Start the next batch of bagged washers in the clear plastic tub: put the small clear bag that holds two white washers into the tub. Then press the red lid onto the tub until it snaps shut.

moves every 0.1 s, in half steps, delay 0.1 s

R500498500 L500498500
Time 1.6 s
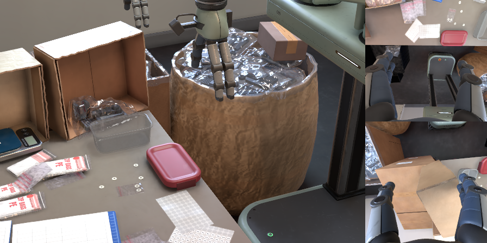C531 R470648655500600500535500406126t500425646i512574647m488574647e495592659 L517630517500600500465500594126t500575645i512426647m488426647e537576531

L494510501
L485526502
L466556505497498501500
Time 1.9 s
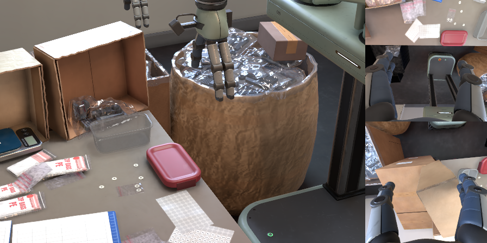C531 R470648655500600500535500406126t500425646i512574647m488574647e495592659 L517631517500600500465500594126t500575645i512426647m488426647e536577531

L451584507
L438606508494496501500
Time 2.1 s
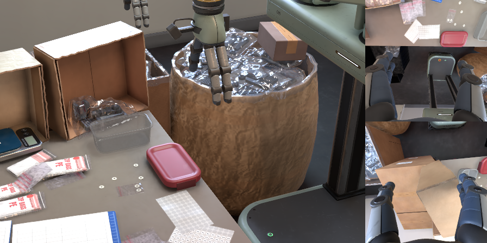C531 R470648655500600500535500406126t500425646i512574647m488574647e495592659 L515633517500600500465500594126t500575645i512426647m488426647e535579531

L431618509
L428624509494496501500
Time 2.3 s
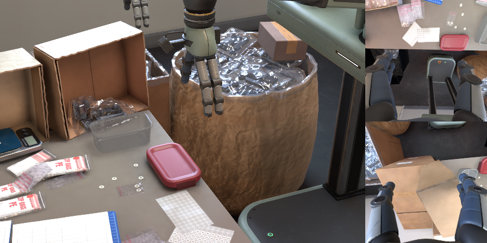C531 R470648655500600500535500406126t500425646i512574647m488574647e495592659 L510641518500600499464501593126t500575645i512426647m488426647e531586532

L426626508
L426626508496496502500
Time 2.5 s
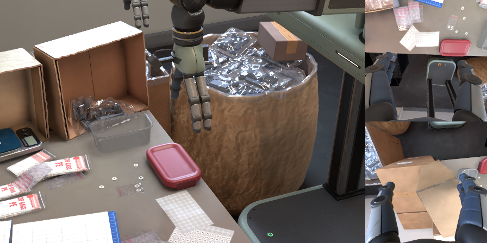C531 R470648655500600500535500406126t500425646i512574647m488574647e495592659 L505651518500600497463502593126t500575645i512426647m488426647e526594533

L425626510496498502500
L428628509494496501500
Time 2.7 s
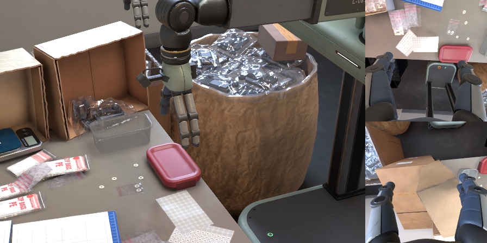C531 R470648655500600500535500406126t500425646i512574647m488574647e495592659 L499661519500600496462503593126t500575645i512426647m488426647e521602533

L430628510494496501500
L434628508
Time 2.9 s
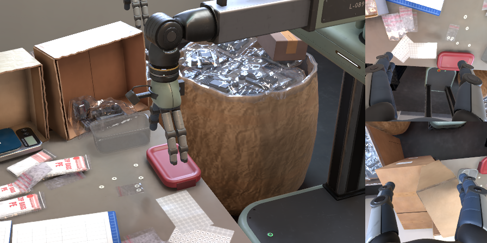C531 R470648655500600500535500406126t500425646i512574647m488574647e495592659 L493672520500600495461504592126t500575645i512426647m488426647e515611534

L439626507496498502500
L451612507496498502500
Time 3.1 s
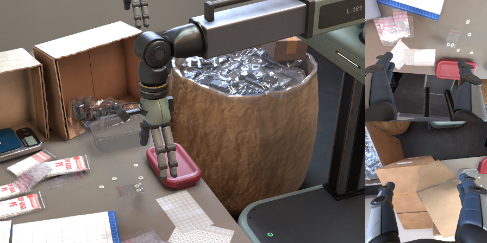C531 R470648655500600500535500406126t500425646i512574647m488574647e495592659 L487682520500600494460506592126t500575645i512426647m488426647e510620535

L464590505
L476560504
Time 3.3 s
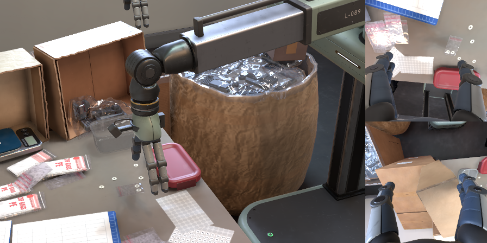C531 R470648655500600500535500406126t500425646i512574647m488574647e495592659 L482694521500600493460506591126t500575645i512426647m488426647e504631536

hold
hold
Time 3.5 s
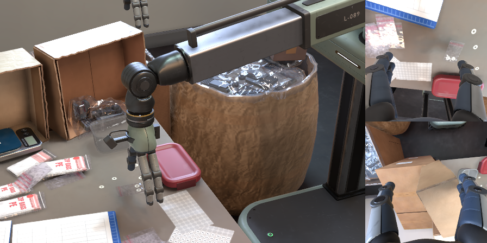C531 R470648655500600500535500406126t500425646i512574647m488574647e495592659 L480698521499600492460507591126t500575645i512426647m488426647e503633536

L500502500
hold
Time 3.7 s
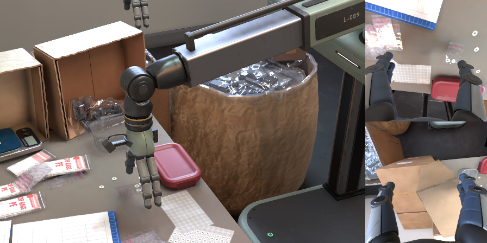C531 R470648655500600500535500406126t500425646i512574647m488574647e495592659 L480700521499600492459507591126t500575645i512426647m488426647e503635536

hold
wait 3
L502496501
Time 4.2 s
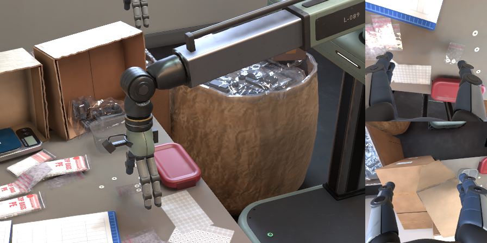C531 R470648655500600500535500406126t500425646i512574647m488574647e495592659 L480700521499600492459507591126t500575645i512426647m488426647e503635536

hold
hold
hold
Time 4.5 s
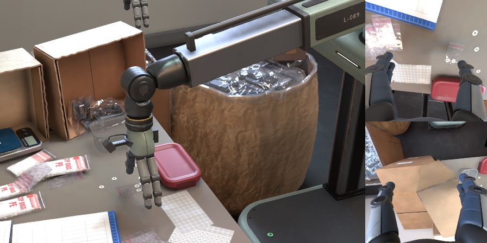C531 R470648655500600500535500406126t500425646i512574647m488574647e495592659 L480699521499600492459507591126t500575645i512426647m488426647e503635536

L500500500
L500514500
L498532499
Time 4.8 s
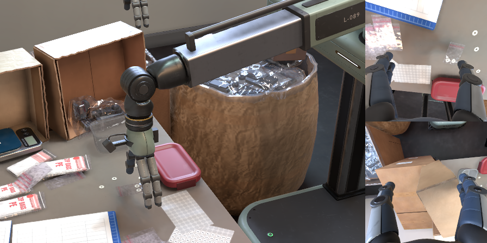C531 R470648655500600500535500406126t500425646i512574647m488574647e495592659 L480700521499600492459507591126t500575645i512426647m488426647e503635536

L498550499
L498556499
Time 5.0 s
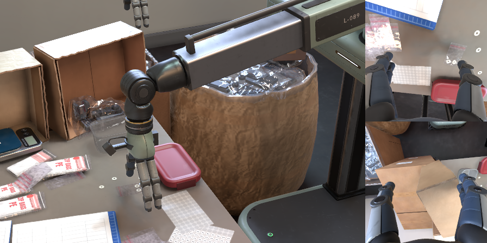C531 R470648655500600500535500406126t500425646i512574647m488574647e495592659 L480703521499600492459507591126t500575645i512426647m488426647e503638536

L500552500
L502544501
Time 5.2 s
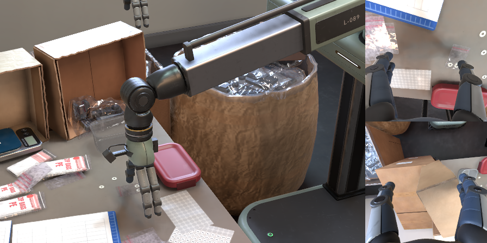C531 R470648655500600500535500406126t500425646i512574647m488574647e495592659 L480708521499600492459507591126t500575645i512426647m488426647e503642536

L511526505501500498500
L522514509502500497500
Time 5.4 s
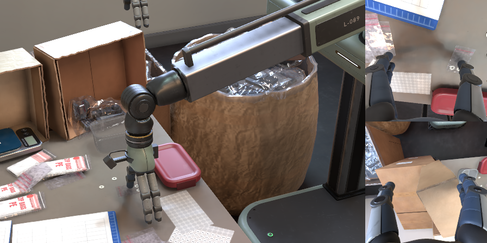C531 R470648655500600500535500406126t500425646i512574647m488574647e495592659 L480711521499600492459507591126t500575645i512426647m488426647e503645536

L532504513503500495500
L535500515503500495500
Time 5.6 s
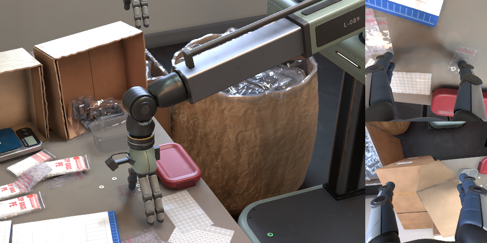C531 R470648655500600500535500406126t500425646i512574647m488574647e495592659 L481711522500600493459506591126t500576645i512426647m488426647e503645536

L526484512
L515470507
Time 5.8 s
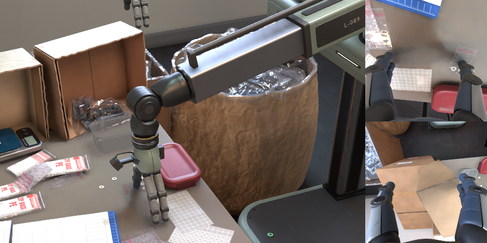C531 R470648655500600500535500406126t500425646i512574647m488574647e495592659 L485711523501600494460506591126t500576645i512426647m488426647e506645537

L505466503
hold
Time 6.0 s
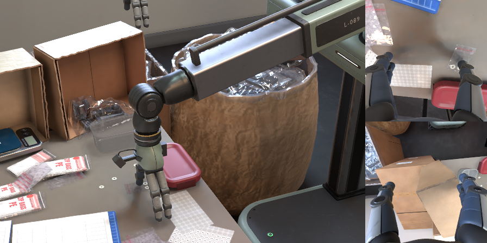C531 R470648655500600500535500406126t500425646i512574647m488574647e495592659 L485709523502600494460506591126t500575645i512426647m488426647e506643537

hold
hold
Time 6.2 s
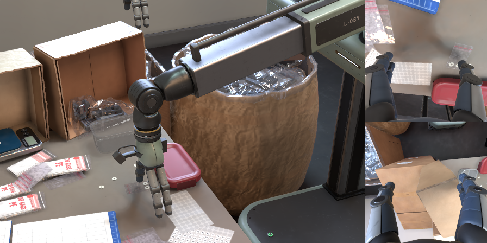C531 R470648655500600500535500406126t500425646i512574647m488574647e495592659 L485707524502600494460506591126t500575645i512426647m488426647e507641537

hold
L494494510501504498500t500497500i500504500m500504500
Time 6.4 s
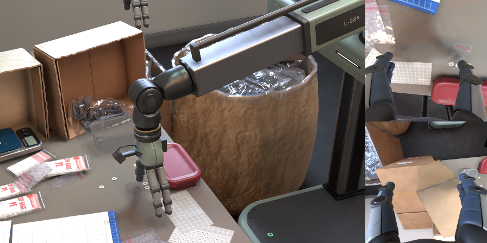C531 R470648655500600500535500406126t500425646i512574647m488574647e495592659 L485707524502600494460506591126t500575645i512426647m488426647e506641537

L489492521503506499500t500488500i500512500m500512500
L484490530503510499500t500488500i500512500m500512500
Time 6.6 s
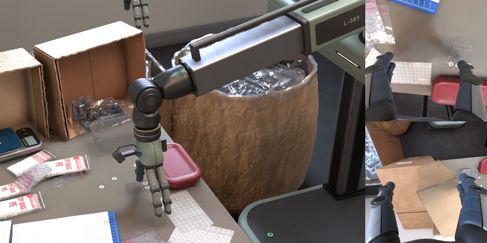C531 R470648655500600500535500406126t500425646i512574647m488574647e495592659 L485707524502600494460506592126t500574646i512428647m488428647e506641538

L481488533504510500500t500489500i500511500m500511500
L480488535503510502500t500492500i500511500m500511500
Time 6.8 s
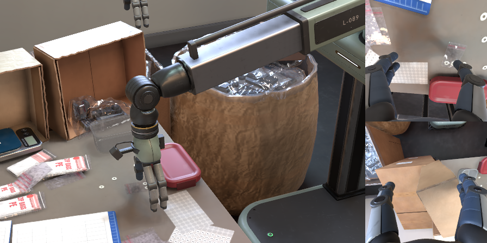C531 R470648655500600500535500406126t500425646i512574647m488574647e495592659 L483706527502600495463505593110t500564646i512437647m488437647e505641539

L480488535503510502500t500494500i500511500m500511500
L480488535503510502500t500495500i500511500m500511500
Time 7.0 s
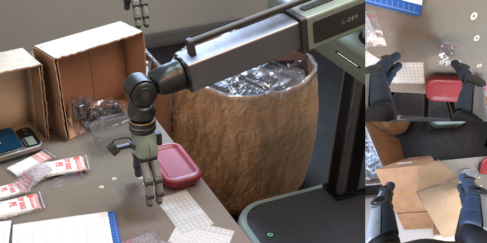C531 R470648655500600500535500406126t500425646i512574647m488574647e495592659 L482706529502600496465504594099t500560646i512443647m488443647e504640541

L480488535504510500500t500494500i500511500m500511500
L480488535504510500500t500493500i500511500m500511500
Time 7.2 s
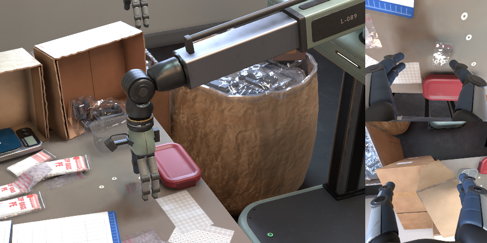C531 R470648655500600500535500406126t500425646i512574647m488574647e495592659 L480705532501600497468503595090t500557646i512450647m488450647e503639543

L480488535504510500500t500492500i500511500m500511500
L480488535503510502500t500491500i500512500m500512500
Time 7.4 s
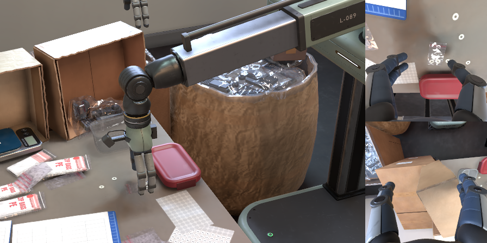C531 R470648655500600500535500406126t500425646i512574647m488574647e495592659 L479704535501600498471502596080t500553646i512456647m488456647e501638544

L481488533503508502500t500491500i500512500m500512500
L488490523502506501500t500491500i500512500m500512500
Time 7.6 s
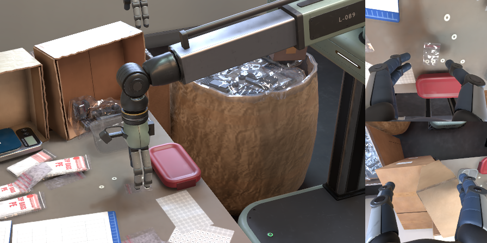C531 R470648655500600500535500406126t500425646i512574647m488574647e495592659 L477703538500600499473501596068t500548646i512463647m488463647e500638546

Lt500492500i500512500m500512500
Lt500489500i500506500m500506500
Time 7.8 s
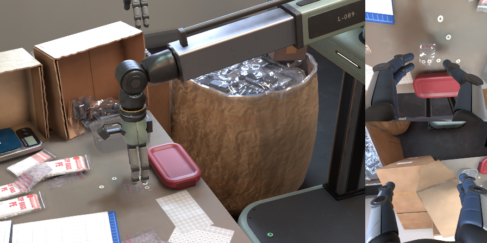C531 R470648655500600500535500406126t500425646i512574647m488574647e495592659 L476702540500600500475500597053t500541646i512471647m488471647e499637548

Lt500488500i500506500m500506500
Lt500488500
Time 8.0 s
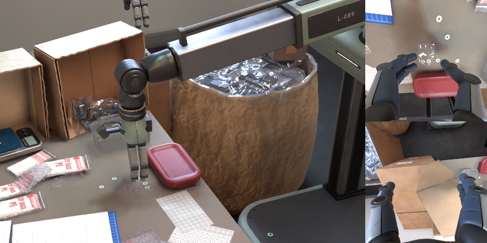C531 R470648655500600500535500406126t500425646i512574647m488574647e495592659 L476702540500600500475500597046t500537646i512474647m488474647e499637548

Lt500498499i500502499m500502499
Lt500494498i500506498m500506498
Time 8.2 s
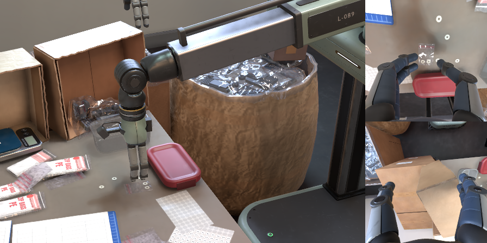C531 R470648655500600500535500406126t500425646i512574647m488574647e495592659 L476702540500600500475500597036t500530646i512476647m488476647e499637548

L500500500t500495500i500501500m500501500
L497512501t500493498i500504499m500504499
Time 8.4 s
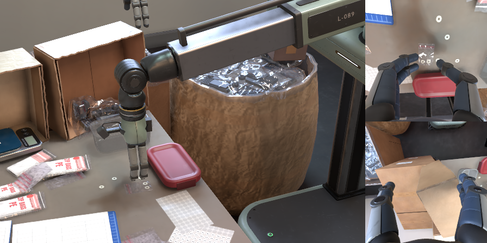C531 R470648655500600500535500406126t500425646i512574647m488574647e495592659 L476702540500600500475500597033t500529645i512478646m488478646e499637548

L494528499t500486497i500509498m500509498
L494540499t500499500i500499500m500499500
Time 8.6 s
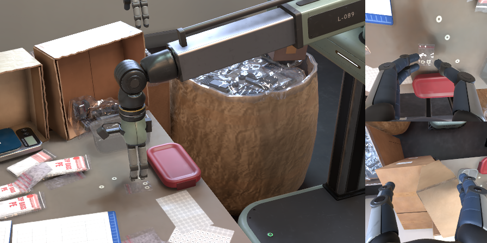C531 R470648655500600500535500406126t500425646i512574647m488574647e495592659 L476703540500600500475500597028t500524645i512479646m488479646e499637548

L494546499
L498542499t500505502i500494502m500494502
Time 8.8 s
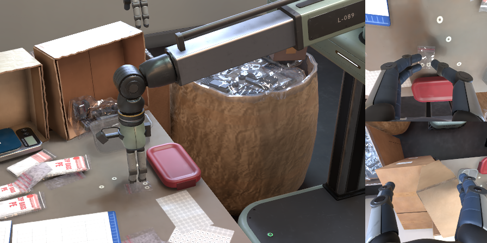C531 R470648655500600500535500406126t500425646i512574647m488574647e495592659 L475707540500600500475500597020t500520644i512482645m488482645e498640548

L500534500
L500522500
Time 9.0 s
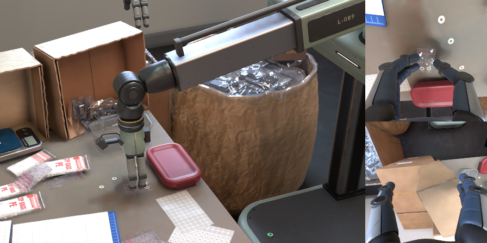C531 R470648655500600500535500406126t500425646i512574647m488574647e495592659 L475711540500600500475500597028t500523645i512478647m488478647e498644548

hold
hold
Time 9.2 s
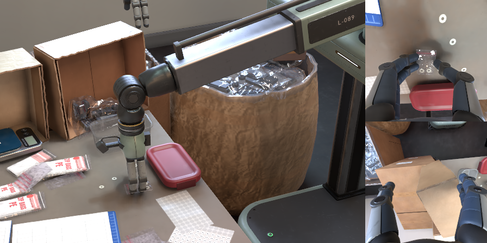C531 R470648655500600500535500406126t500425646i512574647m488574647e495592659 L475712540500600500475500597029t500523645i512478647m488478647e498645548

hold
Lt500496500i500505500m500505500
hold
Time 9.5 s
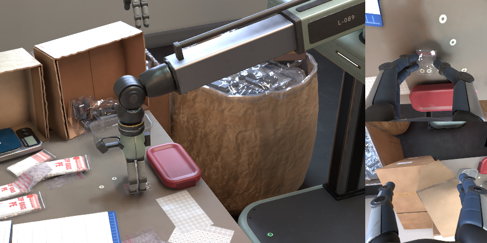C531 R470648655500600500535500406126t500425646i512574647m488574647e495592659 L475712540500600500475500597028t500523645i512478647m488478647e498645548

Lt500496500i500505500m500505500
Lt500496500i500505500m500505500
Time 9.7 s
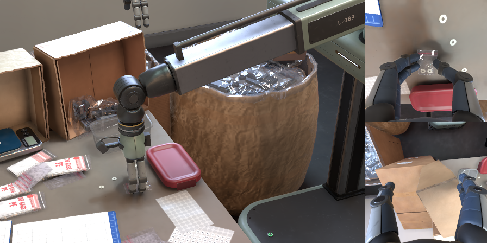C531 R470648655500600500535500406126t500425646i512574647m488574647e495592659 L475712540500600499475501597022t500520645i512482646m488481647e498645548

Lt500496500i500505500m500505500
Lt500496500m500505500
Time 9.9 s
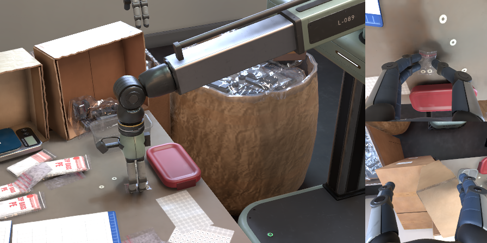C531 R470648655500600500535500406126t500425646i512574647m488574647e495592659 L475712540500600499475501597019t500519645i512483646m488482647e498645548

Lt500496500i500505500m500505500
Lt500496500i500505500m500505500
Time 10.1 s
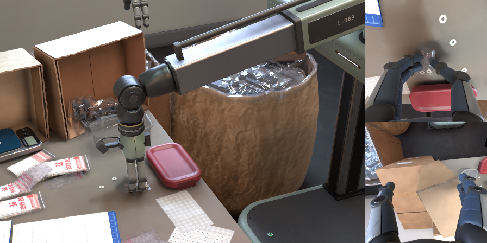C531 R470648655500600500535500406126t500425646i512574647m488574647e495592659 L475712540500600500475500597014t500517645i512486646m488485647e498645548

Lt500496500m500505500
Lt500496500i500505500m500505500
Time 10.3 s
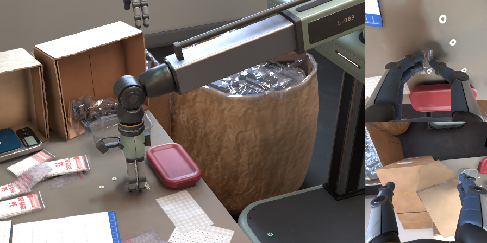C531 R470648655500600500535500406126t500425646i512574647m488574647e495592659 L475712540500600500475500597010t500515645i512489647m488487647e498645548

Lt500495500i500505500m500505500
Lt500495500i500505500m500505500
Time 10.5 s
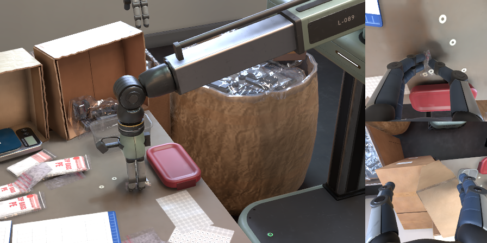C531 R470648655500600500535500406126t500425646i512574647m488574647e495592659 L475712540500600500475500597005t500513645i512491647m488490647e498645548

Lt500495500i500505500m500505500
Lt500495500i500506500m500506500
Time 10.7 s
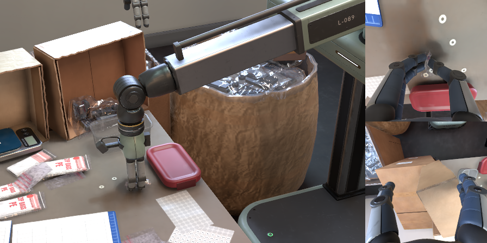C531 R470648655500600500535500406126t500425646i512574647m488574647e495592659 L475712540500600500475500597000t500510646i512494647m488492647e498645548

Lt500494500m500506500
Lt500494499m500506499
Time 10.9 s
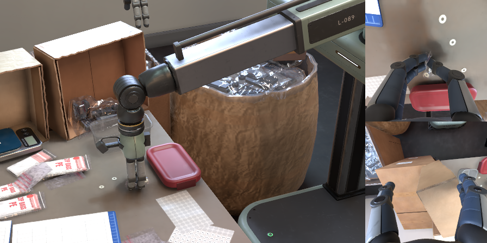C531 R470648655500600500535500406126t500425646i512574647m488574647e495592659 L475712540500600500475500597000t500509646i512496647m488494647e498645548

Lt500497499i500503499m500503499
Lt500493497i500507497m500507497
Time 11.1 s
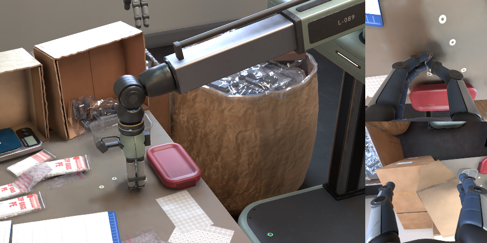C531 R470648655500600500535500406126t500425646i512574647m488574647e495592659 L475712540500600500475500597000t500508647i512496648m488495648e498645548

Lt500489495i500510496m500509496
Lt500486494i500512495m500511495
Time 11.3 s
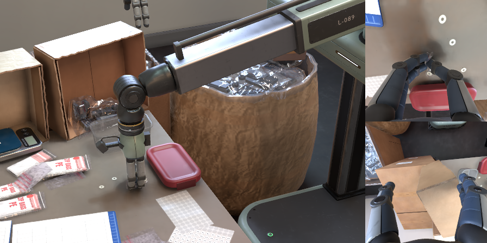C531 R470648655500600500535500406126t500425646i512574647m488574647e495592659 L474712540500600500475500597000t500508647i512496648m488496648e498645548

L502500501
L502488501
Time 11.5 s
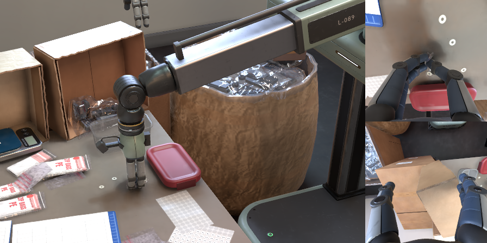C531 R470648655500600500535500406126t500425646i512574647m488574647e495592659 L474712540500600500475500597000t500508646i512497648m488496648e498645548

L500472500500504500500
L500448500500518500500
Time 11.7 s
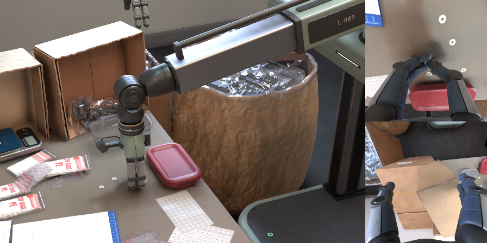C531 R470648655500600500535500406126t500425646i512574647m488574647e495592659 L475711540500600500475500597000t500508647i512497648m488496648e498644548

L500430500500532500500
L501418503500542500500
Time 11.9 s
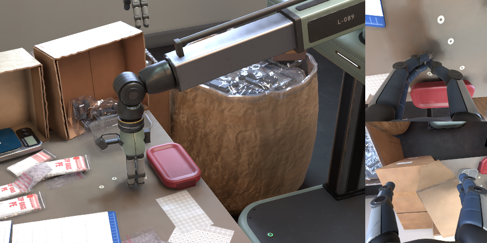C531 R470648655500600500535500406126t500425646i512574647m488574647e495592659 L474709540500600500477500597000t500508647i512497648m488496648e498642548

L499414509500548500500
L497414519499550502500
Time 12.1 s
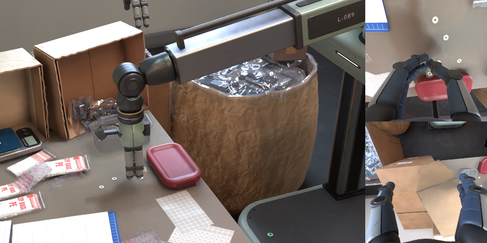C531 R470648655500600500535500406126t500425646i512574647m488574647e495592659 L475703540500600500488500599000t500508647i512497648m488496648e498637548

L493420533499550502500
L488432549499550502500
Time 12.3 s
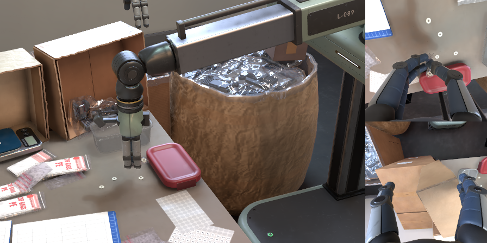C531 R470648655500600500535500406126t500425646i512574647m488574647e495592659 L474694542499600499505501600000t500508647i512497648m488496648e498629551

L484446563500550500500
L482464574500550500500
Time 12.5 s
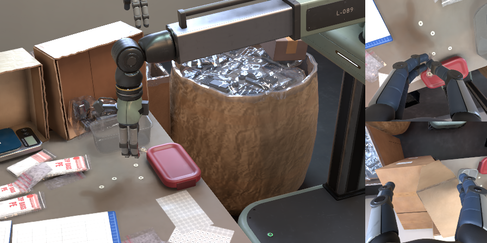C531 R470648655500600500535500406126t500425646i512574647m488574647e495592659 L474690544499600499515501599000t500508647i512497648m488496648e498626552

L482478581500552500500
L482488585499552502500
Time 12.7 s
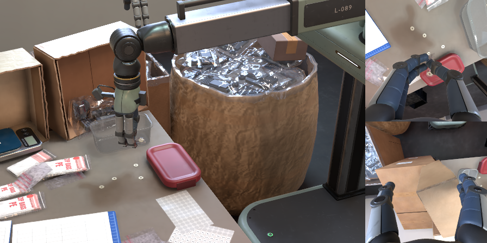C531 R470648655500600500535500406126t500425646i512574647m488574647e495592659 L472687550499600499529501596000t500508647i512497648m488496648e497624557

L481494587499550502500
L481496587499550502500
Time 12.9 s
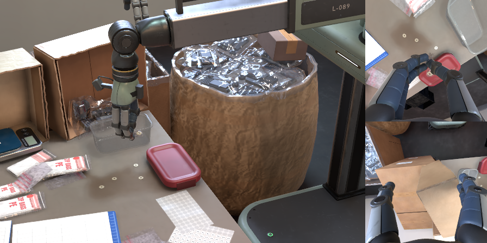C531 R470648655500600500535500406126t500425646i512574647m488574647e495592659 L471686556499600499542501591000t500508647i512497648m488496648e496623563

L479498586501550503500
L481498587501550503500
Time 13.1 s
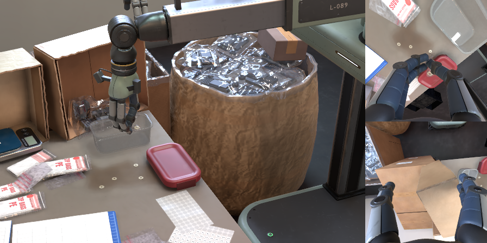C531 R470648655500600500535500406126t500425646i512574647m488574647e495592659 L469685563498600499554502584000t500508647i512497648m488496648e495622569

L481498587501550503500
L481498587500550500500
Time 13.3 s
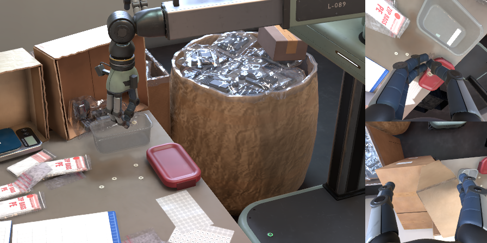C531 R470648655500600500535500406126t500425646i512574647m488574647e495592659 L467685572497600499568502574000t500508647i512497648m488496648e493622577

L481502587500550500500
L481510583500550500500
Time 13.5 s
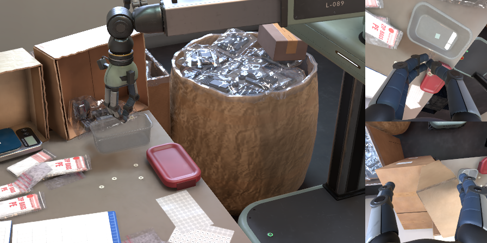C531 R470648655500600500535500406126t500425646i512574647m488574647e495592659 L465685579497600500577503564000t500508647i512497648m488496648e492622583

L484522575499550502500
L487534558499542502500
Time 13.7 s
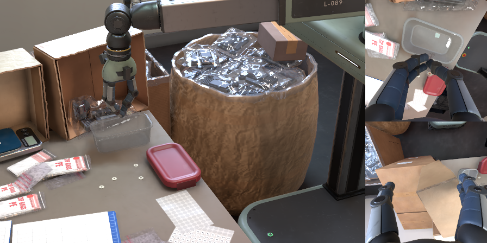C531 R470648655500600500535500406126t500425646i512574647m488574647e495592659 L464686584497600500583503555000t500508647i512497648m488496648e491623586

L493538538499534502500
L496530518
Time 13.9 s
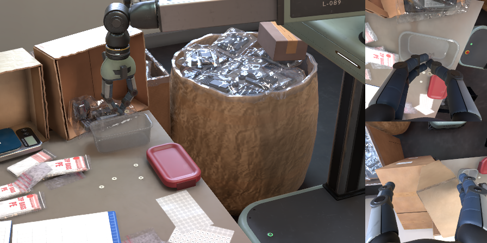C531 R470648655500600500535500406126t500425646i512574647m488574647e495592659 L463688589497600500590503544000t500508647i512497648m488496648e490625590

hold
L499506502500504500500
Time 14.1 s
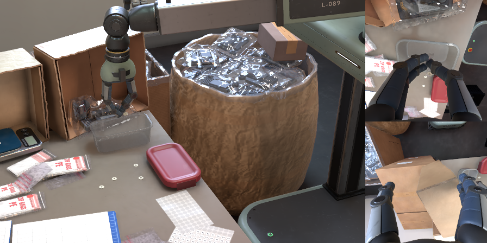C531 R470648655500600500535500406126t500425646i512574647m488574647e495592659 L462691591496600500593504537000t500508647i512497648m488496648e489628592

L500500500
hold
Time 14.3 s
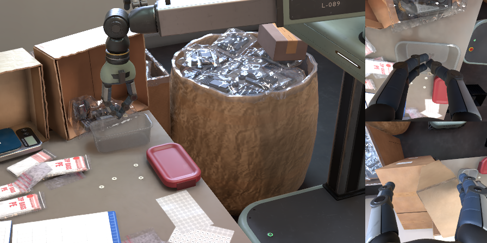C531 R470648655500600500535500406126t500425646i512574647m488574647e495592659 L462692592496600500593504536000t500508647i512497648m488496648e489628592

hold
L503506499
L503522499
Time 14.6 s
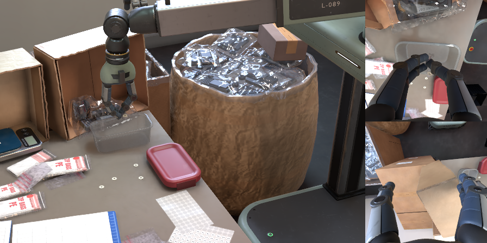C531 R470648655500600500535500406126t500425646i512574647m488574647e495592659 L462692592496600500593504535000t500508647i512497648m488496648e489628592

L503544499
L501566498
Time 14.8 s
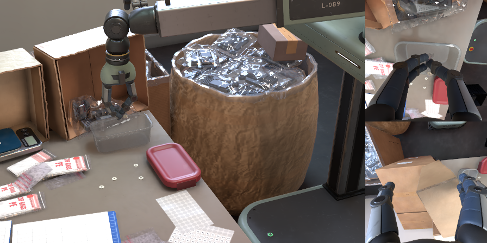C531 R470648655500600500535500406126t500425646i512574647m488574647e495592659 L462693592496600500593504535000t500508647i512497648m488496648e489629592

L501574498
L501570498
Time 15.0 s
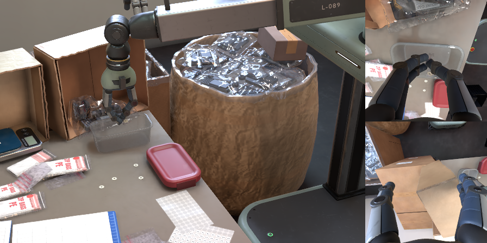C531 R470648655500600500535500406126t500425646i512574647m488574647e495592659 L462698592496600500593503535000t500508647i512497648m488496648e489633592

L503556499
L503544499
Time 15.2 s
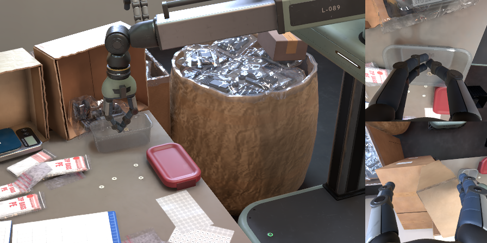C531 R470648655500600500535500406126t500425646i512574647m488574647e495592659 L462704592496600500593503535000t500508647i512497648m488496648e489638592

L502530501
L500516500
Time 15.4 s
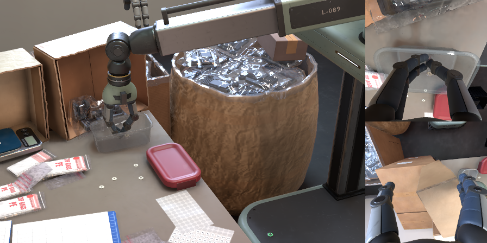C531 R470648655500600500535500406126t500425646i512574647m488574647e495592659 L462708592496600500593503535000t500508647i512497648m488496648e489642592

hold
hold
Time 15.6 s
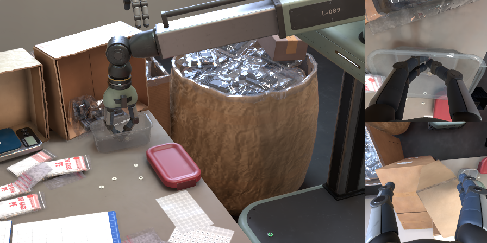C531 R470648655500600500535500406126t500425646i512574647m488574647e495592659 L462710592496600500593503535000t500508647i512497648m488496648e489644592

hold
hold
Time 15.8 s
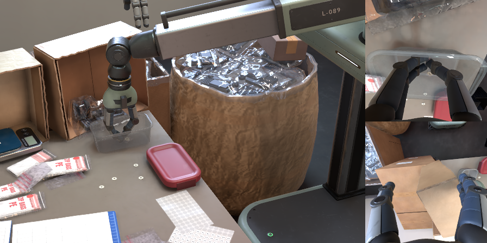C531 R470648655500600500535500406126t500425646i512574647m488574647e495592659 L462710592496600500593504535000t500508647i512497648m488496648e489644592

Lt500494496i500503497m500503497
Lt500508499i500489499m500489499
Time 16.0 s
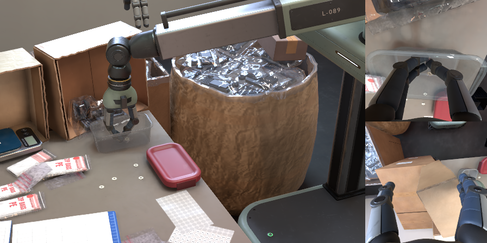C531 R470648655500600500535500406126t500425646i512574647m488574647e495592659 L462710592496600500593504535000t500508647i512497648m488496648e489644592

Lt500517499i500485498m500480499
Lt500520500i500481499
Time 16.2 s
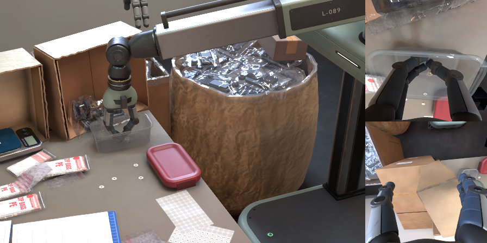C531 R470648655500600500535500406126t500425646i512574647m488574647e495592659 L462710592496600500593504535000t500510645i512493647m488493646e489644592

Lt500514500i500484500m500486500
Lt500506500
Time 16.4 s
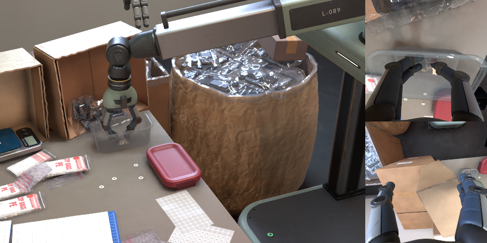C531 R470648655500600500535500406126t500425646i512574647m488574647e495592659 L462710592496600500593504535020t500521646i512485646m488482647e489644592

Lt500501500
L500494500
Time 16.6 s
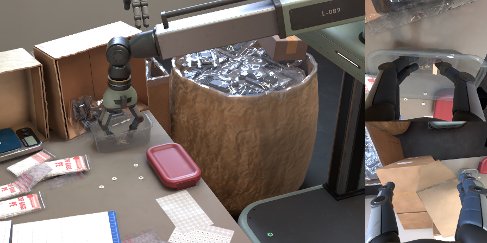C531 R470648655500600500535500406126t500425646i512574647m488574647e495592659 L462710592496600500593504535034t500527646i512476646m488476646e489644592

L501476498
L501452498
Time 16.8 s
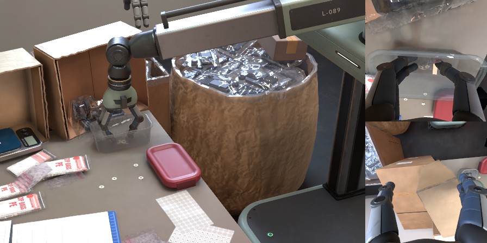C531 R470648655500600500535500406126t500425646i512574647m488574647e495592659 L462710592496600500593504535034t500527646i512475646m488475646e489643592

L502420497
L505396496
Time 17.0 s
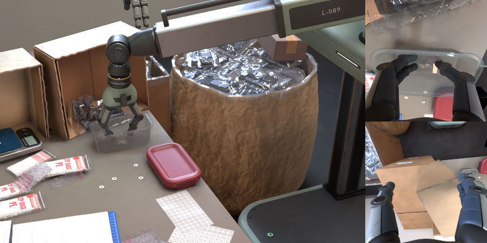C531 R470648655500600500535500406126t500425646i512574647m488574647e495592659 L462708592496600500593504535035t500527646i512475646m488475646e489642592

L511400490
L516418486
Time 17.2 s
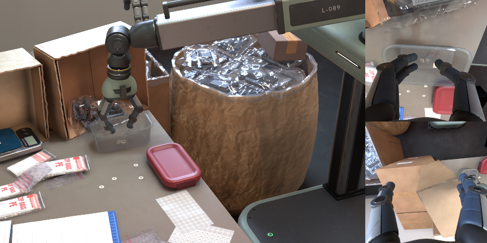C531 R470648655500600500535500406126t500425646i512574647m488574647e495592659 L463698591496600500593504535035t500526646i512475646m488475646e490632592

L513448487
hold
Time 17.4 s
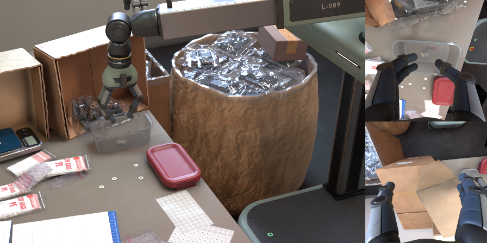C531 R470648655500600500535500406126t500425646i512574647m488574647e495592659 L463693590496600500593504535035t500526646i512475646m488475646e491629591

hold
hold
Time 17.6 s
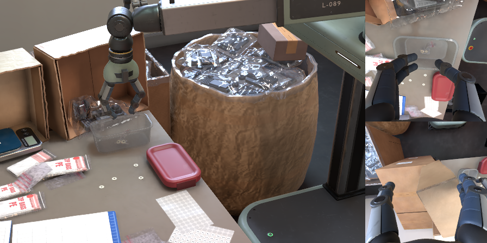C531 R470648655500600500535500406126t500425646i512574647m488574647e495592659 L464690590496600500593504535035t500526646i512475646m488475646e492626591

hold
L515498488t500506500i500494500m500494500
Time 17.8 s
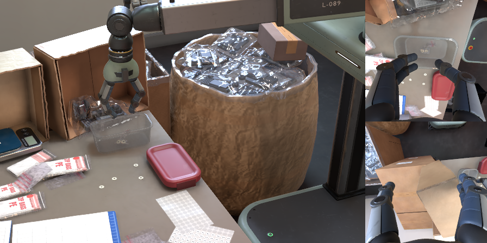C531 R470648655500600500535500406126t500425646i512574647m488574647e495592659 L464690589496600500593504535035t500526646i512475646m488475646e492626590

L529498473501500498500t500518500i500482500m500482500
L552498450t500529500i500471500m500471500
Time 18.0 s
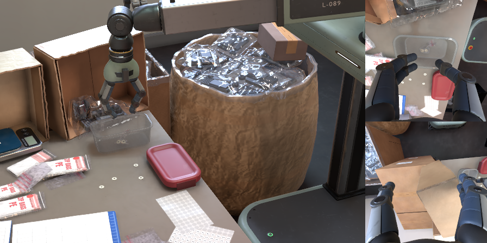C531 R470648655500600500535500406126t500425646i512574647m488574647e495592659 L466690588496600500593503535045t500532646i512470647m488470647e493626589

L570498433502498497500t500533500i500470500m500469500
L583496420i500476500m500476500
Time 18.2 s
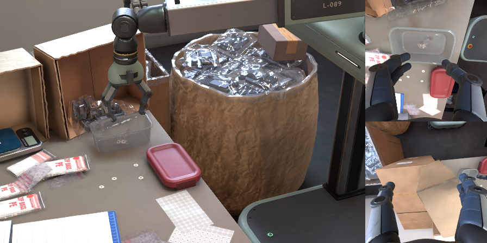C531 R470648655500600500535500406126t500425646i512574647m488574647e495592659 L469690585497600500593503535074t500547646i512455647m488456647e495626588

L593496412500496496500i500485499m500485499
L595496409t500506499
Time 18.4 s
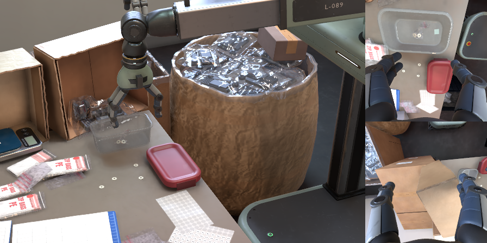C531 R470648655500600500535500406126t500425646i512574647m488574647e495592659 L478690577498600501593502536108t500563646i512439647m488439647e504626579

L595498409
L590508413500498496500i500499500
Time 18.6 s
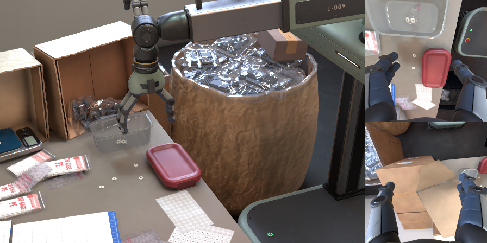C531 R470648655500600500535500406126t500425646i512574647m488574647e495592659 L485689570499600501593501537112t500565646i512436646m488436646e511626574

L583520420t500501500
L563532441500498496500t500499500
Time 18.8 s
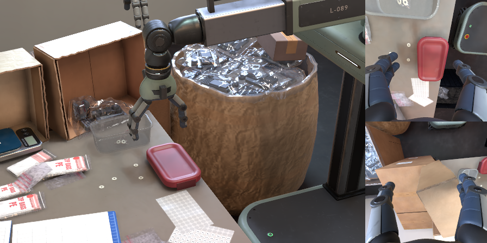C531 R470648655500600500535500406126t500425646i512574647m488574647e495592659 L491690564499600501593500537113t500566645i512436646m488436646e514626571

L541538462499498497500t500499500
L521530482
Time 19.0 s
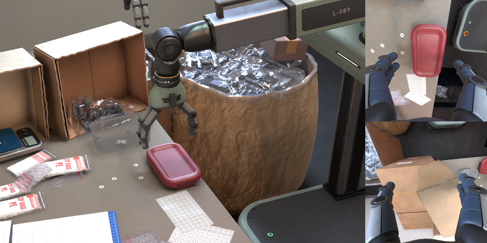C531 R470648655500600500535500406126t500425646i512574647m488574647e495592659 L496693560500600501593499538113t500566645i512435647m488436646e519628566

L507516493
hold
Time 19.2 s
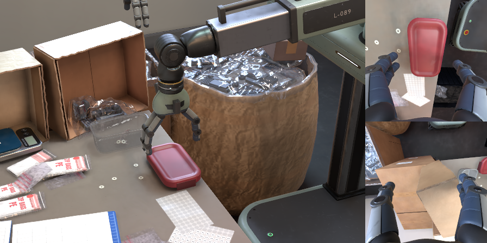C531 R470648655500600500535500406126t500425646i512574647m488574647e495592659 L497696558501600501592499538112t500565645i512436647m488436646e521631564

hold
hold
L502516501
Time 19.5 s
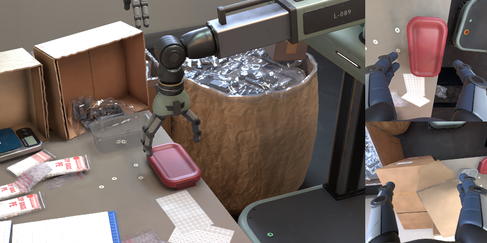C531 R470648655500600500535500406126t500425646i512574647m488574647e495592658 L497696558501600501592499538112t500565645i512436647m488436646e521631564

L502534501
L502554501
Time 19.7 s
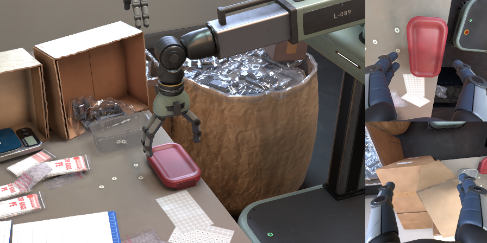C531 R470648655500600500535500406126t500425646i512574647m488574647e495592659 L498698558501600501592499538112t500565645i512436647m488436646e521633564

L499564502
L499560502
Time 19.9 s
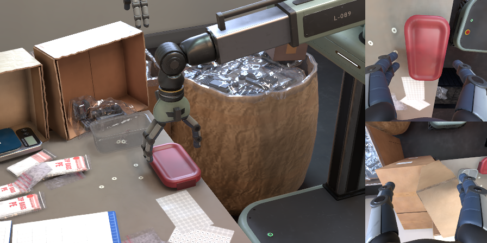C531 R470648655500600500535500406126t500425646i512574647m488574647e495592659 L498701558501600501592499538112t500565645i512436647m488436646e521634564

L499550502
L500532500
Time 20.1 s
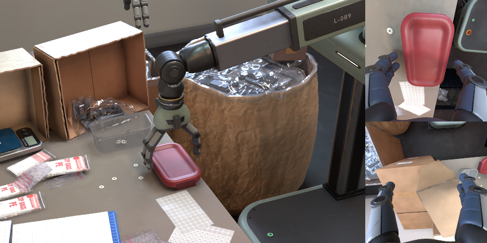C531 R470648655500600500535500406126t500425646i512574647m488574647e495592659 L497707558501600501592499538112t500565645i512436647m488436646e520639564

hold
hold
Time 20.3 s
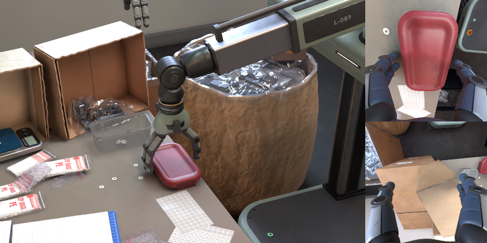C531 R470648655500600500535500406126t500425646i512574647m488574647e495592659 L497709558501600501592499538112t500565645i512436647m488436646e520642564

hold
hold
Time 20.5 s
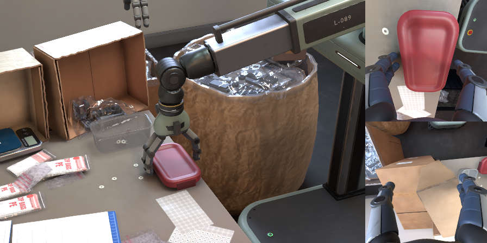C531 R470648655500600500535500406126t500425646i512574647m488574647e495592659 L497710558501600501592499538112t500565645i512436647m488436646e520642564

Lt500495500i500505500m500506500
hold
Li500505500
Lt500498500i500505500m500506500
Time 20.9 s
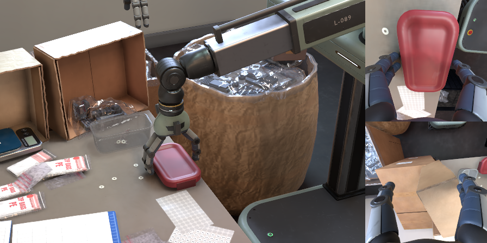C531 R470648655500600500535500406126t500425646i512574647m488574647e495592659 L497710558501600501592499538105t500562645i512439647m488440646e520642564

Lt500498500i500505500m500506500
Li500505500m500506500
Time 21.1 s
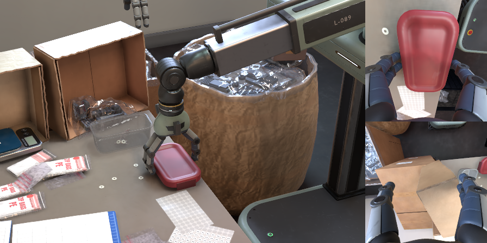C531 R470648655500600500535500406126t500425646i512574647m488574647e495592659 L497710558501600501592499538100t500560646i512442646m488443646e520642564

Lt500497500i500505500m500506500
Lt500497500i500505500m500501500
Lt500501500i500505500
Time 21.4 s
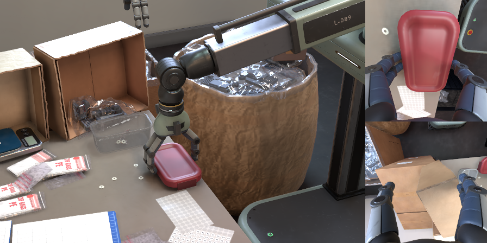C531 R470648655500600500535500406126t500425646i512574647m488574647e495592659 L497710558501600501592499538095t500559645i512447646m488446646e520642564

Lt500496501i500503501m500505501
Lt500485501i500510501m500513501
Lt500474500i500517500m500519500
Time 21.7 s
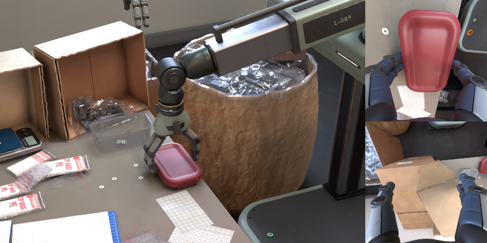C531 R470648655500600500535500406126t500425646i512574647m488574647e495592659 L497710558501600501592499538094t500558646i512447647m488448647e520642564

L502496501498498499500t500471499i500520499m500521499
L502484501498494499500t500471499i500521499m500523499
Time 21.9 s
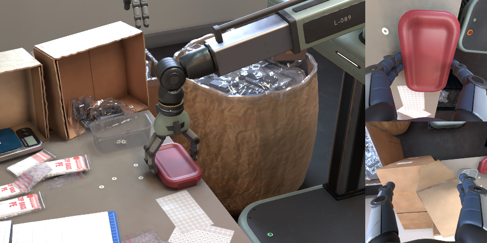C531 R470648655500600500535500406126t500425646i512574647m488574647e495592659 L497710558501600501592499538092t500557646i512448647m488448647e520642564

L500470500500488500500
L500456500500476500500i500521499
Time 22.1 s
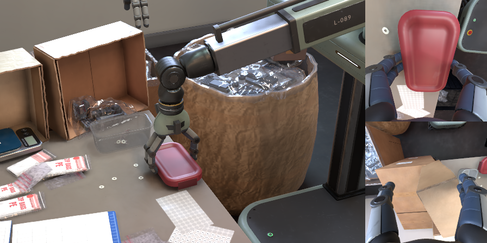C531 R470648655500600500535500406126t500425646i512574647m488574647e495592659 L497708558501600500591499541092t500557646i512448647m488448647e520641565

L500448500500464500500
L497444501500454500500
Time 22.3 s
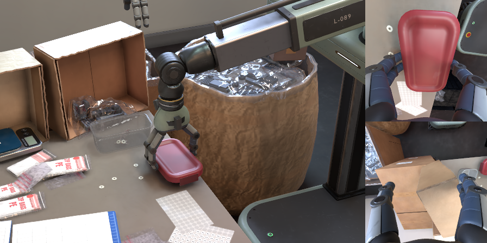C531 R470648655500600500535500406126t500425646i512574647m488574647e495592659 L497705558501600501589499546092t500557646i512448647m488448647e520640565

L495444504500452500500
L489444507500450500500
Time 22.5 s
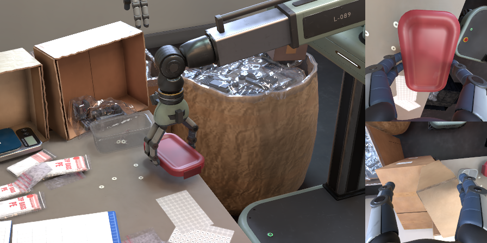C531 R470648655500600500535500406126t500425646i512574647m488574647e495592659 L497701558501600501582499557092t500557646i512448647m488448647e520636565

L486448510500450500500
L480450513500450500500
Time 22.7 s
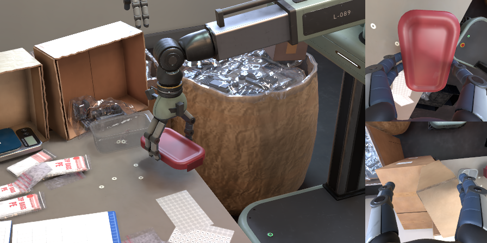C531 R470648655500600500535500406126t500425646i512574647m488574647e495592659 L496696559501600501572499570092t500557646i512448647m488448647e519631565

L475456517500450500500
L469462523500450500500
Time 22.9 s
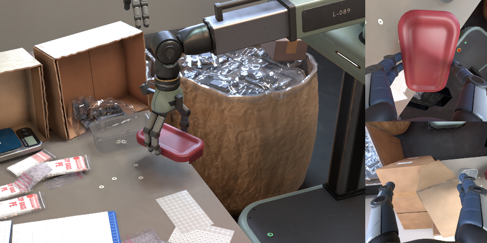C531 R470648655500600500535500406126t500425646i512574647m488574647e495592659 L495693560501600501564499577092t500557646i512448647m488448647e519629566

L463468524500450500500
L461476528500452500500
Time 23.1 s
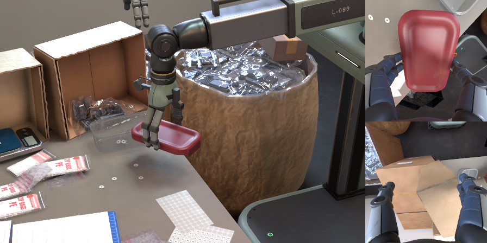C531 R470648655500600500535500406126t500425646i512574647m488574647e495592659 L492690562501600501550499587092t500557646i512448647m488448647e515626568

L458482530500452500500
L456488532500452500500
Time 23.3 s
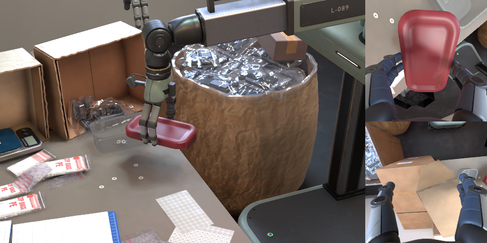C531 R470648655500600500535500406126t500425646i512574647m488574647e495592659 L489688564501600501541499591092t500557646i512448647m488448647e514625568

L455494531500450500500
L455496531499450502500
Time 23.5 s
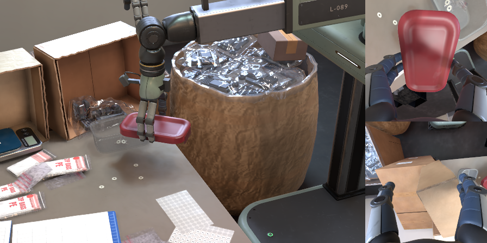C531 R470648655500600500535500406126t500425646i512574647m488574647e495592659 L486687566501600501529499596092t500557646i512448647m488448647e511624570

L455500531499450502500
L456500532499450502500
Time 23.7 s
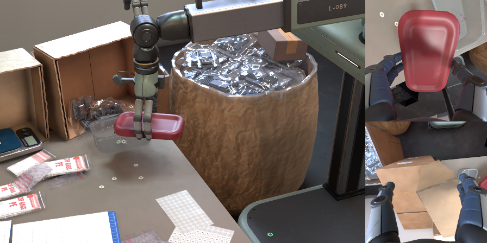C531 R470648655500600500535500406126t500425646i512574647m488574647e495592659 L482687569500600501515499599092t500557646i512448647m488448647e507624572

L456500532500450500500
L456500532500450500500
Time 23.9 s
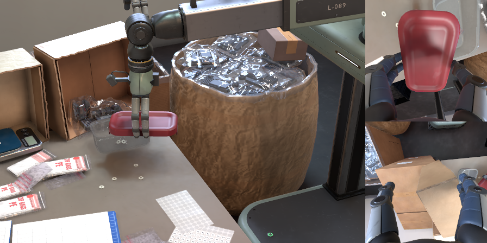C531 R470648655500600500535500406126t500425646i512574647m488574647e495592659 L478688571500600500501500600092t500557646i512448647m488448647e504624575

L455500531502452501500
L458500530502454501500
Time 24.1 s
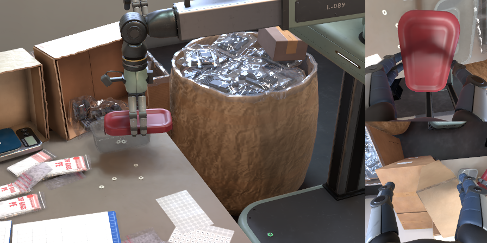C531 R470648655500600500535500406126t500425646i512574647m488574647e495592659 L474688574500600500484500599092t500557646i512448647m488448647e499624577

L461500528502458501500
L474500519500470500500
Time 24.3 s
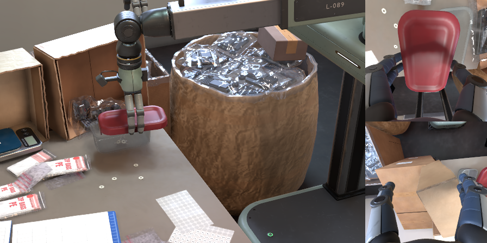C531 R470648655500600500535500406126t500425646i512574647m488574647e495592659 L471688576500600501475499597092t500557646i512448647m488448647e497624578

hold
hold
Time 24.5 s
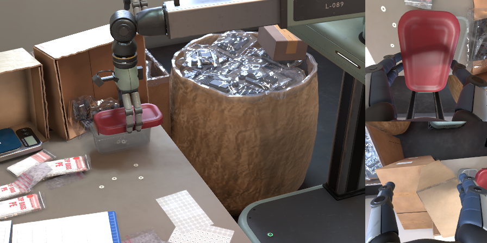C531 R470648655500600500535500406126t500425646i512574647m488574647e495592659 L469688578500600501467499594092t500557646i512448647m488448647e494625580

L500498500
hold
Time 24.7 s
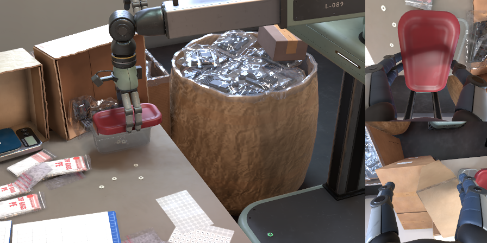C531 R470648655500600500535500406126t500425646i512574647m488574647e495592659 L469688578500600501465499594092t500557646i512448647m488448647e494625580

hold
L496500510502500504500
L492502524505500508500
L486506541508500514500
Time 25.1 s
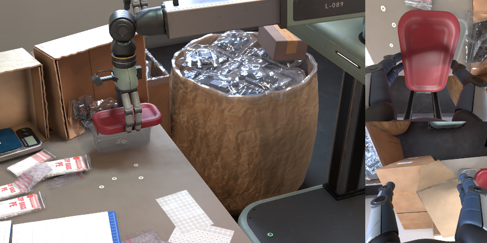C531 R470648655500600500535500406126t500425646i512574647m488574647e495592659 L468688579499600501465498594092t500557646i512448647m488448647e494625580

L485508550508500517500
L486514545508500517500
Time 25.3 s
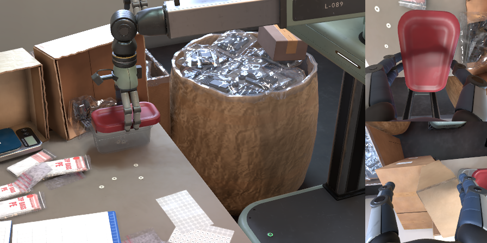C531 R470648655500600500535500406126t500425646i512574647m488574647e495592659 L467689583494600504466494594092t500557646i512448647m488448647e495626583

L489518536508500514500
L493520522
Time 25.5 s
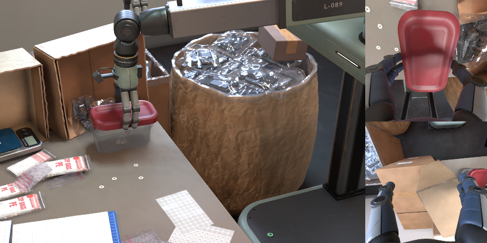C531 R470648655500600500535500406126t500425646i512574647m488574647e495592659 L466690586491599505466492594092t500557646i512448647m488448647e496626584

L496520514
L496518507
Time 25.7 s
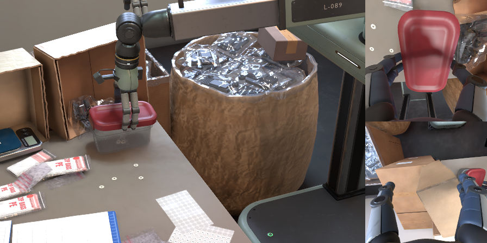C531 R470648655500600500535500406126t500425646i512574647m488574647e495592659 L465692588488599507466490593092t500557646i512448647m488448647e497628585

L496514502
L494510499
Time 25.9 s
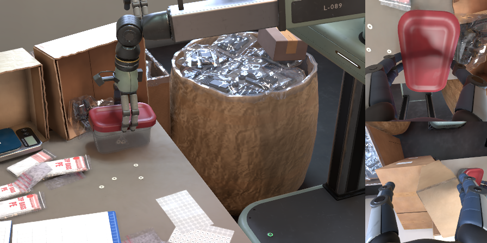C531 R470648655500600500535500406126t500425646i512574647m488574647e495592659 L465694588488599507466489593092t500557646i512448647m488448647e497630586

L492504495
L492506495503500495500
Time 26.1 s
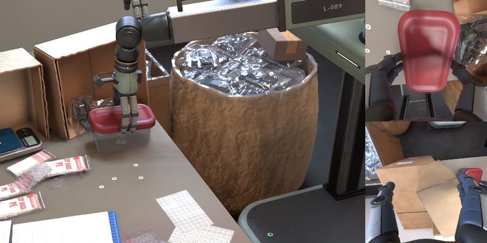C531 R470648655500600500535500406126t500425646i512574647m488574647e495592659 L464694588488599507466489593092t500557646i512448647m488448647e496631586

L493508496506500487500
L495510497507500485500
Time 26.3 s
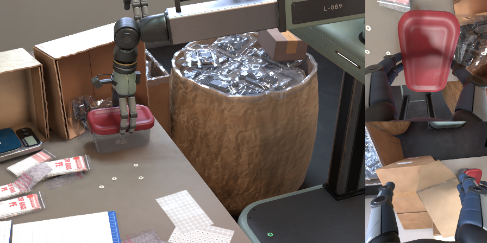C531 R470648655500600500535500406126t500425646i512574647m488574647e495592659 L464695588489599508466489593092t500557646i512448647m488448647e496631585

L497510501505500489500
L499506506
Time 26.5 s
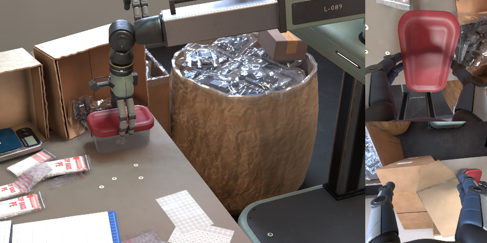C531 R470648655500600500535500406126t500425646i512574647m488574647e495592659 L463696588494599510466489593092t500557646i512448647m488448647e493632584

L498502511499500497500
L498502511493500496500
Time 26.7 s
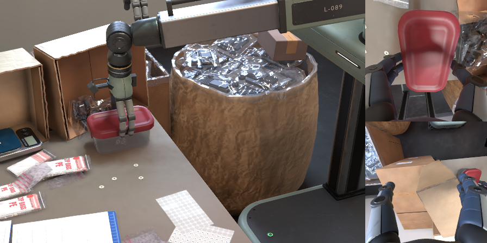C531 R470648655500600500535500406126t500425646i512574647m488574647e495592659 L463697588495599510465489593092t500557646i512448647m488448647e491632584

L497504508485500493500
L499508506484500492500
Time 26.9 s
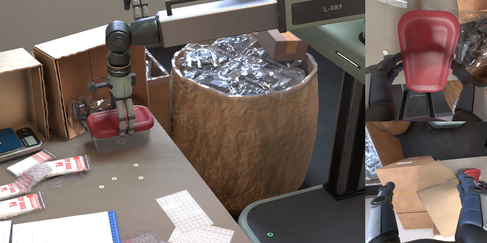C531 R470648655500600500535500406126t500425646i512574647m488574647e495592659 L463697589497600507465492593092t500557646i512448647m488448647e490633586

L499508502484500495500
L500510500
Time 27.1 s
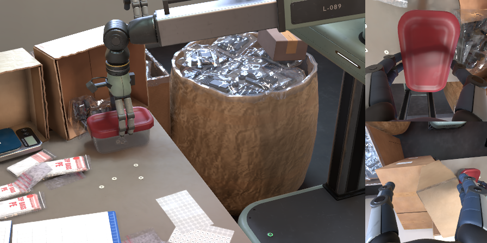C531 R470648655500600500535500406126t500425646i512574647m488574647e495592659 L463698589498600504465496594092t500557646i512448647m488448647e489633588

L500510500
L500508500498500499500
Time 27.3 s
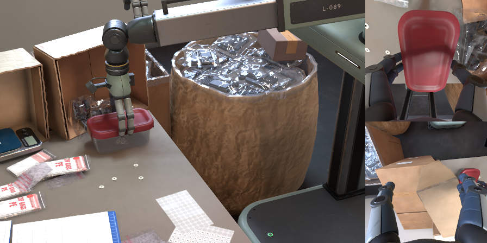C531 R470648655500600500535500406126t500425646i512574647m488574647e495592659 L463699589499600501465499594092t500557646i512448647m488448647e488634590

hold
hold
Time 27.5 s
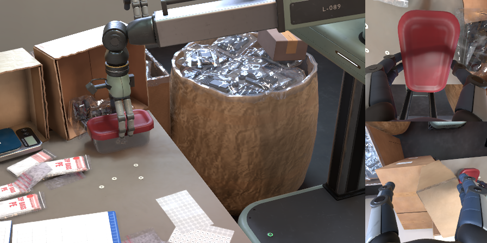C531 R470648655500600500535500406126t500425646i512574647m488574647e495592659 L463699589499600501465499594092t500557646i512448647m488448647e488634590

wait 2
L500508500
L500514500
L500520500
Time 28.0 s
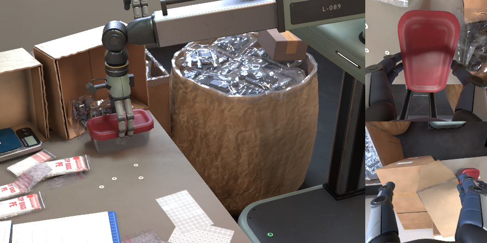C531 R470648655500600500535500406126t500425646i512574647m488574647e495592659 L463699589499600501465499594092t500557646i512448647m488448647e488635590

L501526498
L501530498
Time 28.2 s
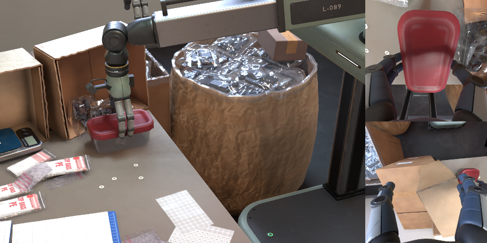C531 R470648655500600500535500406126t500425646i512574647m488574647e495592659 L463699589499600500465499594091t500557646i512448646m488448646e488635590

L501532498
L500532500
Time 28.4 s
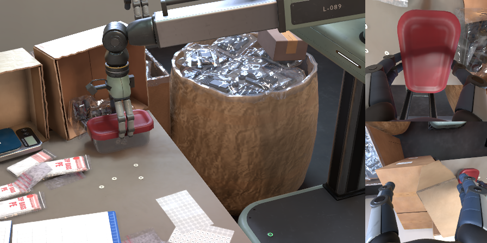C531 R471648655500600500535500406126t500425646i512574647m488574647e495592659 L463700589499600500465499594091t500557645i512448646m488448646e488635590

hold
hold
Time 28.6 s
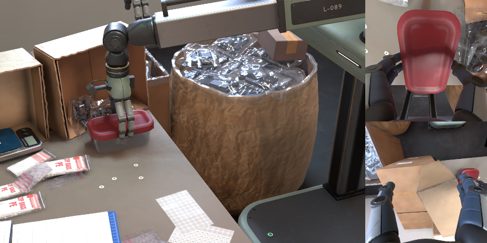C531 R471648655500600500535500406126t500425646i512574647m488574647e495592659 L463700589499600500465499594091t500556645i512448646m488448646e488636590

L501514498
L501500498
L501488498
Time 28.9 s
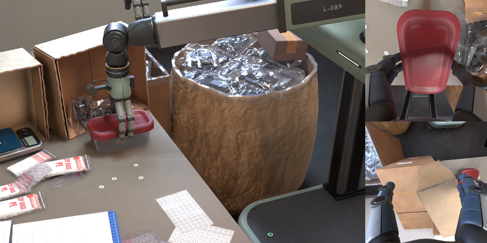C531 R471648655500600500535500406126t500425646i512574647m488574647e495592659 L463700589499600500465499594091t500556645i512448646m488448646e488635590

L501480498
L500478500
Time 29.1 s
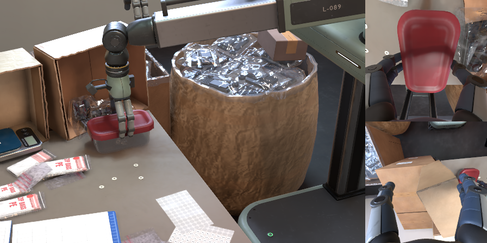C531 R470649655500600500535500406126t500425646i512574647m488574647e495592659 L463700589499600500465499594091t500556645i512448646m488448646e488634590

hold
hold
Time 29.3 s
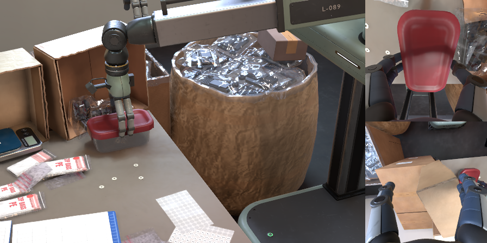C531 R470648655500600500535500406126t500425646i512574647m488574647e495592659 L463698589500600501465499594091t500556645i512448646m488448646e488633590

hold
hold
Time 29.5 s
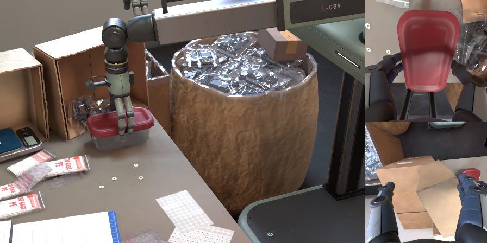C531 R470648655500600500535500406126t500425646i512574647m488574647e495592659 L463697589499600501465499594091t500557645i512448646m488448646e488633590

hold
L501498498
L501500498
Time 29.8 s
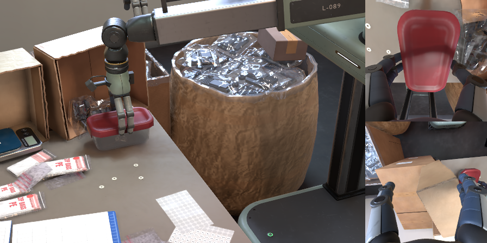C531 R470648655500600500535500406126t500425646i512574647m488574647e495592659 L463697589499600501465499594091t500557645i512448646m488448646e488633590

L501506498
L501512498
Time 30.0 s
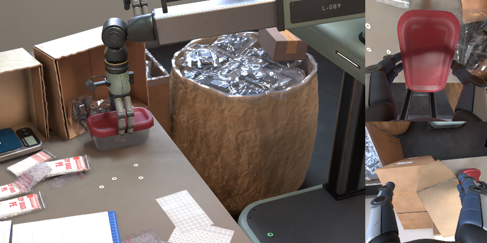C531 R470648655500600500535500406126t500425646i512574647m488574647e495592659 L463698589499600501465499594091t500557645i512448646m488448646e488633590

L500512500
L500510500
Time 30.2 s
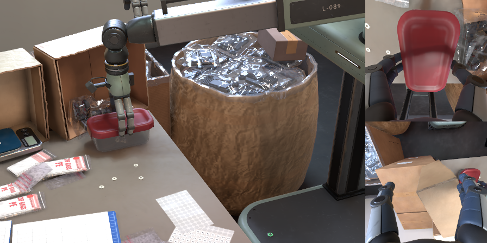C531 R470648655500600500535500406126t500425646i512574647m488574647e495592659 L463699589500600501465499594091t500557645i512448646m488448646e488634590

hold
hold
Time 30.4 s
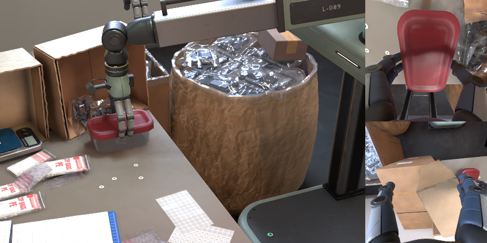C531 R470648655500600500535500406126t500425646i512574647m488574647e495592659 L463699589500600501465499594091t500557645i512448646m488448646e488634590

hold
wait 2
Lt500484500i500512500m500513500
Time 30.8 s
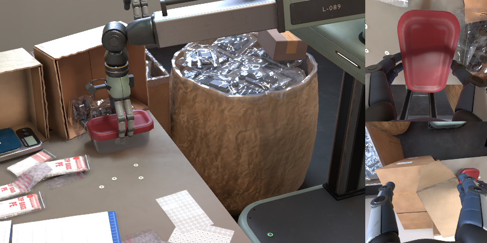C531 R470648655500600500535500406126t500425646i512574647m488574647e495592659 L463700589499600501465499594092t500557645i512448646m488448646e488635590

Lt500499500i500501500m500501500
Lt500502500i500498500m500498500
Lt500504500i500496500m500496500
Lt500508500i500491500m500491500
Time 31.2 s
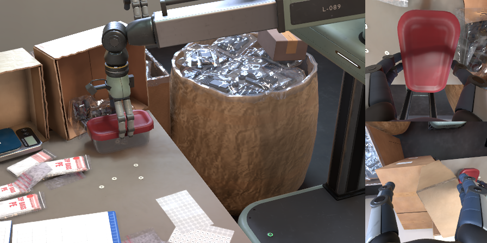C531 R470648655500600500535500406126t500425646i512574647m488574647e495592659 L463700589499600501465499594095t500558645i512446646m488447646e488635590

Lt500509500i500487500m500487500
Li500490500m500490500
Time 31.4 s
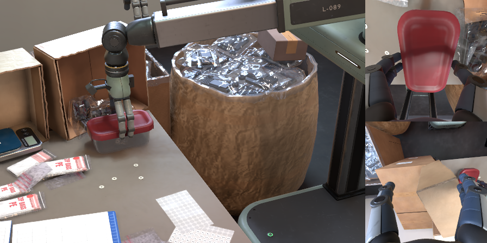C531 R470648655500600500535500406126t500425646i512574647m488574647e495592659 L463700589499600501465499594101t500561645i512443646m488444646e488635590

Lt500502500i500495500m500495500
hold
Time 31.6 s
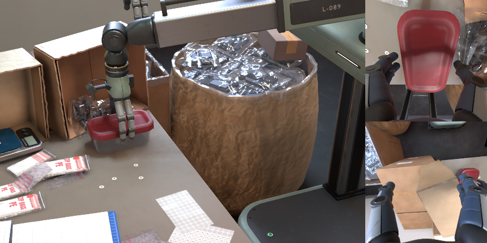C531 R470648655500600500535500406126t500425646i512574647m488574647e495592659 L463700589499600501465499594115t500567645i512435646m488435646e488635590

hold
hold
hold
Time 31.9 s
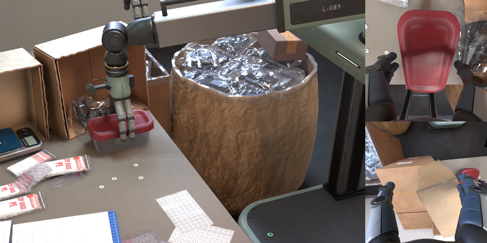C531 R470648655500600500535500406126t500425646i512574647m488574647e495592659 L463700589499600501465499594116t500567645i512434646m488434646e488635590

L503490499
L503476499
L503452499
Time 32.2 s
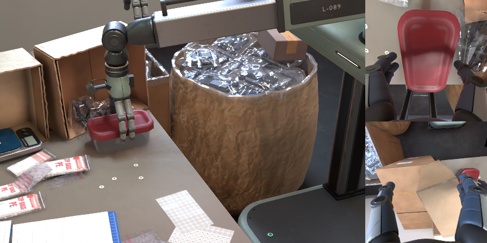C531 R470648655500600500535500406126t500425646i512574647m488574647e495592659 L463699589499600501465499594116t500567645i512434646m488434646e488635590

L503426499
L510404495
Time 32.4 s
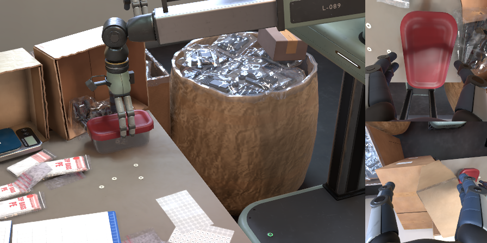C531 R470648655500600500535500406126t500425646i512574647m488574647e495592659 L463696589499600501465499594116t500567645i512434646m488434646e488632590

L524392489
L543392480
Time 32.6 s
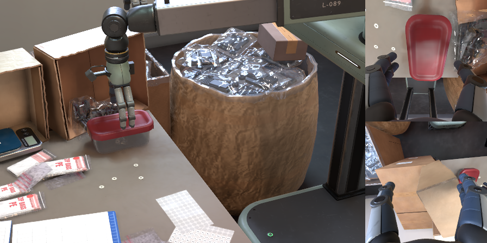C531 R470648655500600500535500406126t500425646i512574647m488574647e495592659 L464686589499600500465499594116t500567645i512434646m488434646e490623589

L556404474
L562422473
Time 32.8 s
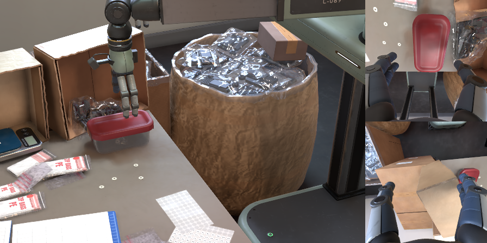C531 R470648655500600500535500406126t500425646i512574647m488574647e495592659 L467680587499600500465499594116t500567645i512434646m488434646e491619589

L554440475
L539458482
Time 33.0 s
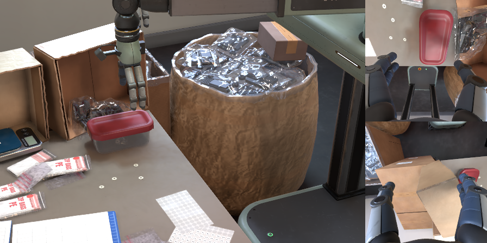C531 R470648655500600500535500406126t500425646i512574647m488574647e495592659 L473672585499600501465499594116t500567645i512434646m488434646e498611586

L524478489
hold
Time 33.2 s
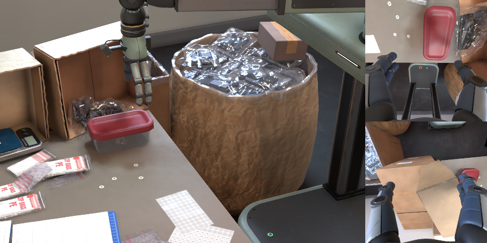C531 R470648655500600500535500406126t500425646i512574647m488574647e495592659 L475670584499600501465499594116t500567645i512434646m488434646e500610586

L504496498
hold
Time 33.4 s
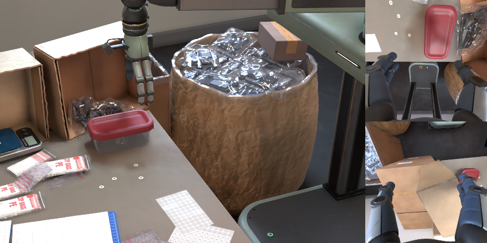C531 R470648655500600500535500406126t500425646i512574647m488574647e495592659 L476670583499600501465499594116t500567645i512434646m488434646e501609585

hold
hold
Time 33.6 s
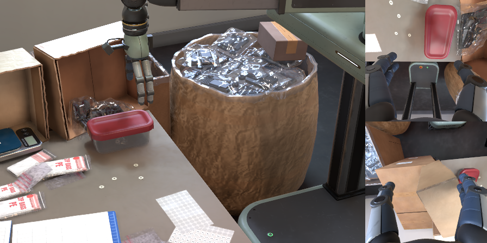C531 R470648655500600500535500406126t500425646i512574647m488574647e495592659 L476670583499600501465499594116t500567645i512434646m488434646e501609585

hold
hold
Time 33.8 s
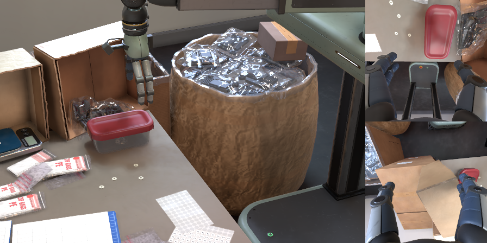C531 R470648655500600500535500406126t500425646i512574647m488574647e495592659 L476670583499600501465499594116t500567645i512434646m488434646e501609585

hold
hold
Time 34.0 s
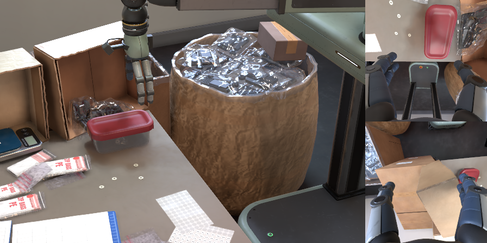C531 R470648655500600500535500406126t500425646i512574647m488574647e495592659 L476670583499600501465499594116t500567645i512434646m488434646e501609585

done
